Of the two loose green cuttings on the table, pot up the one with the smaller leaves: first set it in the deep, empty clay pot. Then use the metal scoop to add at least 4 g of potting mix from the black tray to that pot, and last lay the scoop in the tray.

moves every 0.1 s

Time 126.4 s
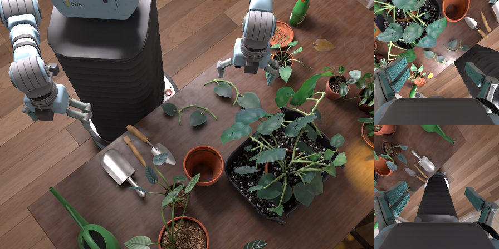C568 R421743354500600500400500507120e401704407 L539752390500600500400500507120e541695450

hold
R500497500e500498500 L500497500
R500491500e500491500 L500491500e500491500
R500483500e500483500 L499483500e500483500
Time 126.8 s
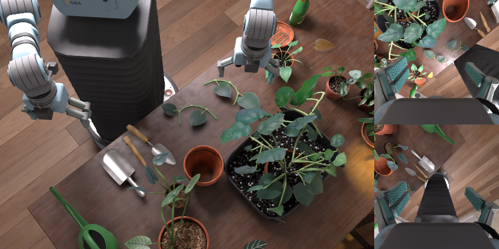C568 R421740354500600500400500507120e401703407 L539750389500600500400500507120e541694450

R499477500e500481499 L499477501e499478500
R499472500e499477500 L499472501e498474500
R500472500e500475501 L500472500e498474500
R500474500e500475501 L500474500e499475500
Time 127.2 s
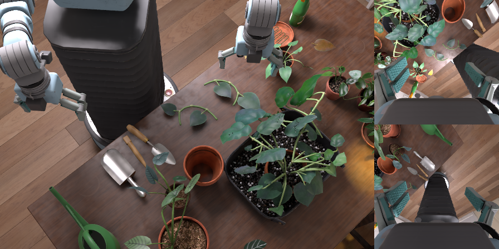C568 R421729354500600499400500507120e401693407 L539738389500600500400500507120e540683450

R500477500e500477500 L500477500e500477500
R500478499e500477500 L500478500e501478500
R500482499e500479499 L500482500e503481500
R500490500e501484501 L500490500e503488500
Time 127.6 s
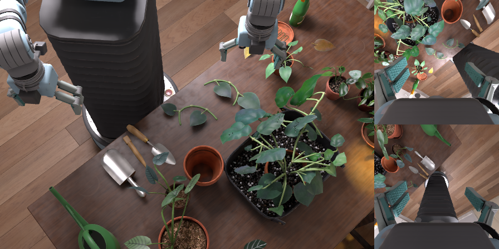C568 R421720354500600500400500507120e401684407 L539730389500600500400500507120e541674450

R500497500e501492501
hold
hold
hold
hold
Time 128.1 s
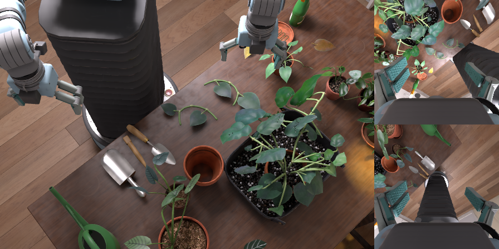C568 R421720354500600500400500507120e401682407 L539730389500600500400500507120e541673450

L500500501
L501506502501502500500
L504516504503505500500
L507527507505508499500
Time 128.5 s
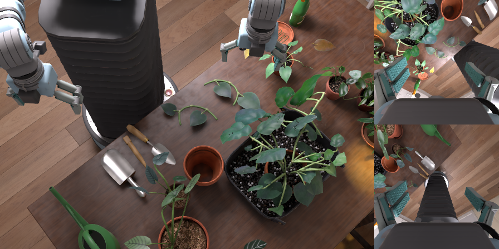C568 R421720354500600500400500507120e401681407 L540734391500600503401500511120e543675449

L509539510506511499500
L509549512507514499500
L507558514507517499500
L503565516507520499500
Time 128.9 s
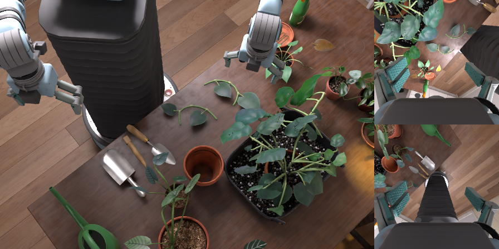C568 R421720354500600500400500507120e401681407 L544757396502599512406498533120e550691448

L497572518507522500500
L490572519505523500500e508567504
L482572518502524501500e502576509
L473570517500524502500
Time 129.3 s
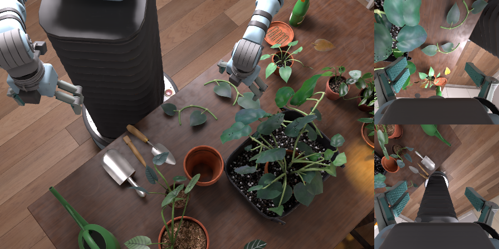C568 R421720354500600500400500507120e401682407 L539788403505598517422493562120e554720450

L466565516497523502500
L458560515495521503500
L454549513493517503500
L453538511492513503500
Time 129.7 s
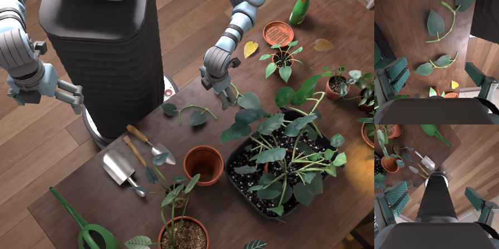C568 R421720354500600500400500507120e401682407 L521812409505600508444496582120e544752458

L454529510492510502500
L456523509492507502500
L461514507492504502500
L467509506493502501500
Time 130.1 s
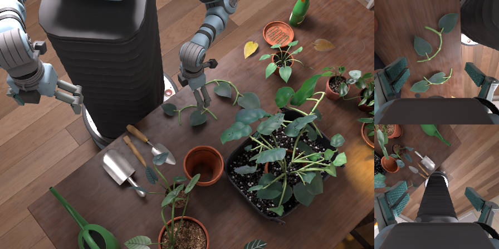C568 R421720354500600500400500507120e401682407 L503820413503600496452505587120e526772469

L473505506494501501500
L479502505496500501500
L485501504497499501500
L491500502
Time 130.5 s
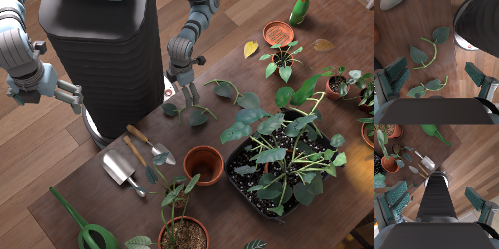C568 R421720354500600500400500507120e401682407 L495822415503599490451510587120e514779475

L496500501
hold
hold
hold
L501503498501500500460
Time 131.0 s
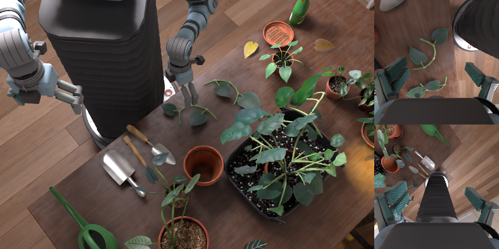C568 R421720354500600500400500507120e401682407 L495822415502599490451510587120e512779475

L501507496502500500460
L502513494504500501460
L503518492505501501460
L504520492505501501460
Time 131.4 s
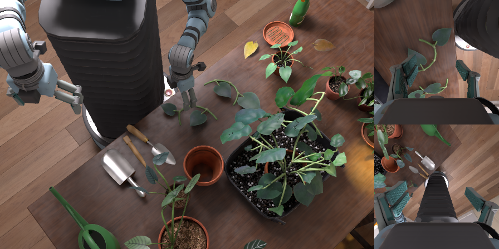C568 R421720354500600500400500507120e401682407 L496827412501600496452504587077e511781472

L503521493504501501460
L502522495502500500464
L501523498500500500500
L500522500
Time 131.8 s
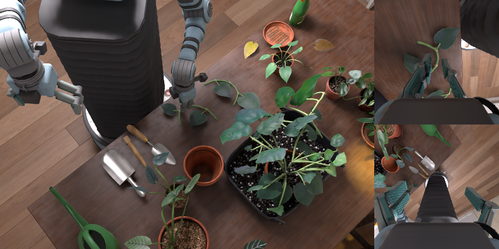C568 R421720354500600500400500507120e401682407 L497837410500600500452500588024e507783469

L500521501
L500516501
L500511500
L500505500
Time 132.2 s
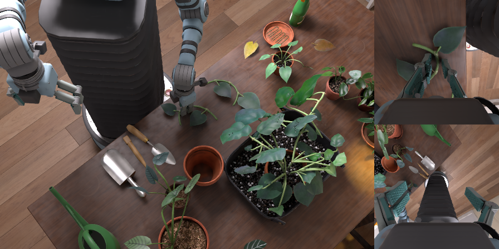C568 R421720354500600500400500507120e401682407 L497844410500600500452500588024e505783469

hold
hold
L500501500
L500504500
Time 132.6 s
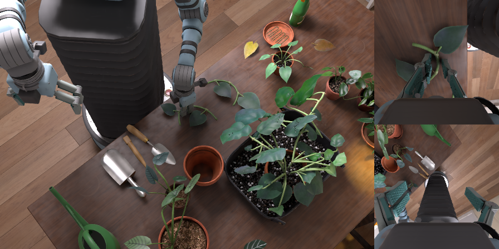C568 R421720354500600500400500507120e401682407 L497845410500600500452500588024e504784470

L500505500
L500500500
hold
hold
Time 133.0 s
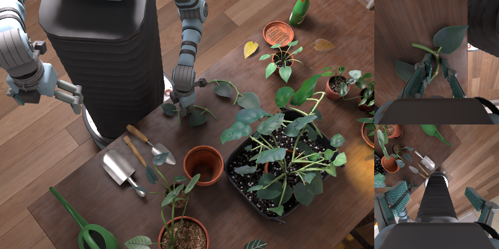C568 R421720354500600500400500507120e401682407 L497845410500600500452500588024e504784470

hold
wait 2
L500500500500500500485
hold
hold
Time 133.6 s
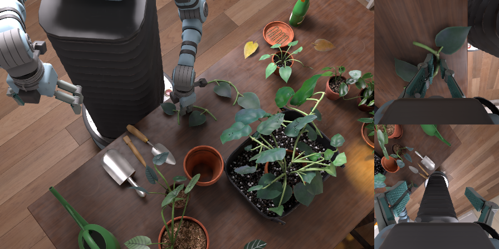C568 R421720354500600500400500507120e401682407 L497845410500600500452500588012e504784470

hold
hold
L500500500500500500497
L500500500500500500497
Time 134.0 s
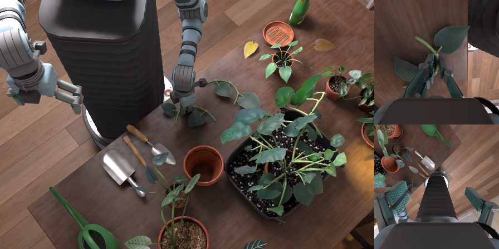C568 R421720354500600500400500507120e401682407 L497845410500600500452500588011e504784469

hold
hold
L500497500
L500494500
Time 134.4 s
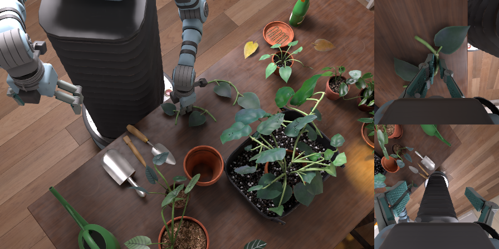C568 R421720354500600500400500507120e401682407 L497845410500600500452500588011e505784469

L500490498
L501486496501500500500
L502481492
L502478488
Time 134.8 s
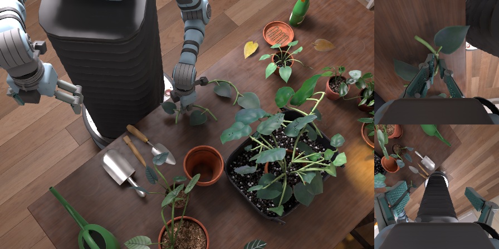C568 R421720354500600500400500507120e401682407 L498838407500600500452500588011e507783467

L502476489
L502475491
L502480494
L501487496
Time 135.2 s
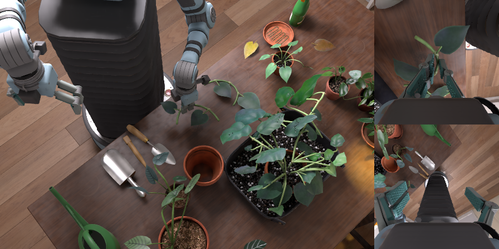C568 R421720354500600500400500507120e401682407 L498829404500600500452500588011e510782462

L500494498
hold
hold
hold
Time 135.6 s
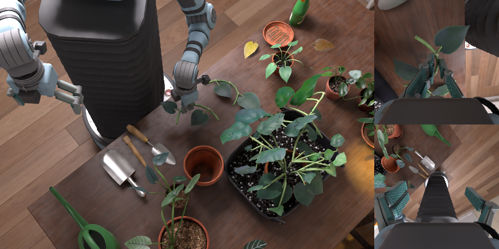C568 R421720354500600500400500507120e401682407 L498828404500600500452500588011e511782461

L500497497499498502500
L499494494497494504500
L499491489495490506500
L499489485493488508500
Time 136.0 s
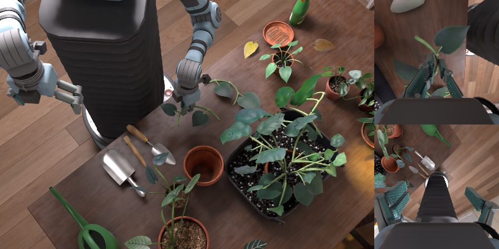C568 R421720354500600500400500507120e401682407 L498825400494600495443501582011e514780460

L499487482492486510500
L499486481492485511500
L500485480492485511500
L501484479492485511500
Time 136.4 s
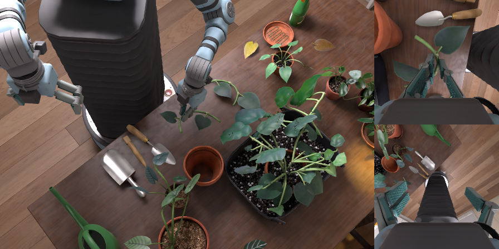C568 R421720354500600500400500507120e401682407 L498819392482597481427500568011e524774459

L501484478492485510500
L501484478492485510500
L501483477491485511500
L501483477491485511500
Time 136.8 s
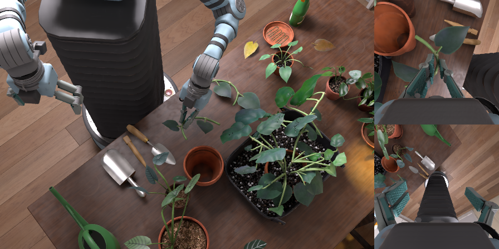C568 R421720354500600500400500507120e401682407 L499812382474590466414495551011e532768459

L501482476491484511500
L501482476492485510500
L501482476492485510500
L501482476492485510500
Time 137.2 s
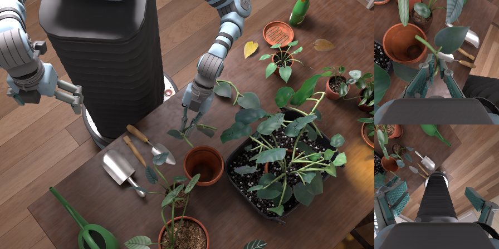C568 R421720354500600500400500507120e401682407 L499805372471582450406486532011e536764457

L501481476491485510500
L501480476491484510500
L501481477491485510500
L502482477491485510500
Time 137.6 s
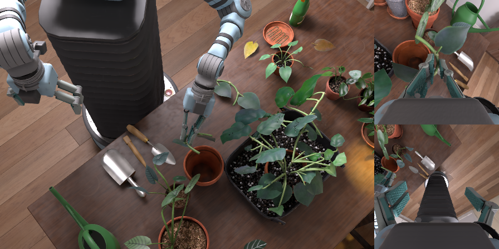C568 R421720354500600500400500507120e401682407 L500797362472571435404475513011e536764456

L504482477491485510500
L505482477492485509500
L506483476492484509500
L508483476492484509500
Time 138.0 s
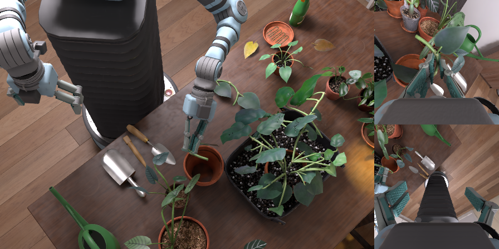C568 R421720354500600500400500507120e401682407 L502789352479559422408462496011e533766453

L510484477491485510500
L511485478491486509500
L510489483494489507500
L507492488496492505500
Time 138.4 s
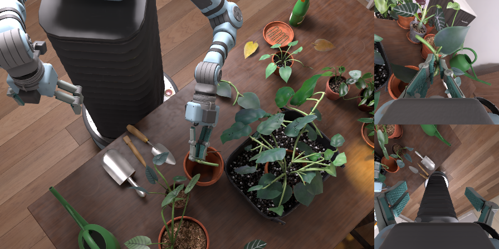C568 R421720354500600500400500507120e401682407 L507784344487549414415450484011e529769450

L504495494497495502500
hold
L500500500
hold
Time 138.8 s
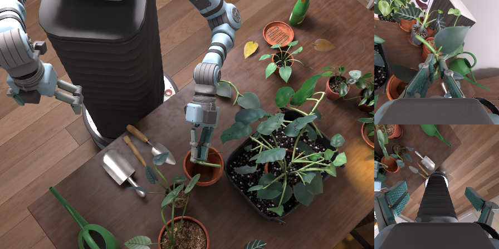C568 R421720354500600500400500507120e401682407 L507783343489548413416449483011e528770450

hold
L501504500
L501510500
L501517501
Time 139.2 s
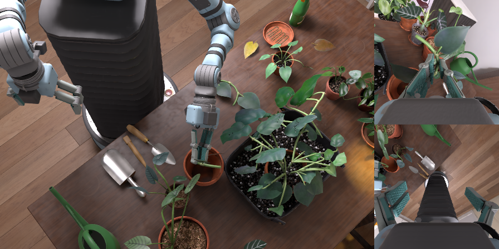C568 R421720354500600500400500507120e401682407 L507786343489547413416449483011e527771450

L502522501
L502527501
L501528501
L500528501
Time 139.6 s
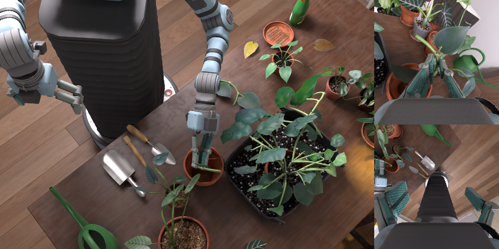C568 R421720354500600500400500507120e401682407 L508797343489547413415449483011e523774452

L500529501
L500529501
L500527501
L500523501
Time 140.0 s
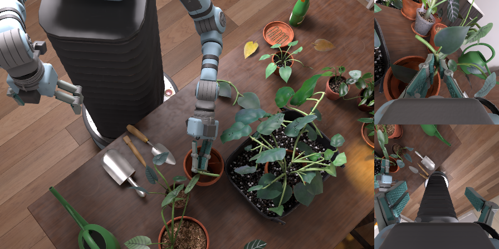C568 R421720354500600500400500507120e401682407 L508810343489547413416449483011e518778453

L500520500
L500516500
L500512501
L500508501
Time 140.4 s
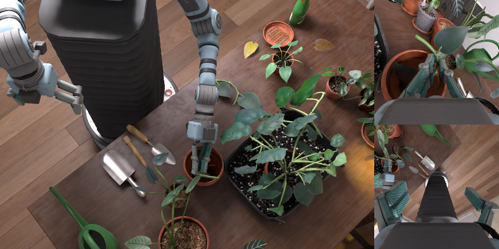C568 R421720354500600500400500507120e401682407 L508816343489547413415449483011e515779453

L500506500
hold
hold
hold
hold
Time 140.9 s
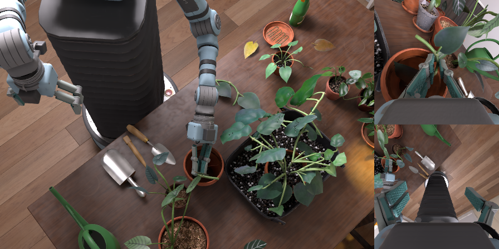C568 R421720354500600500400500507120e401682407 L508817343489548413416449483011e514780453

L499499500500500500510
hold
hold
L500500500
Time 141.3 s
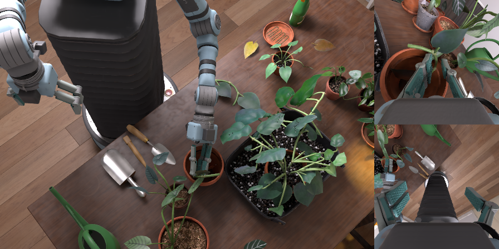C568 R421720354500600500400500507120e401682407 L508817343489548413416449483021e514780453

hold
hold
L501498504
L501495509
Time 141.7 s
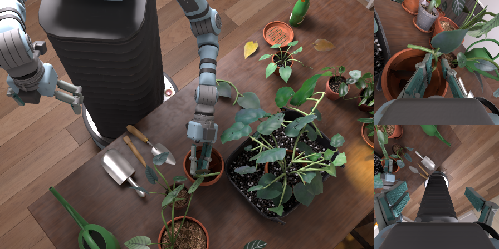C568 R421720354500600500400500507120e401682407 L508816344489548413415450483021e514780453

L502491516
L502486521
L498482526501500501500
L492479527503500503500
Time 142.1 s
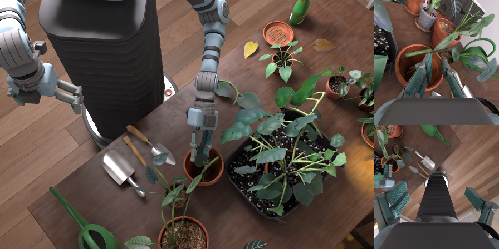C568 R421720354500600500400500507120e401682407 L508810353489549413416449481021e521776461

L480481526507500505500
L468484524510501506500
L457488520513501507500
L451491515514501507500
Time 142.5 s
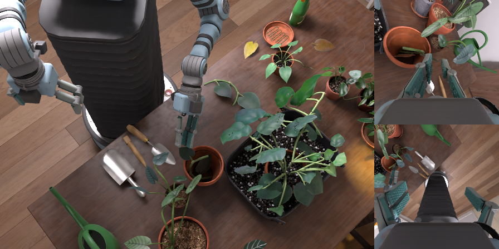C568 R421720354500600500400500507120e401682407 L494804363485560422421446473021e521776466

L449493507514501505500
L448495499514501504500
L450496488515501504500
L453496480516500503500
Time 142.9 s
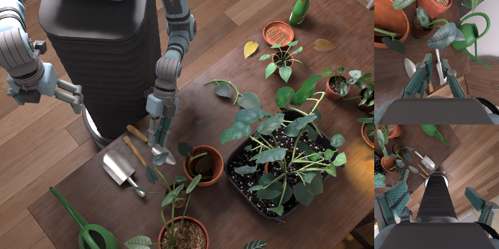C568 R421720354500600500400500507120e401682407 L474802361482574435424448462021e495786454

L458497473517499501500
L463498469517497499500
L472501469517496497500
L479503472516496494500
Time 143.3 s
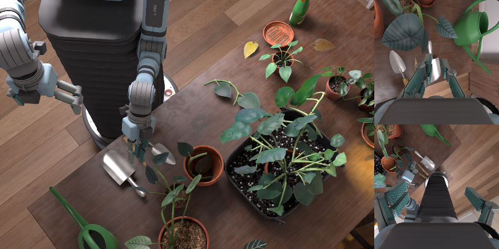C568 R421720354500600500400500507120e401682407 L460802348487588455425461447021e472780430

L486507476514496491500
L491511480512496488500
L495514484509495486500
L498516487507496484500
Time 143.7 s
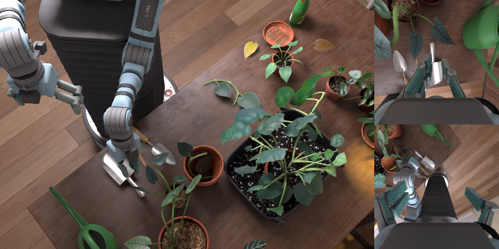C568 R421720354500600500400500507120e401682407 L456808340506596471424486437021e463768415

L500518489505496484500
L501517492503497485500
L502514495502498488500
L502510497501499491500
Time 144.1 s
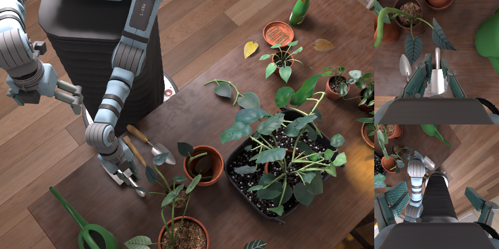C568 R421720354500600500400500507120e401682407 L456814337526594478425505434021e458759408

hold
L501502499499500499500
hold
hold
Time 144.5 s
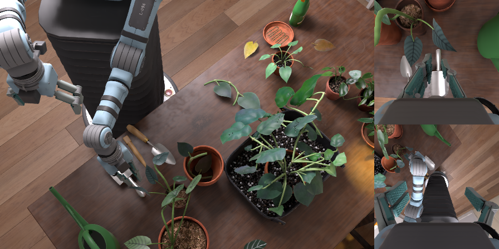C568 R421720354500600500400500507120e401682407 L457815336528593478425507434021e457758407

hold
R500505500e500505500 L500505500e500505500
R500513500e500513500 L500513501e500513500
R500521501e500515503 L500521501e500520500
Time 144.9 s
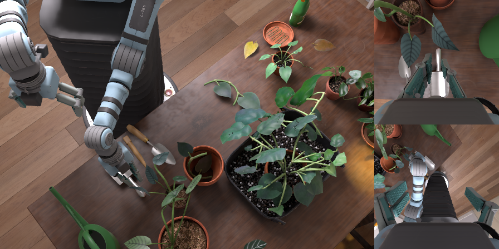C568 R421724354500600500400500507120e401684407 L457819337528593478425507434021e457760407

R500526501e500516504 L500525500e500521499
R500524501e500520502 L500525499e500521499
R500523501e500522500 L500523500e500522500
R499522501e500523500 L500522500e500523500
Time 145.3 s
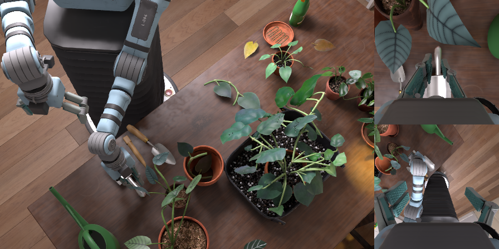C568 R421735354500600500400500507120e401693408 L457830336528593478425507434021e457770407

R499517501e499524499 L500517500e499523501
R500509501e499521497 L500509500e499516501
R500503500
hold
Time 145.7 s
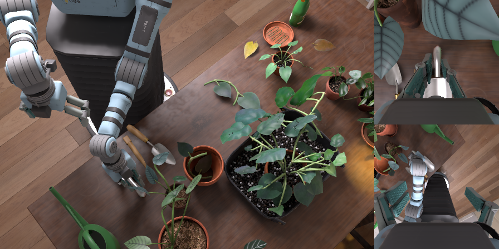C568 R421738354500600500400500507120e401701407 L457833336528593477425506434021e457777407

L500500501
hold
L500501500500500500510
L500502500
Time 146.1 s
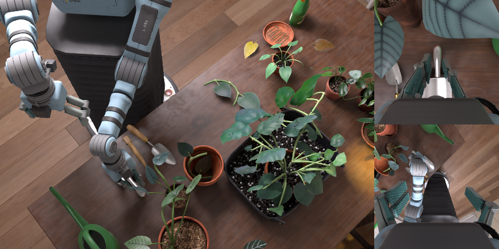C568 R421738354500600500400500507120e401701407 L457834336528593477425507434030e457776407

L500504500
L500509501
L499513501500500499500
L499516500
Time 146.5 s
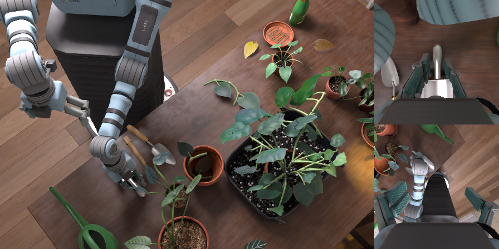C568 R421738354500600500400500507120e401701407 L456838337529593478425507434031e457776406

L500516500
L500514500
L500510500
L500505500
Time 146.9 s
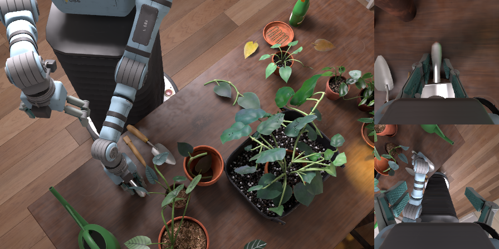C568 R421738354500600500400500507120e401701407 L457843337529593478425508434031e458773404

hold
hold
L500500500500500500469
hold
hold
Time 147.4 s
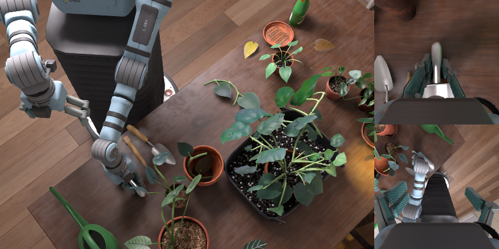C568 R421739354500600500400500507120e401701407 L456843336529593478425507434020e458773404

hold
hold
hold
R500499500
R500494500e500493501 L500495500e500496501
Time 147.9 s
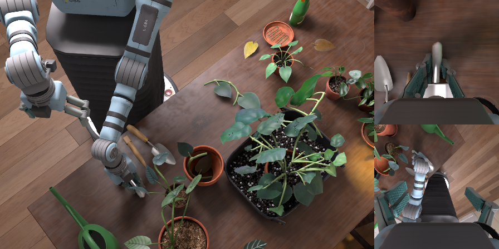C568 R421738354500600500400500507120e401701407 L456843336529593478425507434020e458773404

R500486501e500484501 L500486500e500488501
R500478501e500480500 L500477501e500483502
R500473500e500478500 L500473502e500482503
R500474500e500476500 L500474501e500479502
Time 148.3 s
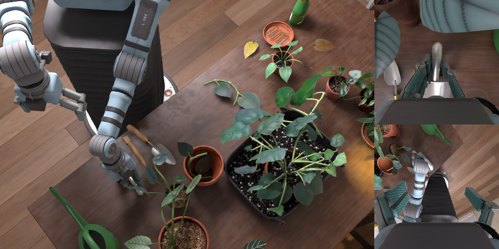C568 R421728354500600499400500507120e401693407 L456833337529593477425507434021e458767405

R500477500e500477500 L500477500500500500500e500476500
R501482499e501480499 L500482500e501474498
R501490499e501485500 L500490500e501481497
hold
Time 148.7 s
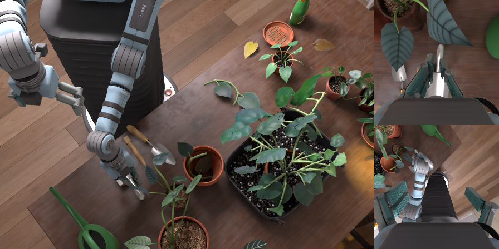C568 R421722354500600500400500507120e401684407 L456827337529593477425507434005e458757404

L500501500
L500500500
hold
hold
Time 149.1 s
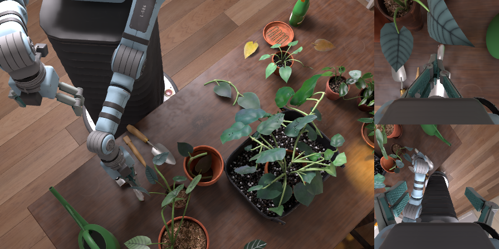C568 R421722354500600500400500507120e401684407 L456827337529593477425507434000e458757405

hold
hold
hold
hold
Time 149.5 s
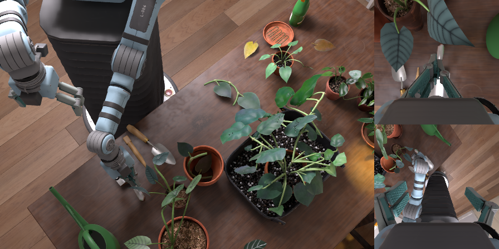C568 R421722354500600500400500507120e401684407 L456827337529593477425507434000e458757405

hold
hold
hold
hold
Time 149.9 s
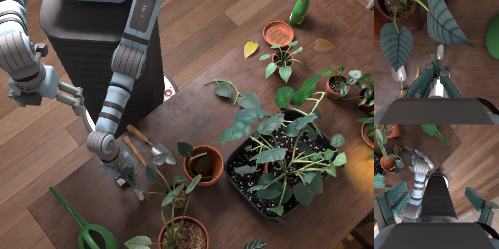C568 R421722354500600500400500507120e401684407 L456827337529593477425507434000e458757405

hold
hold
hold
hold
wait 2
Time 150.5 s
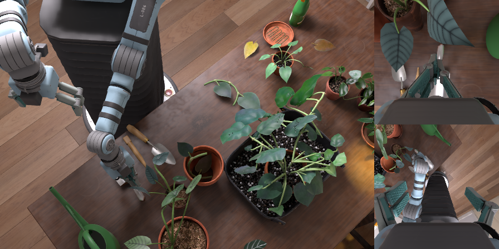C568 R421722354500600500400500507120e401684407 L456827337529593477425507434000e458757405

L500499500500500500531
L500499499500501500500
L500499498500503500500
L499500497499504501500
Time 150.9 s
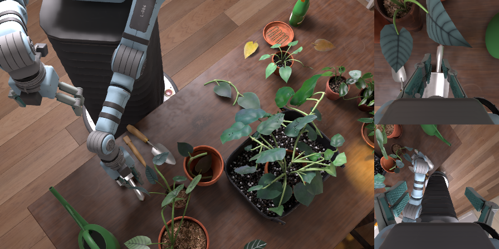C568 R421722354500600500400500507120e401684407 L456827336528593477424507435030e458757404

L499500495499505501500
L499500496499505501500
L500499497500504501500
L500499499500502500500
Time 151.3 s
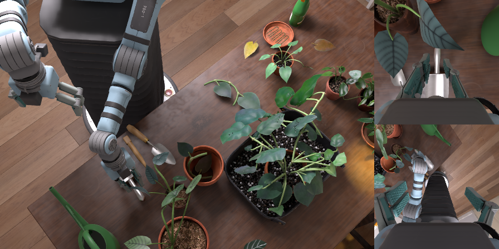C568 R421722354500600500400500507120e401684407 L456827335525593474420505440031e459758405

hold
L499500500
hold
hold
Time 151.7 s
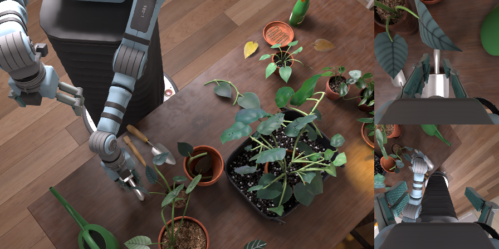C568 R421722354500600500400500507120e401684407 L456827334526593474420506441031e459758405

R500500500 L500500500
R500504500e500503500 L500505500e500503500
R500513500e500511500 L500513500e500512500
R500522501e500517502 L500521500e500520499
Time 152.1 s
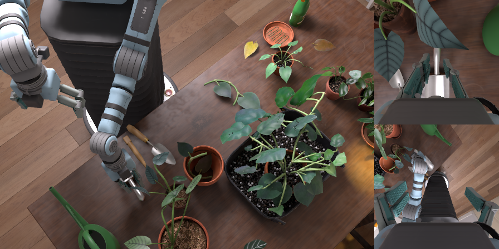C568 R421726354500600500400500507120e401686407 L456831335525593474420505441031e459760405

R500527501e500518504 L500526500e501523499
R500526500e500519502 L500526499e501521498
R500523500e500522500 L500524500e501520499
R499518501e500522499 L500518500e500523501
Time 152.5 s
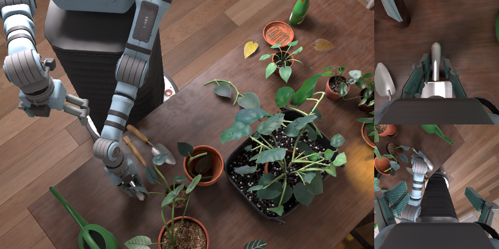C568 R421737354500600500400500507120e401695408 L456842334526593474420506441031e459769404

R499510501e499522497 L500510500e500521503
Re499513497 Le500510502
hold
hold
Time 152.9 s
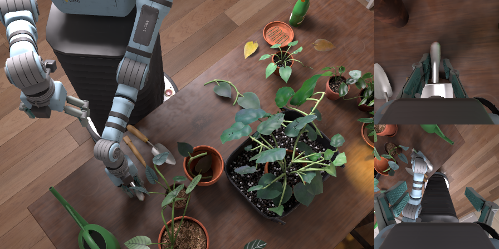C568 R421739354500600500400500507120e401701407 L456843334525593474420505441031e459774405

hold
L500500500500500500469
hold
hold
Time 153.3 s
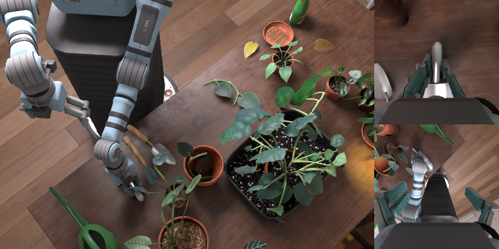C568 R421739354500600500400500507120e401700407 L456843334525593474420505441020e459774404

hold
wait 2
R500499501 L500500501
R500494501e500495500 L500495501e500495501
R500486500e500488499 L500486501e500486500
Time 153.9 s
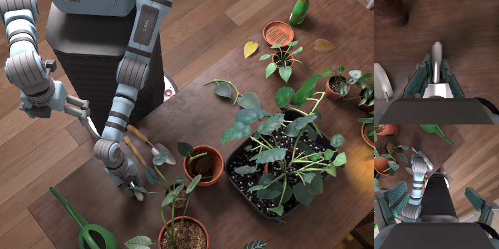C568 R421738354500600500400500507120e401700407 L456843334525593474420506441020e459774405

R500478500e500482498 L500477500e500479500
R500473500e500477500 L500472500e500479502
R500474501e500476501 L500473501e500480502
R500476500e500476501 L500475501e500478501
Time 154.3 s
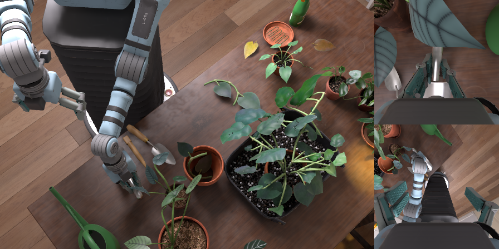C568 R421727354500600500400500507120e401690407 L456832334525593474420505441019e459765405

R501482499e501480499 L500482501e501475498
R501490499e501485500 L500491500e501480497
hold
hold
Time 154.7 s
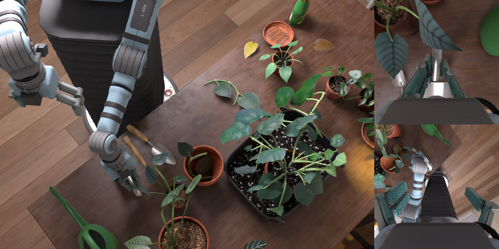C568 R421722354500600500400500507120e401684407 L456827334526593474420505441019e459757405

hold
hold
L500497503501505501500
L500495506501512502500
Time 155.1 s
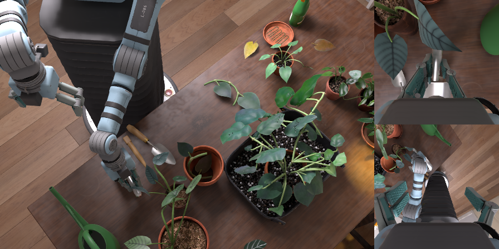C568 R421722354500600500400500507120e401684407 L456827335524593474418505443019e459759406

L500492510501520503500
L501490515502527503500
L501489519502531503500
L502489523503532503500
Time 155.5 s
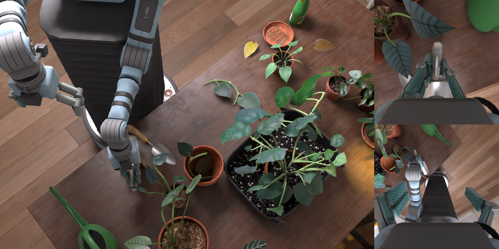C568 R421722354500600500400500507120e401684407 L456823340509595469403502476019e462772417

L503489527504532502500
L504489531504532501500
L506490537503533500500
L508492541503532500500
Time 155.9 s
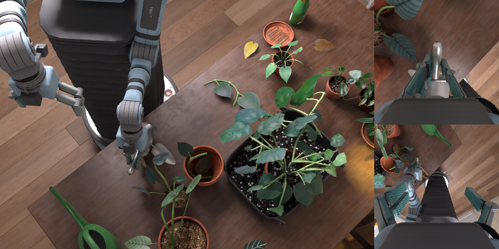C568 R421722354500600500400500507120e401684407 L458818353493596472403500523019e467780427

L513495544503528499500
L518499544503525498500
L524504543502522498500
L529509539502519497500
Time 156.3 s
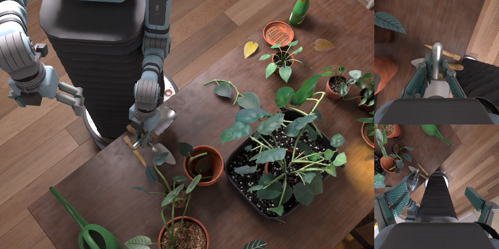C568 R421722354500600500400500507120e401684407 L465817371486596477418501557019e477786439

L534514532501516497500
L538519525501515496500
L541523519500516496500
L541525515499517495500
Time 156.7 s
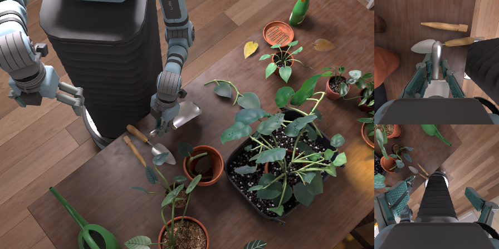C568 R421722354500600500400500507120e401684407 L480825383485597481433505574019e496787450

L536524512499515496500
L530522509498513496500
L519520506498510497500
L510518503
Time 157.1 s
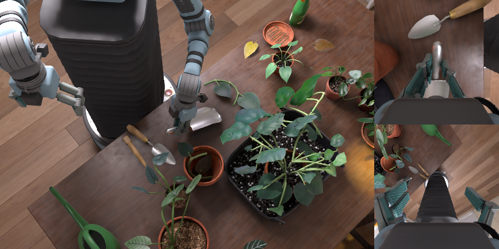C568 R421722354500600500400500507120e401684407 L493835386485597481450509586019e509784457

L503515501500501499500
L500514500
L499511500
L500507500
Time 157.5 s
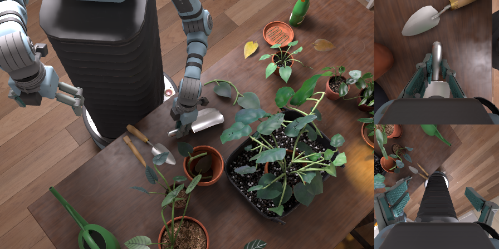C568 R421722354500600500400500507120e401684407 L494841387486597482451509587019e508785457

L500503500
hold
hold
L500500501500500500511
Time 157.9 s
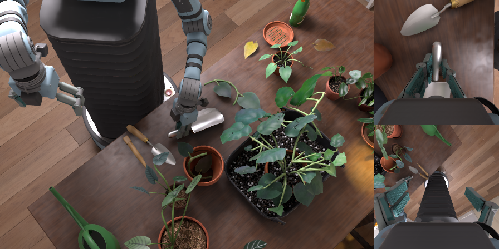C568 R421722354500600500400500507120e401684407 L494842387486597481451510587019e507785457

hold
hold
hold
hold
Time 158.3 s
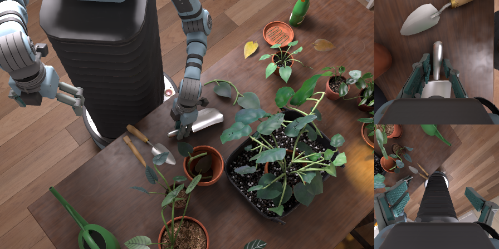C568 R421722354500600500400500507120e401684407 L494842387486597481451510587030e507785457

hold
L500494501
L501488502
L502480503500499501500
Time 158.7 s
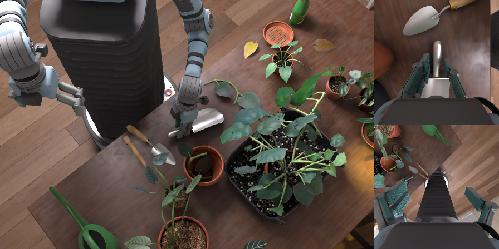C568 R421722354500600500400500507120e401684407 L494838387486597481451510586030e509784458

L502476503500496501500
L501480503501486501500
L501486502502475502500
L500492502503464504500
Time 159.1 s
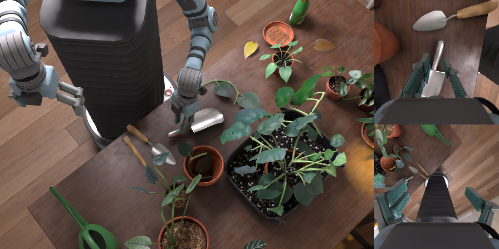C568 R421722354500600500400500507120e401684407 L495830388489597479430507571030e512783459

L498497502503458505500
L498499501502455505500
L498499501501455505500
L499500502500454506500
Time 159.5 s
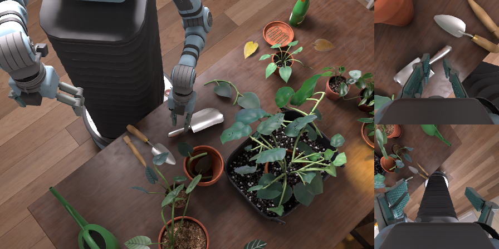C568 R421722354500600500400500507120e401684407 L494830389496597477401499512030e508785460

L499500502499455506500
L498500502499455506500
L498500501498455506500
L499501501496455507500
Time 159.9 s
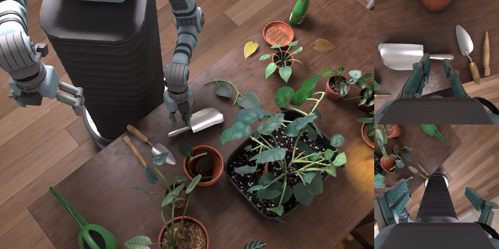C568 R421722354500600500400500507120e401684407 L493830390504597474415490448030e501787462

L499501502495456507500
L498501502495455507500
L498501502494455508500
L499502501493455508500
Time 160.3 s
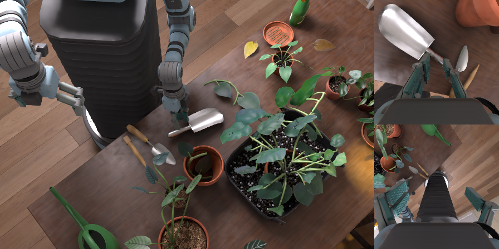C568 R421722354500600500400500507120e401684407 L493830390512595471466477409030e495788465

L499502501492455508500
L499502502491456508500
L499502502491460508500
L499502501492468507500
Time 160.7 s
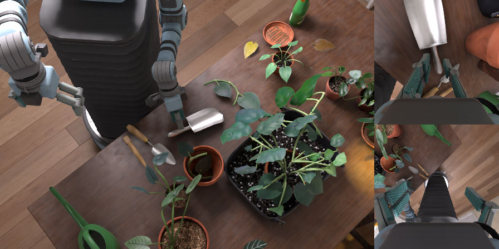C568 R421722354500600500400500507120e401684407 L493831391519593469527465410030e488789467

L499501501495478504500
L499500501497489502500
hold
L500500500
L500500500500500500500
hold
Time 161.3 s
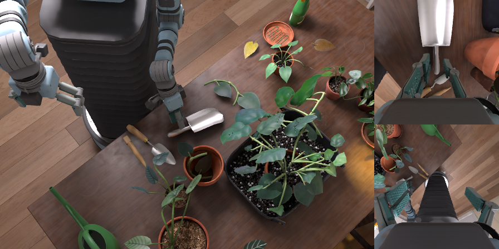C568 R421722354500600500400500507120e401684407 L492832391521593469541462417030e485789468

L500500500
L501503499
L503507498
L505513497
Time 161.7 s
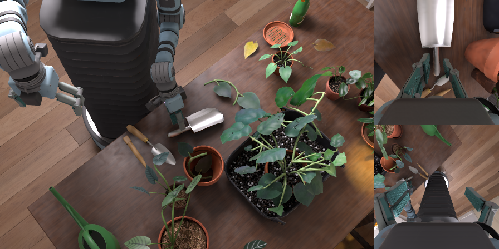C568 R421722354500600500400500507120e401684407 L493834390521593469541462417030e486789468

L506517496
L506518495
L505517495
L503513496
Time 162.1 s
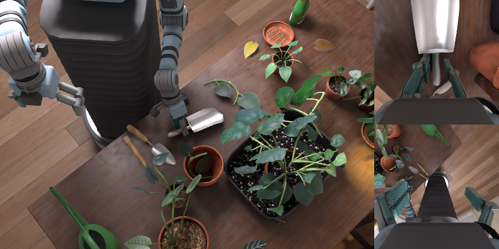C568 R421722354500600500400500507120e401684407 L496842388521593469541463417030e488789466

L502508498
L501504499
hold
hold
hold
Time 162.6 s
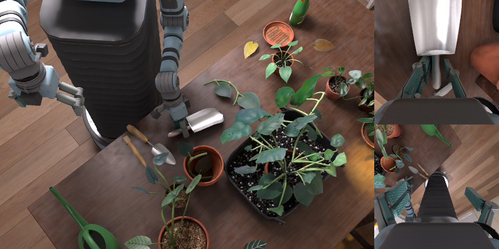C568 R421722354500600500400500507120e401684407 L496843388521593469541462417030e489789466

L500500500500500500469
hold
hold
hold
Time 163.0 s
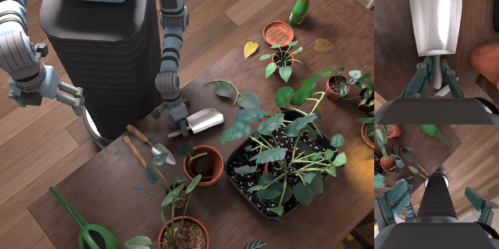C568 R421722354500600500400500507120e401684407 L496843388521593469541462417018e489789466

hold
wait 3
L499495501
L499489501
L500483500
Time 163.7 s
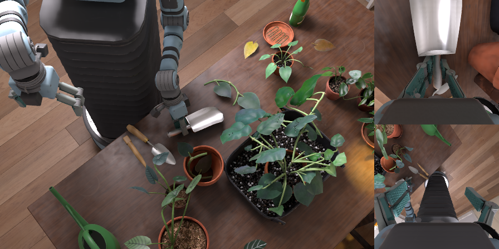C568 R421722354500600500400500507120e401684407 L496840388521593469541463417018e489789466

L500479500
L500481500
L501486500
L501493499
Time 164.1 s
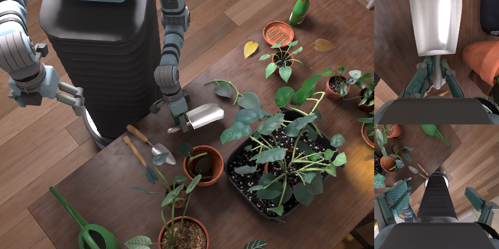C568 R421722354500600500400500507120e401684407 L496833388521593468541462417018e490789465

hold
L500499500
hold
L500498500
L503492495498501501500
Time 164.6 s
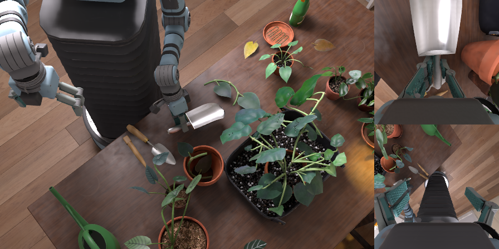C568 R421722354500600500400500507120e401684407 L496832388521593468541462417018e490789465

L507484489494501504500
L510473482491503507500
L512465477489505509500
L512461474489505512500
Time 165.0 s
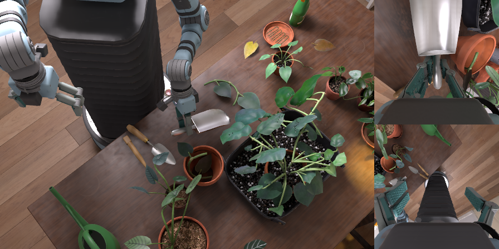C568 R421722354500600500400500507120e401684407 L500820379509589455542456420018e505786462

L513461473491504513500
L516464470493502513500
L520468468495500513500
L523474467496498512500
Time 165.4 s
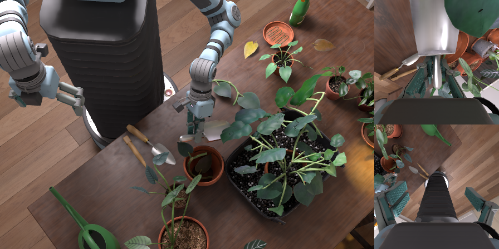C568 R421722354500600500400500507120e401684407 L508806367491585448549458423018e529772454

L526480466497495511500
L526487468498493509500
R499500501 L526491470498492508500
L525495471498492508500
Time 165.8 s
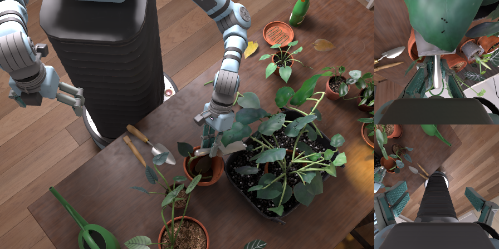C568 R421722354500600500400500507120e401684407 L518802354484582445561465429018e535764445

L526499471498491508500
L526504471498489508500
L525508472498488507500
L522513474498487506500
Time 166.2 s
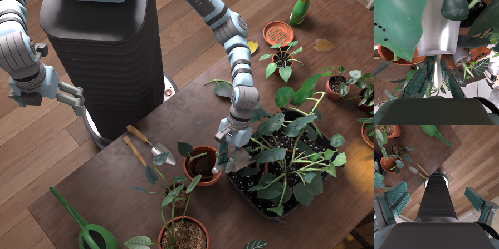C568 R421722354500600500400500507120e401683407 L529804341481578441575472440018e532764436

L520517476497487506500
L516520483497490504500
L512521492498493502500
L508521500500496500500
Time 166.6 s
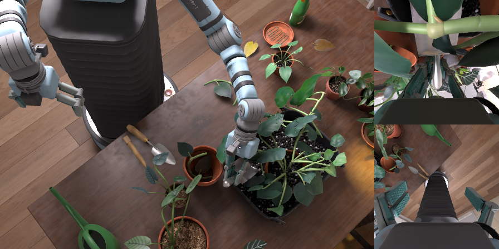C568 R421722354500600500400500507120e401683407 L535812335484575436583476450018e527765430

L506520505501498498500
L506519509504500495500
L507519511508501493500
L509520513511502490500
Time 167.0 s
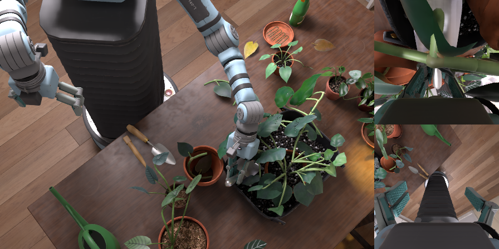C568 R421722354500600500400500507120e401684407 L538820339489581442581473448018e525766429

L511520515512502488500
L513519517512503488500
L515517518511503489500
L517515519510503490500
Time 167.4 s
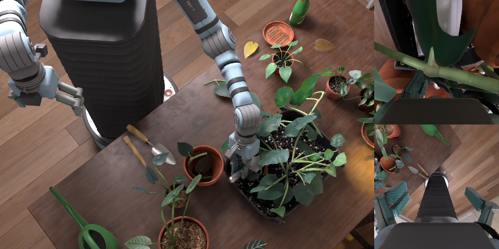C568 R421722354500600500400500507120e401684407 L544828346502590457573470439018e523766427

L517516520509503490500
L518517519509503490500
L517517518509502490500
L518516518508502491500
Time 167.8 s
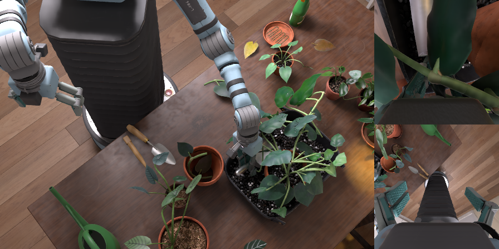C568 R421722354500600500400500507120e401684407 L551835354513594469566468432018e522767427

L518514518507503492500
L515509516505503495500
L511505512503502497500
L506502507
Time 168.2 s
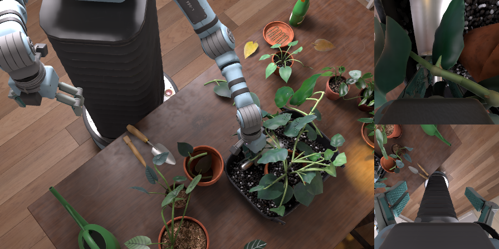C568 R421722354500600500400500507120e401684407 L557839360519595474561468428018e523767428

hold
hold
hold
hold
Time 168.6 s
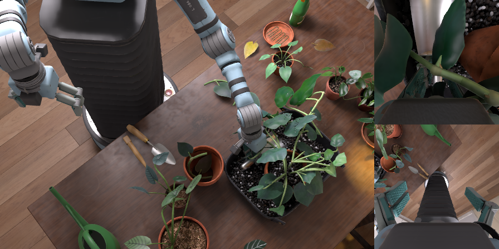C568 R421722354500600500400500507120e401684407 L557839360519595474561468428018e523767428

hold
hold
L500497500500500500500
L500493500
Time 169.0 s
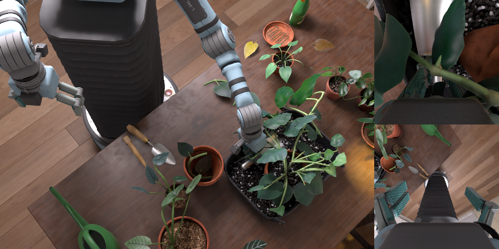C568 R421722354500600500400500507120e401684407 L557838360519595474561468428018e523767428

L500487500501500499500
L499482501502501498500
L497478502501503499500
L493476505500505501500
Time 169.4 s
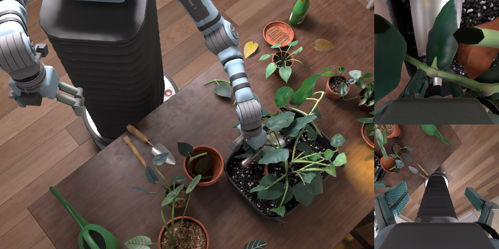C568 R421722354500600500400500507120e401684407 L556830360520595474559468426018e525767431

L487474508498509503500
L481474511497513504500
L475475512497516505500
L472477512498516505500
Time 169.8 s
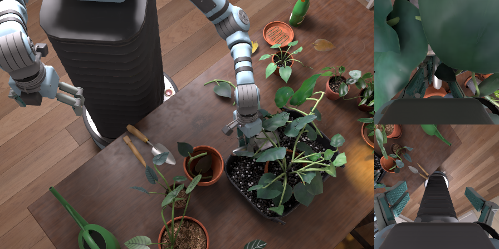C568 R421722354500600500400500507120e401684407 L547820365510594467546466418018e533765442

L469479511498516504500
L467482509499516503500
L464485508500516501500
L463487507500516500500
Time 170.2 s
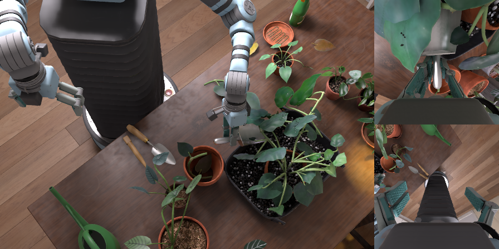C568 R421722354500600500400500507120e401684407 L533813369501593465527466410018e538761449

L463490507500515499500
L463492507500515499500
L462494507500515498500
L462496507500516497500
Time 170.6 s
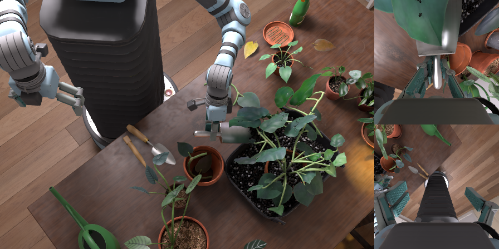C568 R421722354500600500400500507120e401684407 L518810371496593464506465407018e535765449

L462497508499516496500
L462497508499517496500
L465498509499517496500
L467498509499518495500
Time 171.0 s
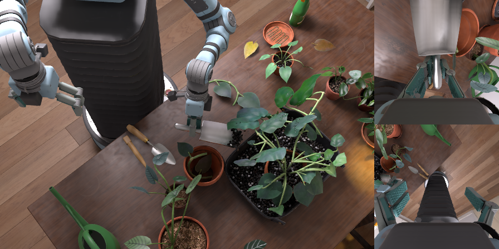C568 R421722354500600500400500507120e401684407 L503809375494593464481463409018e525774450

L471498510499518495500
L475498510499518496500
L480497510499519497500
L485496509499518497500
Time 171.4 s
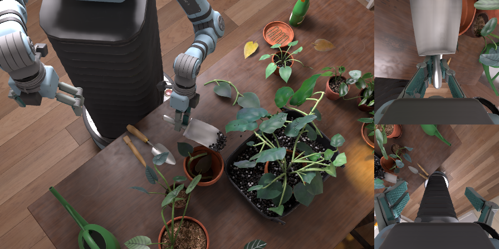C568 R421722354500600500400500507120e401684407 L493808379490593464455464418018e517780451

L489495508500518497500
L493494507501518498500
L498491505502518498500
L501489502502518499500
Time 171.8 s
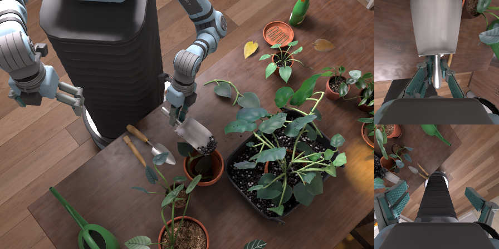C568 R421722354500600500400500507120e401684407 L491805382484594469434466433018e518779450

L505486498504518499500
L508485495505516498500
L508487494504512498500
L505490495503508499500
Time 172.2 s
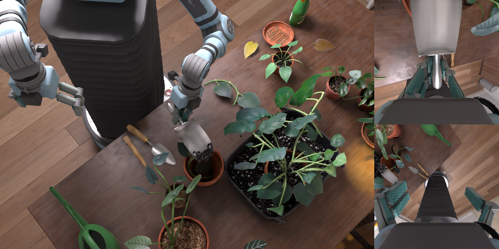C568 R421722354500600500400500507120e401684407 L493799380479596479421471446018e523774442

L502494497
hold
L500500501500500499500
hold
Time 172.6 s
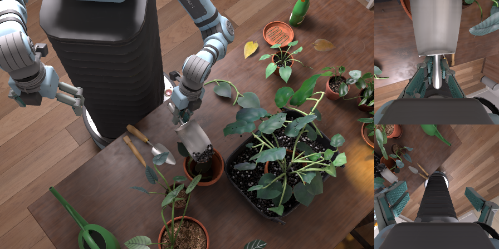C568 R421722354500600500400500507120e401684407 L494799379480596481420473447018e523773440

hold
L500499500
hold
hold
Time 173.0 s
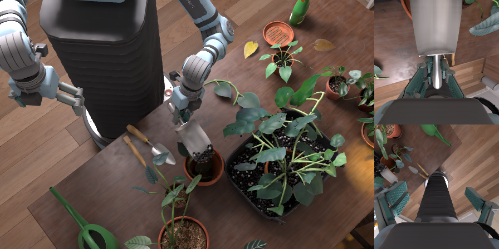C568 R421722354500600500400500507120e401684407 L494799379480596481420473447018e523773440

hold
hold
hold
hold
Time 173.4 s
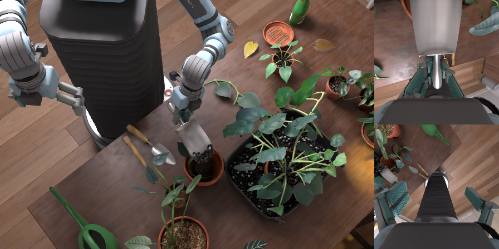C568 R421722354500600500400500507120e401684407 L494799379480596481420473447018e523773440

hold
hold
hold
L500504500
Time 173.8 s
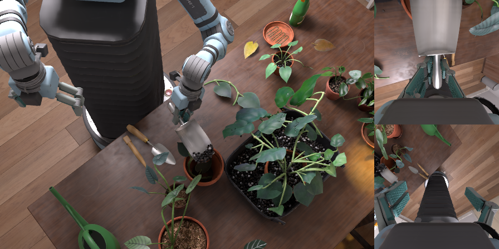C568 R421722354500600500400500507120e401684407 L494799379480596481420473447018e523773440

L500508500
L500510501500500503500
L501508501500500506500
L503502501501500511500
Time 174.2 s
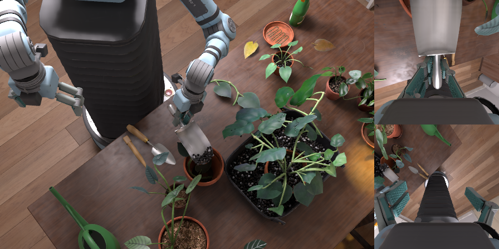C568 R421722354500600500400500507120e401684407 L494803380474595482421468447018e524773442

L505494500502501515500
L506488500503501517500
L506486500504500518500
L506486499504499518500
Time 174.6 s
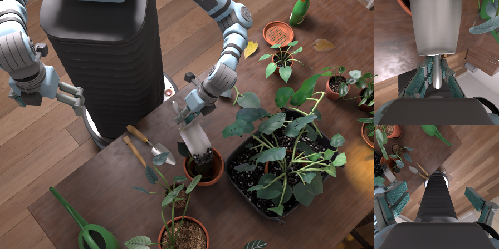C568 R421722354500600500400500507120e401684407 L497798379450586487431452446018e535763444

L506487498503498518500
L507488497503497517500
L507489496504497517500
L507489495505497517500
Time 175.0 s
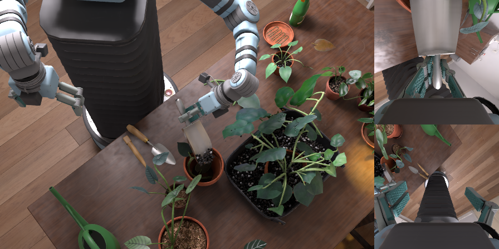C568 R421722354500600500400500507120e401684407 L500793378430570489448439440018e540758444

L507490495505496517500
L507490495504495516500
L507491495504494516500
L506492495504494516500
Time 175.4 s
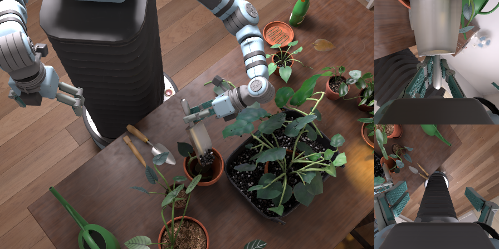C568 R421722354500600500400500507120e401684407 L503789376415551488469433433018e539758442

L506492494504493517500
L507492494504492516500
L507493494504492515500
L506493493505491515500
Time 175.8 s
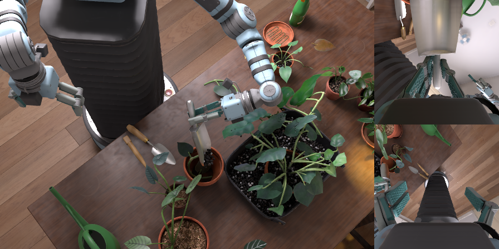C568 R421722354500600500400500507120e401684407 L506786373407530480494432427018e537759440

L506494493506491515500
L506495493506490514500
L505495492505490514500
L505495492506490514500
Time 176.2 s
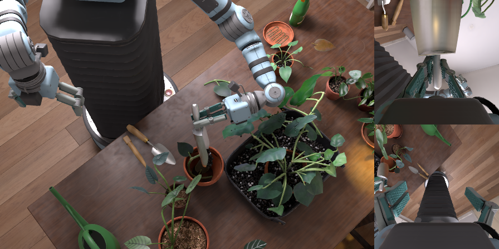C568 R421722354500600500400500507120e401684407 L509784370406512468519440422018e536761439

L506495493506489513500
L507496493506489513500
L508496494505489514500
L509497495504490515500
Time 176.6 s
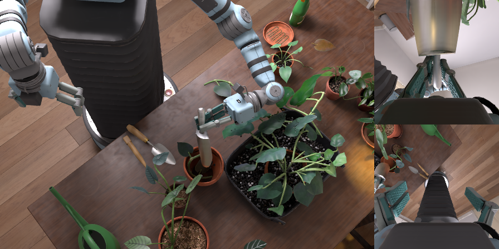C568 R421722354500600500400500507120e401684407 L512782367411497454542453422018e535763442

L510498495504490515500
L510499495505489515500
L508499495505490513500
L505498496504492509500
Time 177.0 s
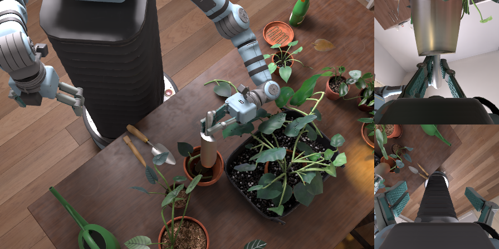C568 R421722354500600500400500507120e401684407 L516782365421483441561469427018e534765445

L503498497503494506500
hold
hold
L499500500500500500500
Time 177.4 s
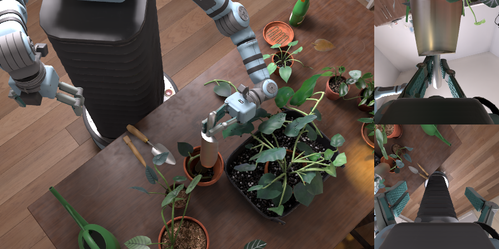C568 R421722354500600500400500507120e401684407 L517782364424482438565472429018e534766447

hold
hold
hold
hold
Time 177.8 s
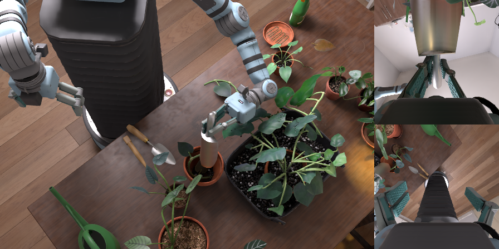C568 R421722354500600500400500507120e401684407 L517782364424482438565473429018e534766447

L500499500
L500498500
hold
hold
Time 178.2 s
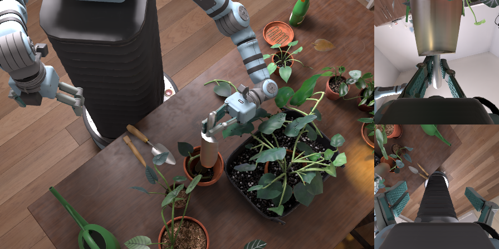C568 R421722354500600500400500507120e401684407 L517781364424482438565473429018e534766447

hold
hold
hold
L499498499
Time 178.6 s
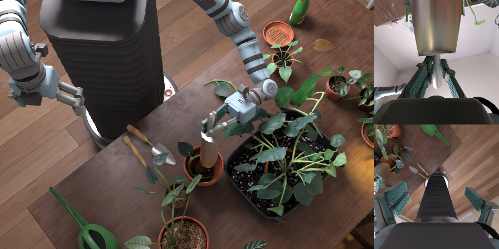C568 R421722354500600500400500507120e401684407 L517781364424482438565473429018e534766447

L499495498501500500500
L500492496502500500500
L501489494502500500500
L501488493502500500500
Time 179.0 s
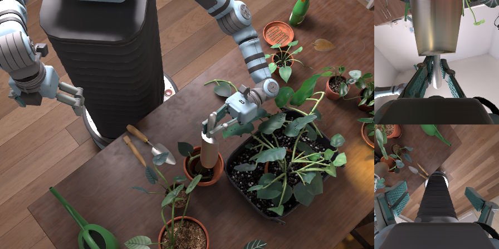C568 R421722354500600500400500507120e401684407 L517778362424484437565474428018e535765448

L500488493502500500500
L500491495502499501500
L500494497
hold
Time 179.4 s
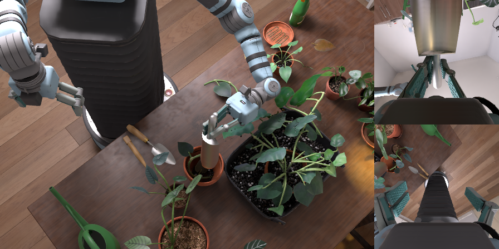C568 R421722354500600500400500507120e401684407 L517775360424485436565477428018e537763448

L500498500
L500499500
hold
L501500500500500501500
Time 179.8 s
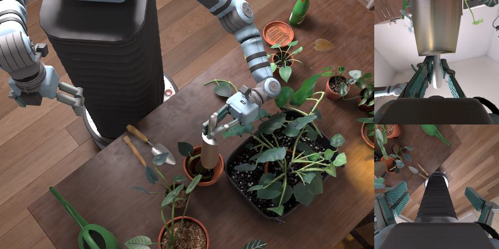C568 R421722354500600500400500507120e401684407 L517775359424485436565477428018e537763448

L505503499501498506500
L511506498501496512500
L515509498502495516500
L516510497502494518500
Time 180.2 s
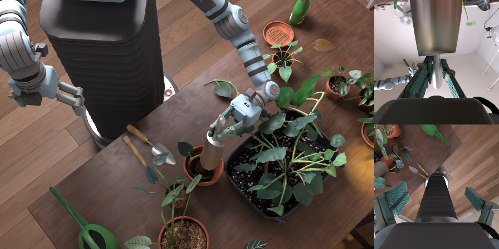C568 R421722354500600500400500507120e401684407 L522777359432473432572491431018e533766444

L516512497502494518500
L514512498502495516500
L508507499501497511500
hold
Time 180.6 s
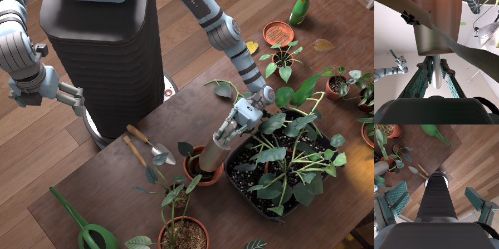C568 R421722354500600500400500507120e401683407 L527781358442462428576506436018e527768436

hold
hold
hold
hold
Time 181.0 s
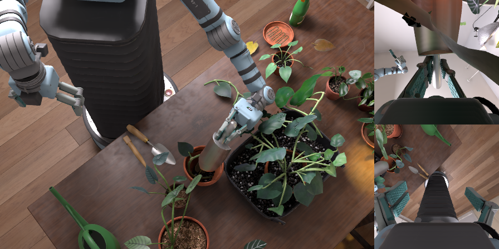C568 R421722354500600500400500507120e401684407 L527781358442462428576506436018e527768436

hold
hold
hold
hold
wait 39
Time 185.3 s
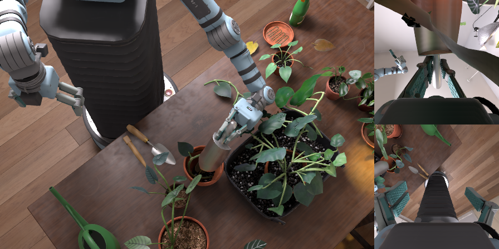C568 R421722354500600500400500507120e401684407 L527781358442462428576506436018e527768436

hold
hold
hold
L497497500500501496500
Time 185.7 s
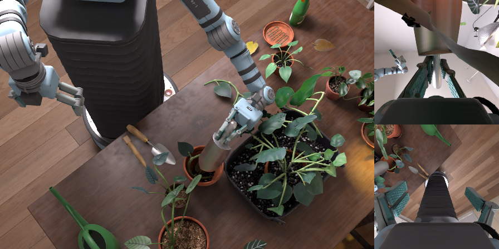C568 R421722354500600500400500507120e401684407 L527781358442462428576506436018e527768436

L493494501499502492500
L488490502498504487500
L484488503498505484500
L483488505498506482500
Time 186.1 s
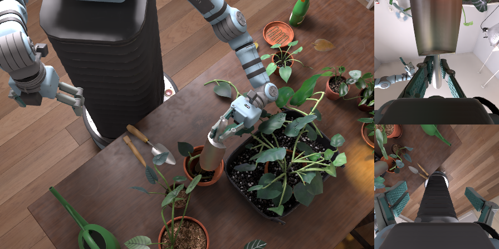C568 R421722354500600500400500507120e401684407 L522777359432474432572490431018e532767443

L484489506498507482500
L486490507498508483500
L488491507498509484500
L491493504500508484500
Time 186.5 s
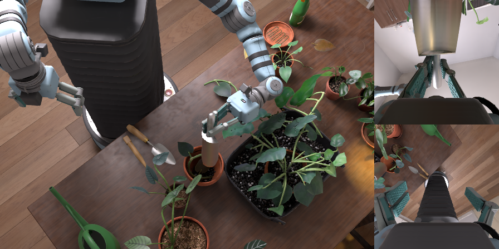C568 R421722354500600500400500507120e401684407 L516774361420491441559472424018e538761447

L496495498502505485500
L499497490506499486500
L501499483509495487500
L501499482510492487500
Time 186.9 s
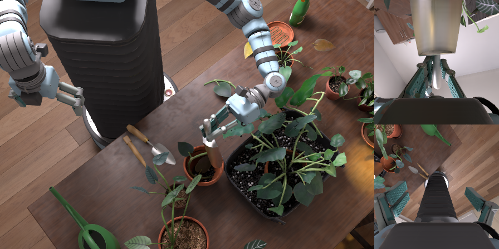C568 R421722354500600500400500507120e401684407 L516773356421514440554468422018e542755447

L502501484510491486500
L503505488511491486500
L505509491511491487500
L507514494510491487500
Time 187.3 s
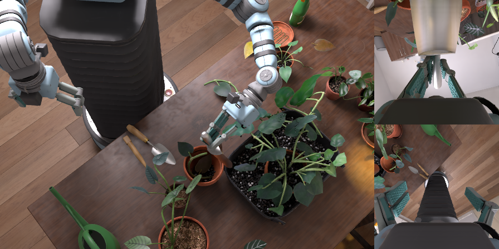C568 R421722354500600500400500507120e401684407 L517776351434538435557470424018e545750448

L509518495510491487500
L511521495510490487500
L513524494511489487500
L515527494511489488500
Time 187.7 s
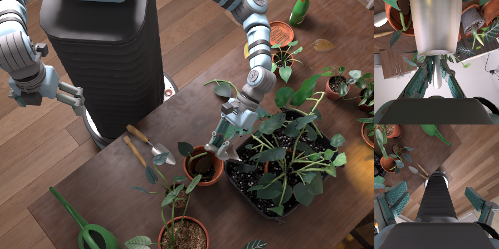C568 R421722354500600500400500507120e401684407 L522786349453559435562470428018e545751447

L516529494511489488500
L517532494511489488500
L518533494511488489500
L518534494511488489500
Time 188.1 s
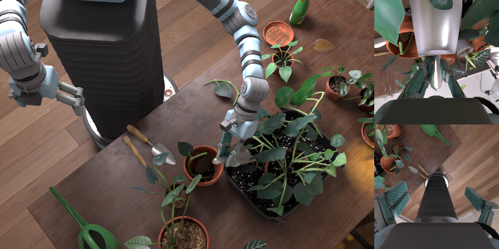C568 R421722354500600500400500507120e401684407 L530799346473575440569471434018e538758441

L519534494511488489500
L519534495510489490500
L518533496509490490500
L514530499508493491500
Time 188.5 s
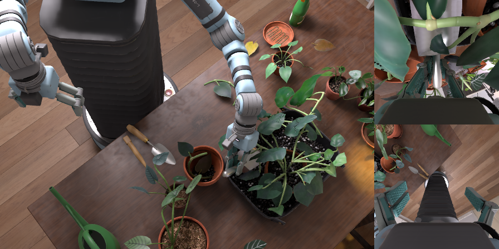C568 R421722354500600500400500507120e401683407 L538813344493585448574470440018e529764433

L511526503507495493500
L508522506506498494500
L507520507505500495500
L506519508504501496500
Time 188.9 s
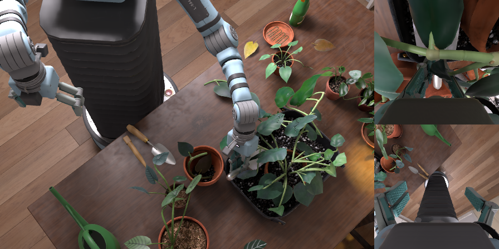C568 R421722354500600500400500507120e401684407 L542823346501589455573469439018e525766429

L506519508504501496500
L507519509505501495500
L510517510506501495500
L513516512507502493500
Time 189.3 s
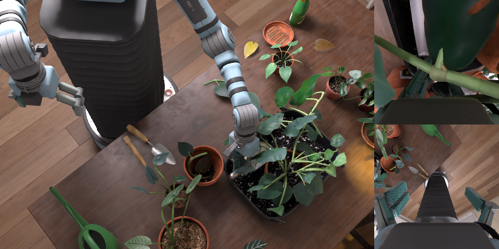C568 R421722354500600500400500507120e401684407 L545831350506592462569469435018e523767428

L516516516508502492500
L519514518508502491500
L520513519507503492500
L521510518505503494500
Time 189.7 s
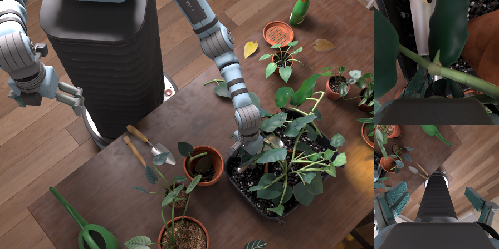C568 R421722354500600500400500507120e401684407 L553837357515594471563468429018e522767427

L521507519504503496500
L518504516503503497500
L513502512
L507501506
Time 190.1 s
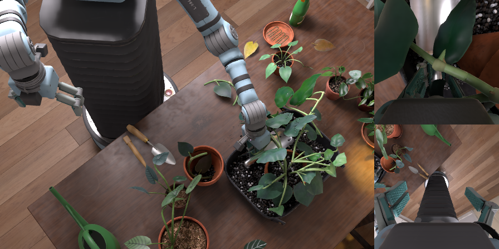C568 R421722354500600500400500507120e401684407 L560839363518595474559468426018e525767430

hold
hold
L500500501
hold
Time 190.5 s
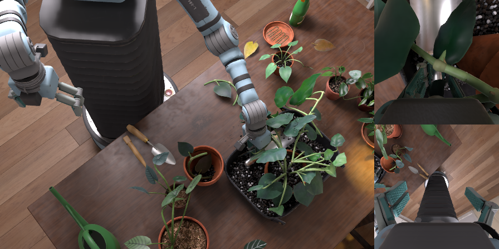C568 R421722354500600500400500507120e401684407 L560839363518595474559468426018e525767430

hold
hold
hold
hold
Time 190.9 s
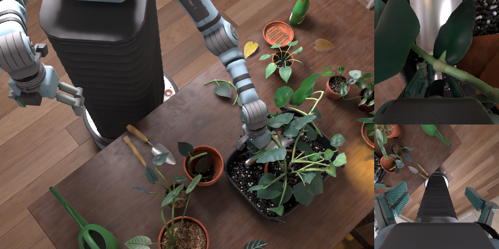C568 R421722354500600500400500507120e401684407 L560839363518595474559468426018e525767430

hold
hold
hold
hold
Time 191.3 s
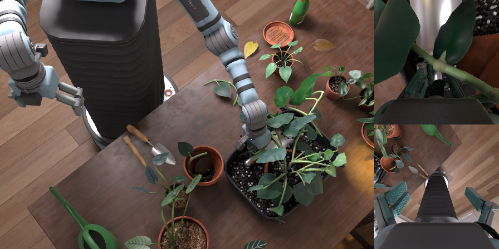C568 R421722354500600500400500507120e401684407 L560839363518595474559468426018e525767430

L500497500500500500500
L500492500501500499500
L500487500
L499483499501500499500
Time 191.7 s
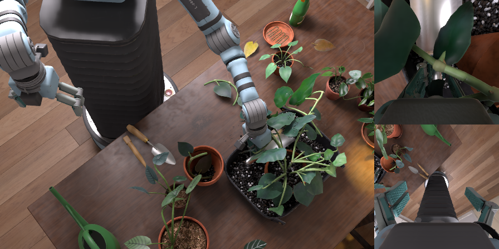C568 R421722354500600500400500507120e401684407 L560835363519595475559468426018e526766431

L494479500501502500500
L489477501501505501500
L482476504501508504500
L476476507500510506500
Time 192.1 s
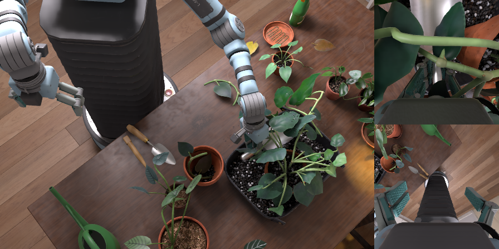C568 R421722354500600500400500507120e401684407 L555825364515595474554470421018e530765436

L471476507500513506500
L468478507500514506500
L466480506500514506500
L465481505501515505500
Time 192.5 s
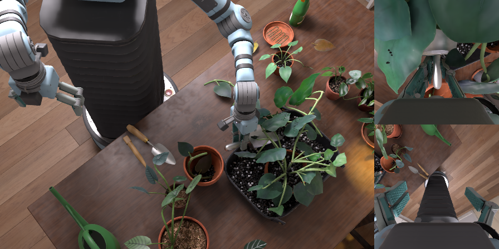C568 R421722354500600500400500507120e401684407 L541816366503596472540473412018e535763442

L464482505501516503500
L464485504500516502500
L463487504500516501500
L462488504500516500500
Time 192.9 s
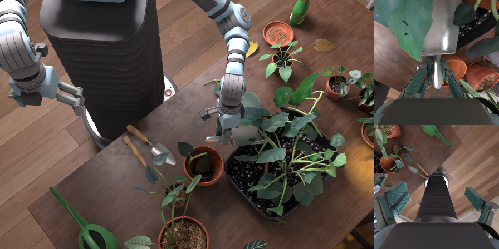C568 R421722354500600500400500507120e401684407 L526810368496596472519473406018e535764443

L462490503500517499500
L463492503499518499500
L464493504499518498500
L466495505498518497500
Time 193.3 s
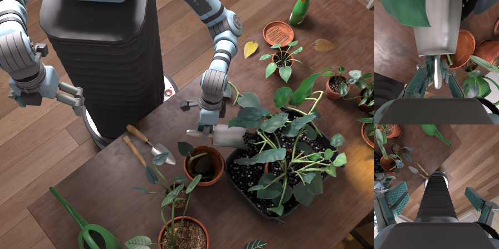C568 R421722354500600500400500507120e401684407 L512807370492596472494472404018e529769442

L469496505498519496500
L473498505498519496500
L477499505498518496500
L480500506497518495500
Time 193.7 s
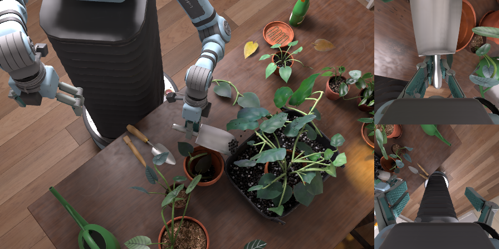C568 R421722354500600500400500507120e401684407 L501807372491595471467470411018e521775442

L483500507497518495500
L487499507497517496500
L491499508498518497500
L494499508498518497500
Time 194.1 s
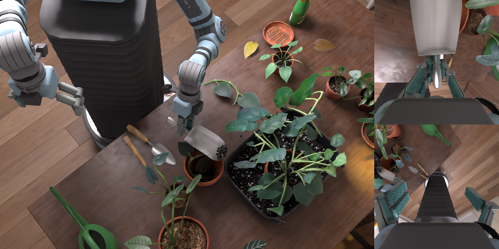C568 R421722354500600500400500507120e401684407 L496806375489595470443469424018e518778444

L497496508499518497500
L498493508500518498500
L498488508502517499500
L497484507504516501500
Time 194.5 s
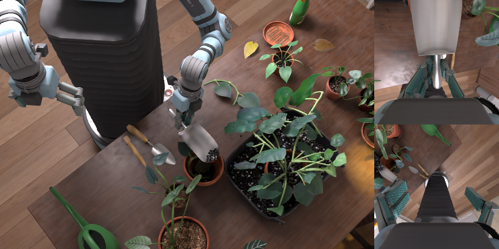C568 R421722354500600500400500507120e401684407 L495803378484595474425471441018e522775444

L496484505505512501500
L496487503504507501500
L497492501502504501500
hold
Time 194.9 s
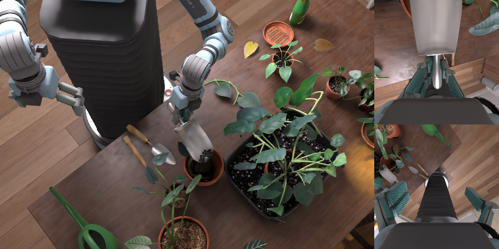C568 R421722354500600500400500507120e401684407 L494798379480596481420472448018e523773440

hold
hold
hold
hold
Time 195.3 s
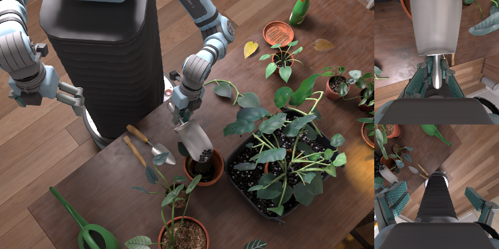C568 R421722354500600500400500507120e401684407 L494798379479596480420472447018e523773440

hold
hold
hold
hold
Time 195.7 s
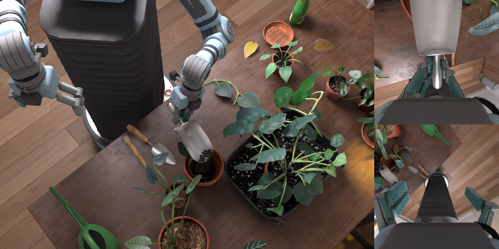C568 R421722354500600500400500507120e401684407 L494798379480596481420472447018e523773440

hold
hold
L500504501
L500508501
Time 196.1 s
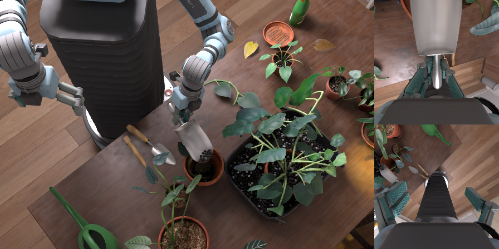C568 R421722354500600500400500507120e401684407 L494800380479596481420472447018e523773440

L500510500500500502500
L501508500501500506500
L503501501502501511500
L505493501502501515500
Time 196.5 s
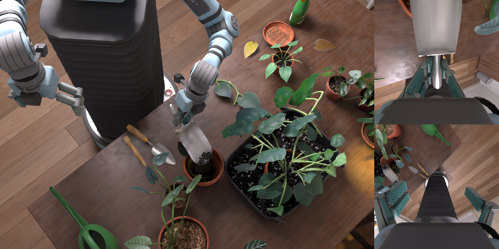C568 R421722354500600500400500507120e401684407 L494802380468593483423464448018e527771443

L506488500503500517500
L506487500503499518500
L506487499503499518500
L507487498504498518500
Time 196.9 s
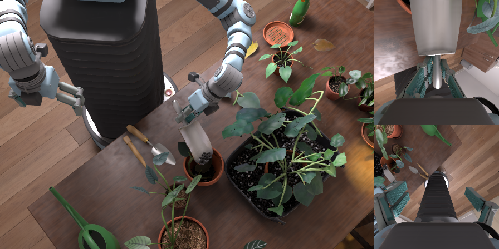C568 R421722354500600500400500507120e401684407 L497797379444582488435448445018e537761445

L507487496504497517500
L507488496504497517500
L507489495504497517500
L507490495505496517500
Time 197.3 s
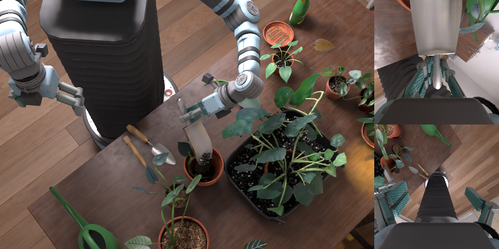C568 R421722354500600500400500507120e401684407 L500792377425566490453437438018e540757444

L506490495505495517500
L506491495504494516500
L507492494504494516500
L507492494504493516500
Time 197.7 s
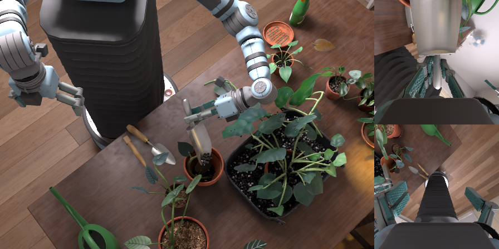C568 R421722354500600500400500507120e401684407 L503788375412546486475432431018e539758441

L506493494504492516500
L507493494504492516500
L507493493505491516500
L506494493506491515500
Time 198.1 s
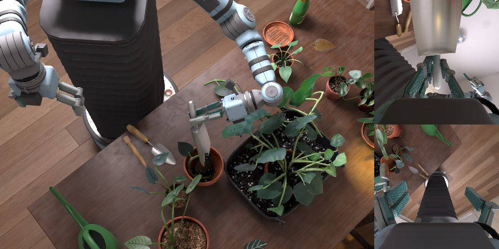C568 R421722354500600500400500507120e401684407 L507785372406525477500434425018e537759440

L505494493506490514500
L505494492505490514500
L506495492506489513500
L506495493506489514500
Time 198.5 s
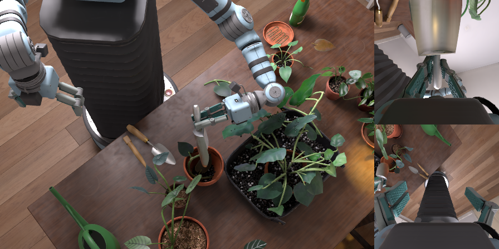C568 R421722354500600500400500507120e401684407 L509783369407509464525444421018e536761440

L507496494506489514500
L508497494505490514500
L509498495504490514500
L510497494504489515500
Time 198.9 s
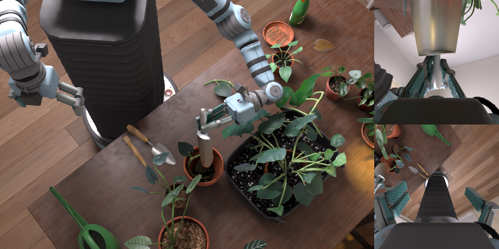C568 R421722354500600500400500507120e401684407 L513782366413493451547457423018e535763442

L510494492506489514500
L509491490507490513500
L510489488508491513500
L512489487507492515500
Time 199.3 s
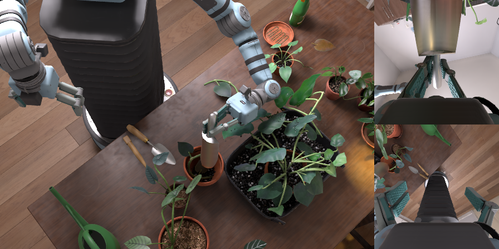C568 R421722354500600500400500507120e401684407 L518778362424482438565476427018e535765446

L514494489505493516500
L515500491504493517500
L515506494503494517500
L514509497502495516500
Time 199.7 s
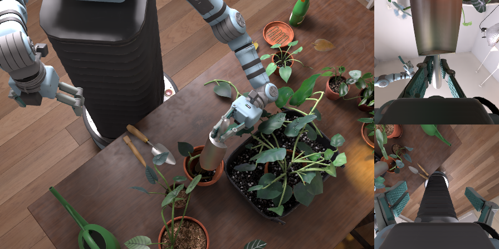C568 R421722354500600500400500507120e401684407 L524779359436468430574497433018e531767442

L511508498501496513500
L506506499501497509500
L502503500
hold
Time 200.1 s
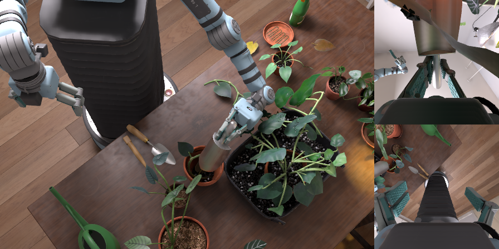C568 R421722354500600500400500507120e401684407 L527781358442462428576506436018e527768437

hold
hold
hold
hold
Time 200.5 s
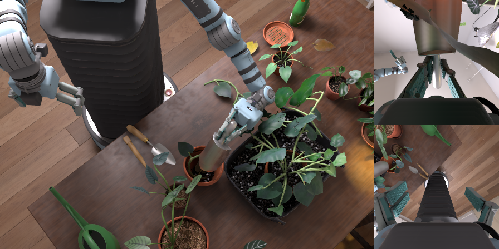C568 R421722354500600500400500507120e401684407 L527781358442463428576506436018e527768436

hold
hold
hold
hold
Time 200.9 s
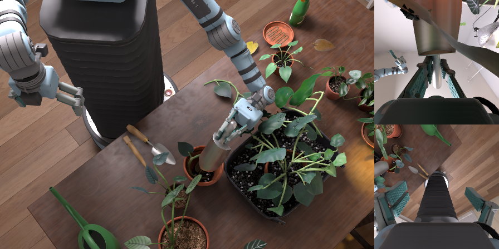C568 R421722354500600500400500507120e401684407 L527781358442463428576506436018e527768436

L497497500499501497500
L493494500499502493500
L488490501499504488500
L486488503498505485500
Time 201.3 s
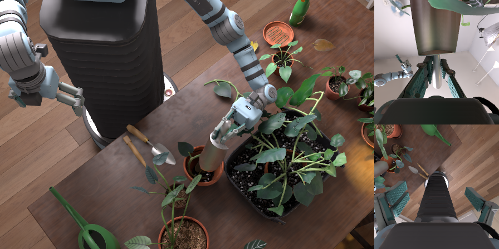C568 R421722354500600500400500507120e401684407 L523779358435470430574495433018e530768441

L484489505498506483500
L484490505498506482500
L485490506497507483500
L487490507498509484500
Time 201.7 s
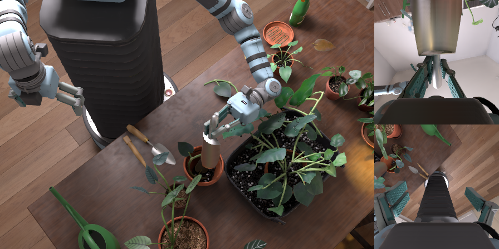C568 R421722354500600500400500507120e401684407 L517774360423486438564476427018e536763447

L491492505500508485500
L495494500502506486500
L498496492505501486500
L500498484508496486500
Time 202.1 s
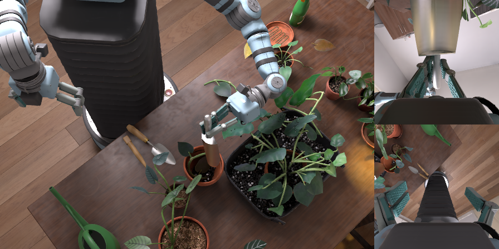C568 R421722354500600500400500507120e401684407 L515773358419506442553468422018e541757447

L500499482509493487500
L500500483510491487500
L501502487510491486500
L502505490510492486500
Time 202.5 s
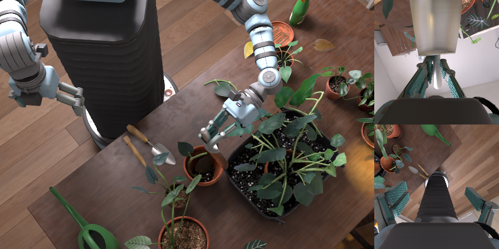C568 R421722354500600500400500507120e401684407 L516773352429531436556469423018e545751447

L504510492510492487500
L506514493510491487500
L508517494510490487500
L509520494510490487500
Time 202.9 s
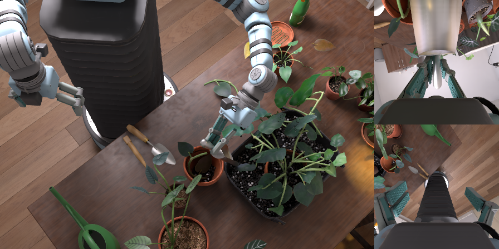C568 R421722354500600500400500507120e401684407 L518780349446553435560469426018e545750447

L511523494510490488500
L513525493510490488500
L515528493511489488500
L516530493511489489500
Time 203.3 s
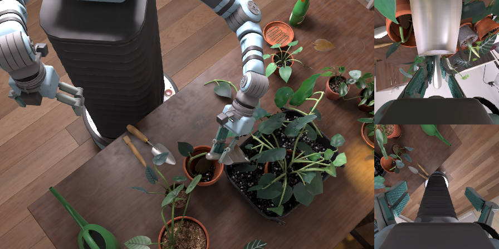C568 R421722354500600500400500507120e401684407 L524791346466570438565470430018e541756442

L516531493511489489500
L517533493511488489500
L518534493510488488500
L519536494511489488500
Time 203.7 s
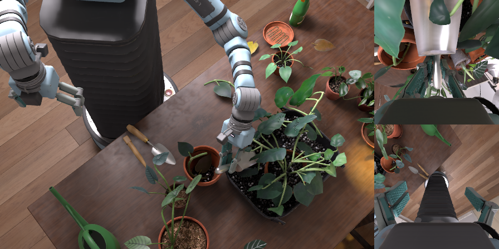C568 R421722354500600500400500507120e401683407 L532806343487583446571470437018e531763434

L517533499510491489500
L516530504509494490500
L515525509507498492500
L514521513506501494500
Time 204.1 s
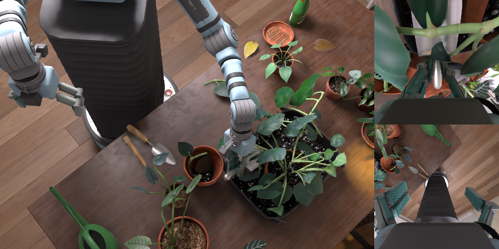C568 R421722354500600500400500507120e401684407 L539818344501590455571468438018e525766429

L513520516506502494500
L513519516506502494500
L513518514507502494500
L513519513507502493500
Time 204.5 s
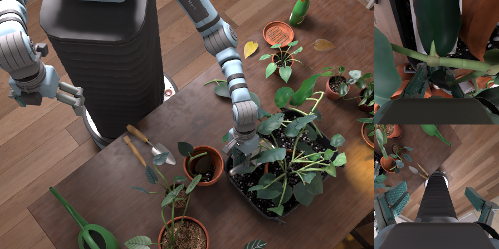C568 R421722354500600500400500507120e401684407 L545826351507593464567468432018e524767429

L513520512507501492500
L512518511507501493500
L510515508506500495500
L506513504505500497500
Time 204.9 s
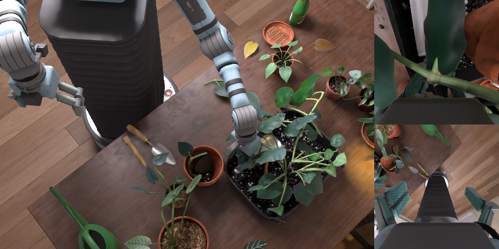C568 R421722354500600500400500507120e401684407 L550834355515595472563469429018e522767427

L503509500504500498500
L500505499
hold
hold
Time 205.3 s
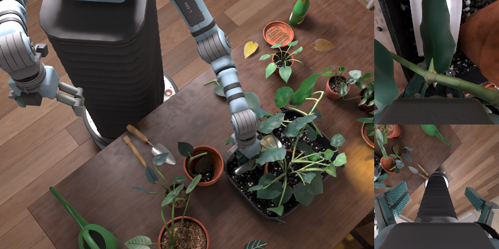C568 R421722354500600500400500507120e401684407 L550836354516595475563471428018e520767423

hold
hold
L500500500
hold
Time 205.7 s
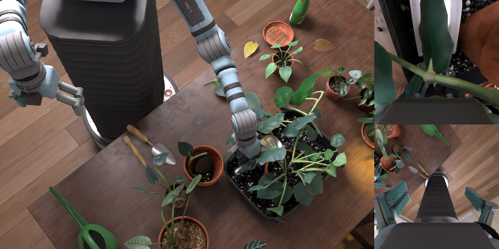C568 R421722354500600500400500507120e401684407 L550836354516595475563471428018e520766423

hold
hold
hold
hold
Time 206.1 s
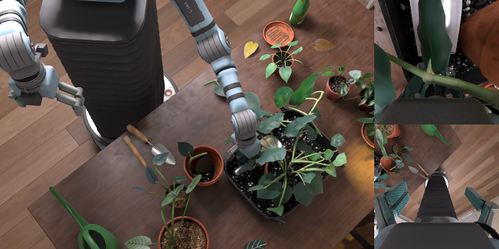C568 R421722354500600500400500507120e401684407 L550836354516595475563471428018e520766423

hold
hold
hold
hold
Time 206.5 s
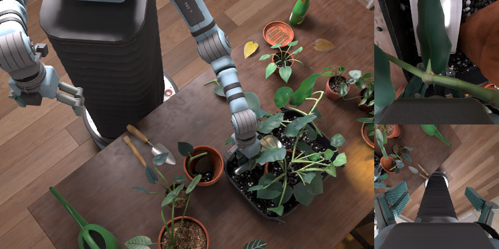C568 R421722354500600500400500507120e401684407 L550836354516595475563471428018e520766423

hold
hold
hold
hold
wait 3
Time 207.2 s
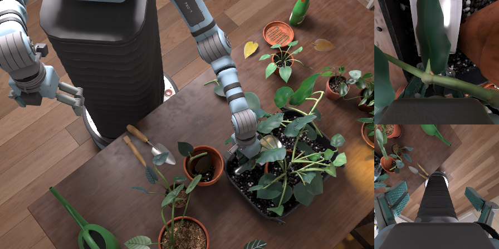C568 R421722354500600500400500507120e401684407 L550836354516595475563471428018e520766423

hold
hold
hold
hold
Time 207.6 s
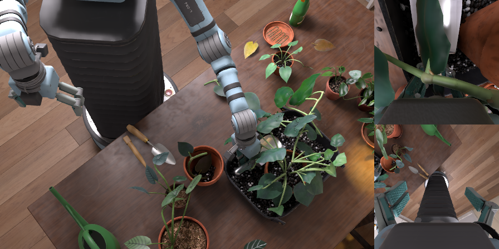C568 R421722354500600500400500507120e401684407 L550836354516595475563471428018e520766423

hold
hold
hold
hold
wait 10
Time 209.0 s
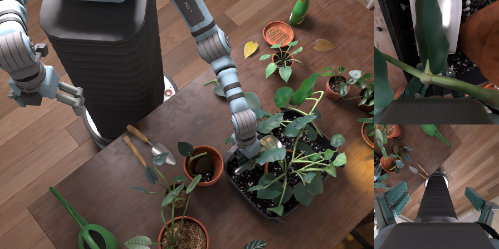C568 R421722354500600500400500507120e401684407 L550836354516595475563471428018e520766423

hold
hold
hold
hold
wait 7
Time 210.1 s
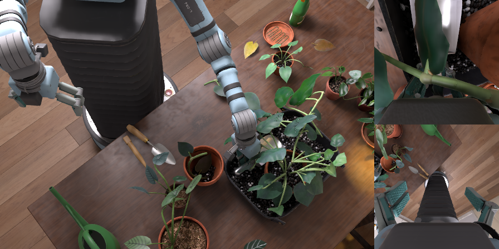C568 R421722354500600500400500507120e401684407 L550836354516595475563471428018e520766423

hold
hold
hold
hold
L505500505500500499500
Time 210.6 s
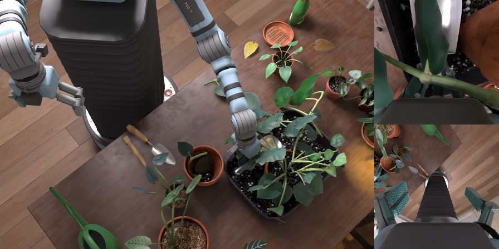C568 R421722354500600500400500507120e401684407 L550836354516595475563471428018e520766423

L511501509500500498500
L513504511500500497500
L511506510501501497500
L508506508501501497500
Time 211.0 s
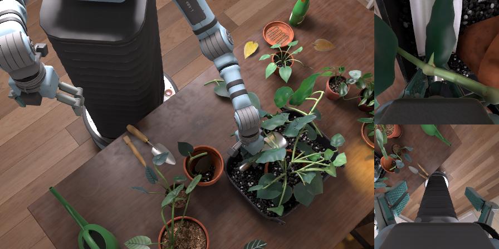C568 R421722354500600500400500507120e401684407 L555838358519595475561469427018e521767426

L505506505501500497500
hold
hold
hold
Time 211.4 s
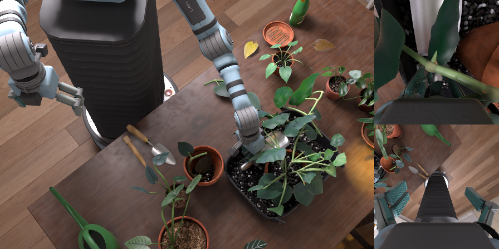C568 R421722354500600500400500507120e401684407 L556839359521595476560468427018e521767426

hold
hold
hold
L500500501500500500515
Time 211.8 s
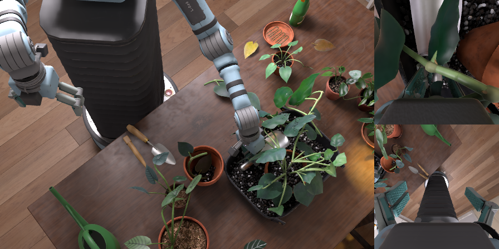C568 R421722354500600500400500507120e401684407 L556839359521595476560468427018e521768426

hold
hold
hold
hold
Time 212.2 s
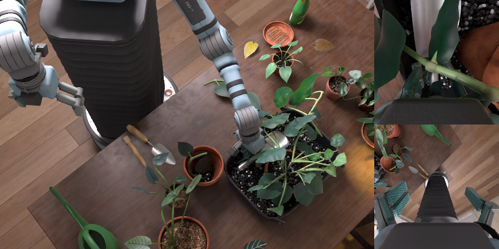C568 R421722354500600500400500507120e401684407 L556840360521595476560468427033e521768427

hold
hold
hold
L500496501
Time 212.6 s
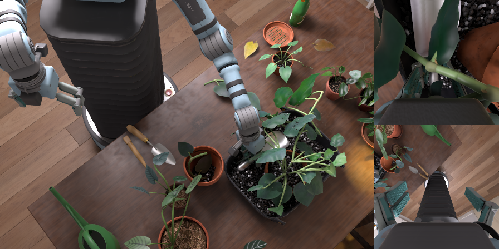C568 R421722354500600500400500507120e401684407 L556840360521595476560468427033e521768427

L499492502
L498488504
L497483505
L496478506
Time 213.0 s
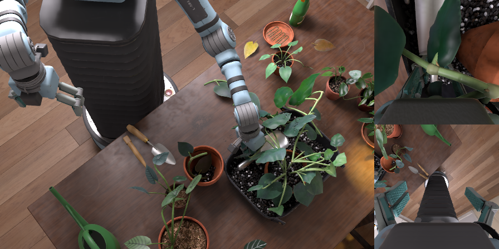C568 R421722354500600500400500507120e401684407 L555834361522595476560467427033e524768431

L496474507500500501500
L494469508
L491465509500501501500
L487465510499503503500
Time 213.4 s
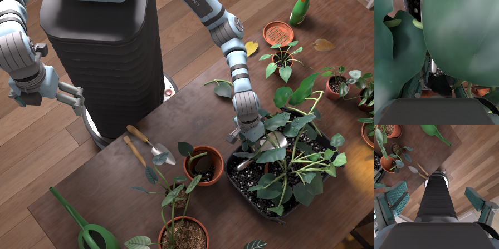C568 R421722354500600500400500507120e401684407 L553821364521594475560467427033e530766438

L482466510499505504500
L476466509498507506500
L473467508498508507500
L472467509498509507500
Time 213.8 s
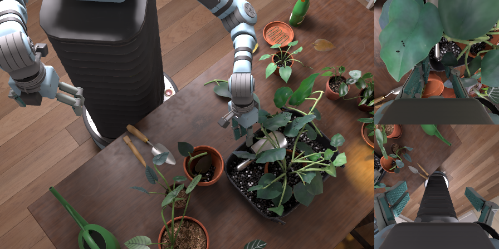C568 R421722354500600500400500507120e401684407 L543807368513594470555468423033e539759445

L473468509498509507500
L473468509498508507500
L474470508498508507500
L480478507499507506500
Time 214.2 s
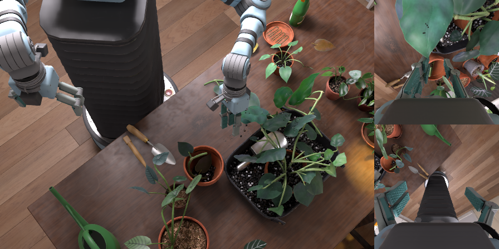C568 R421722354500600500400500507120e401684407 L532793371502594465548468418033e548746449

L486485504499505505500
L493492502
hold
hold
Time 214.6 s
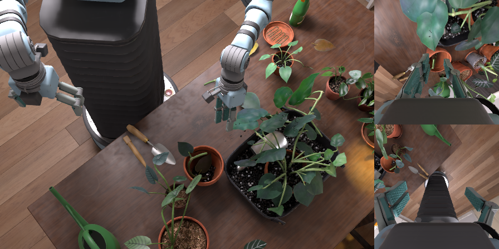C568 R421722354500600500400500507120e401684407 L529789373497593464546469417033e550739450

hold
hold
hold
hold
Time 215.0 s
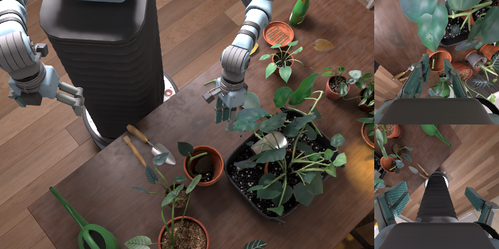C568 R421722354500600500400500507120e401684407 L529789373496593464546470417033e550739450

hold
hold
hold
hold
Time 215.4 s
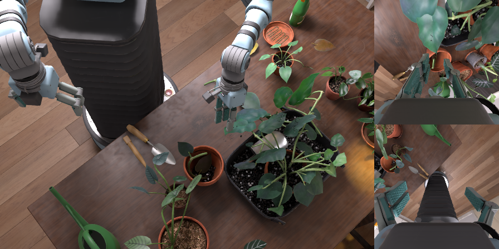C568 R421722354500600500400500507120e401684407 L529789373496593464546470417033e550739450

hold
hold
hold
hold
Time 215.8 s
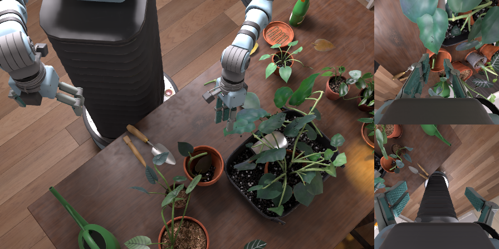C568 R421722354500600500400500507120e401684407 L529789373496593464546470417033e550739450

hold
hold
hold
hold
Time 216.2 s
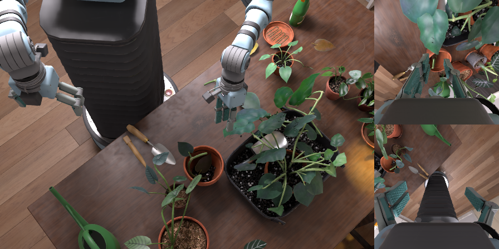C568 R421722354500600500400500507120e401684407 L529789373496593464546470417033e550739450

hold
hold
hold
hold
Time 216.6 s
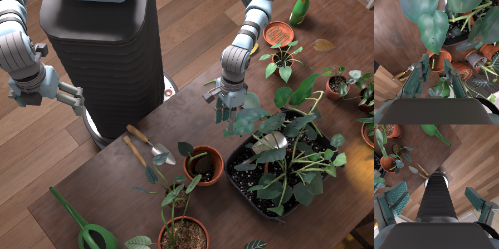C568 R421722354500600500400500507120e401684407 L529789373496593464546470417033e550739450

hold
hold
hold
hold
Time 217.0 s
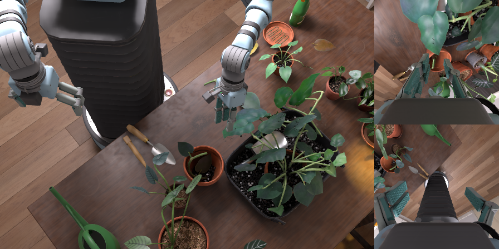C568 R421722354500600500400500507120e401684407 L529789373496593464546470417033e550739450

hold
hold
hold
hold
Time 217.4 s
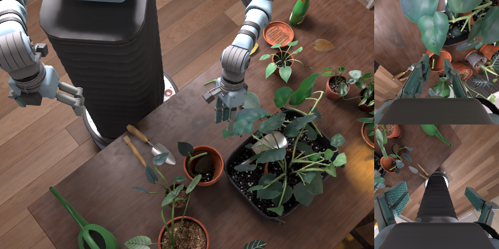C568 R421722354500600500400500507120e401684407 L529789373496593464546470417033e550739450

hold
hold
hold
hold
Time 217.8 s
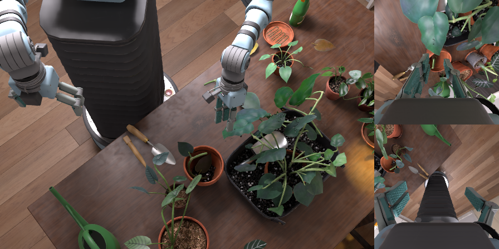C568 R421722354500600500400500507120e401684407 L529789373496593464546470417033e550739450

hold
hold
hold
hold
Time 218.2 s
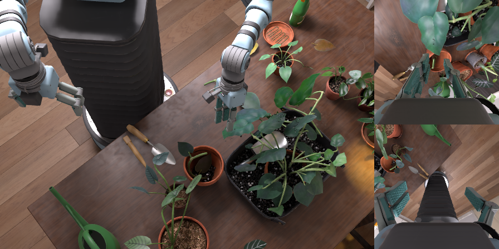C568 R421722354500600500400500507120e401684407 L529789373496593464546470417033e550739450

hold
hold
hold
hold
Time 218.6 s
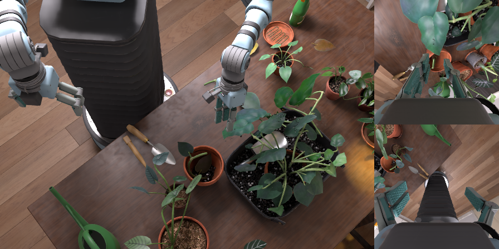C568 R421722354500600500400500507120e401684407 L529789373496593464546470417033e550739450

done
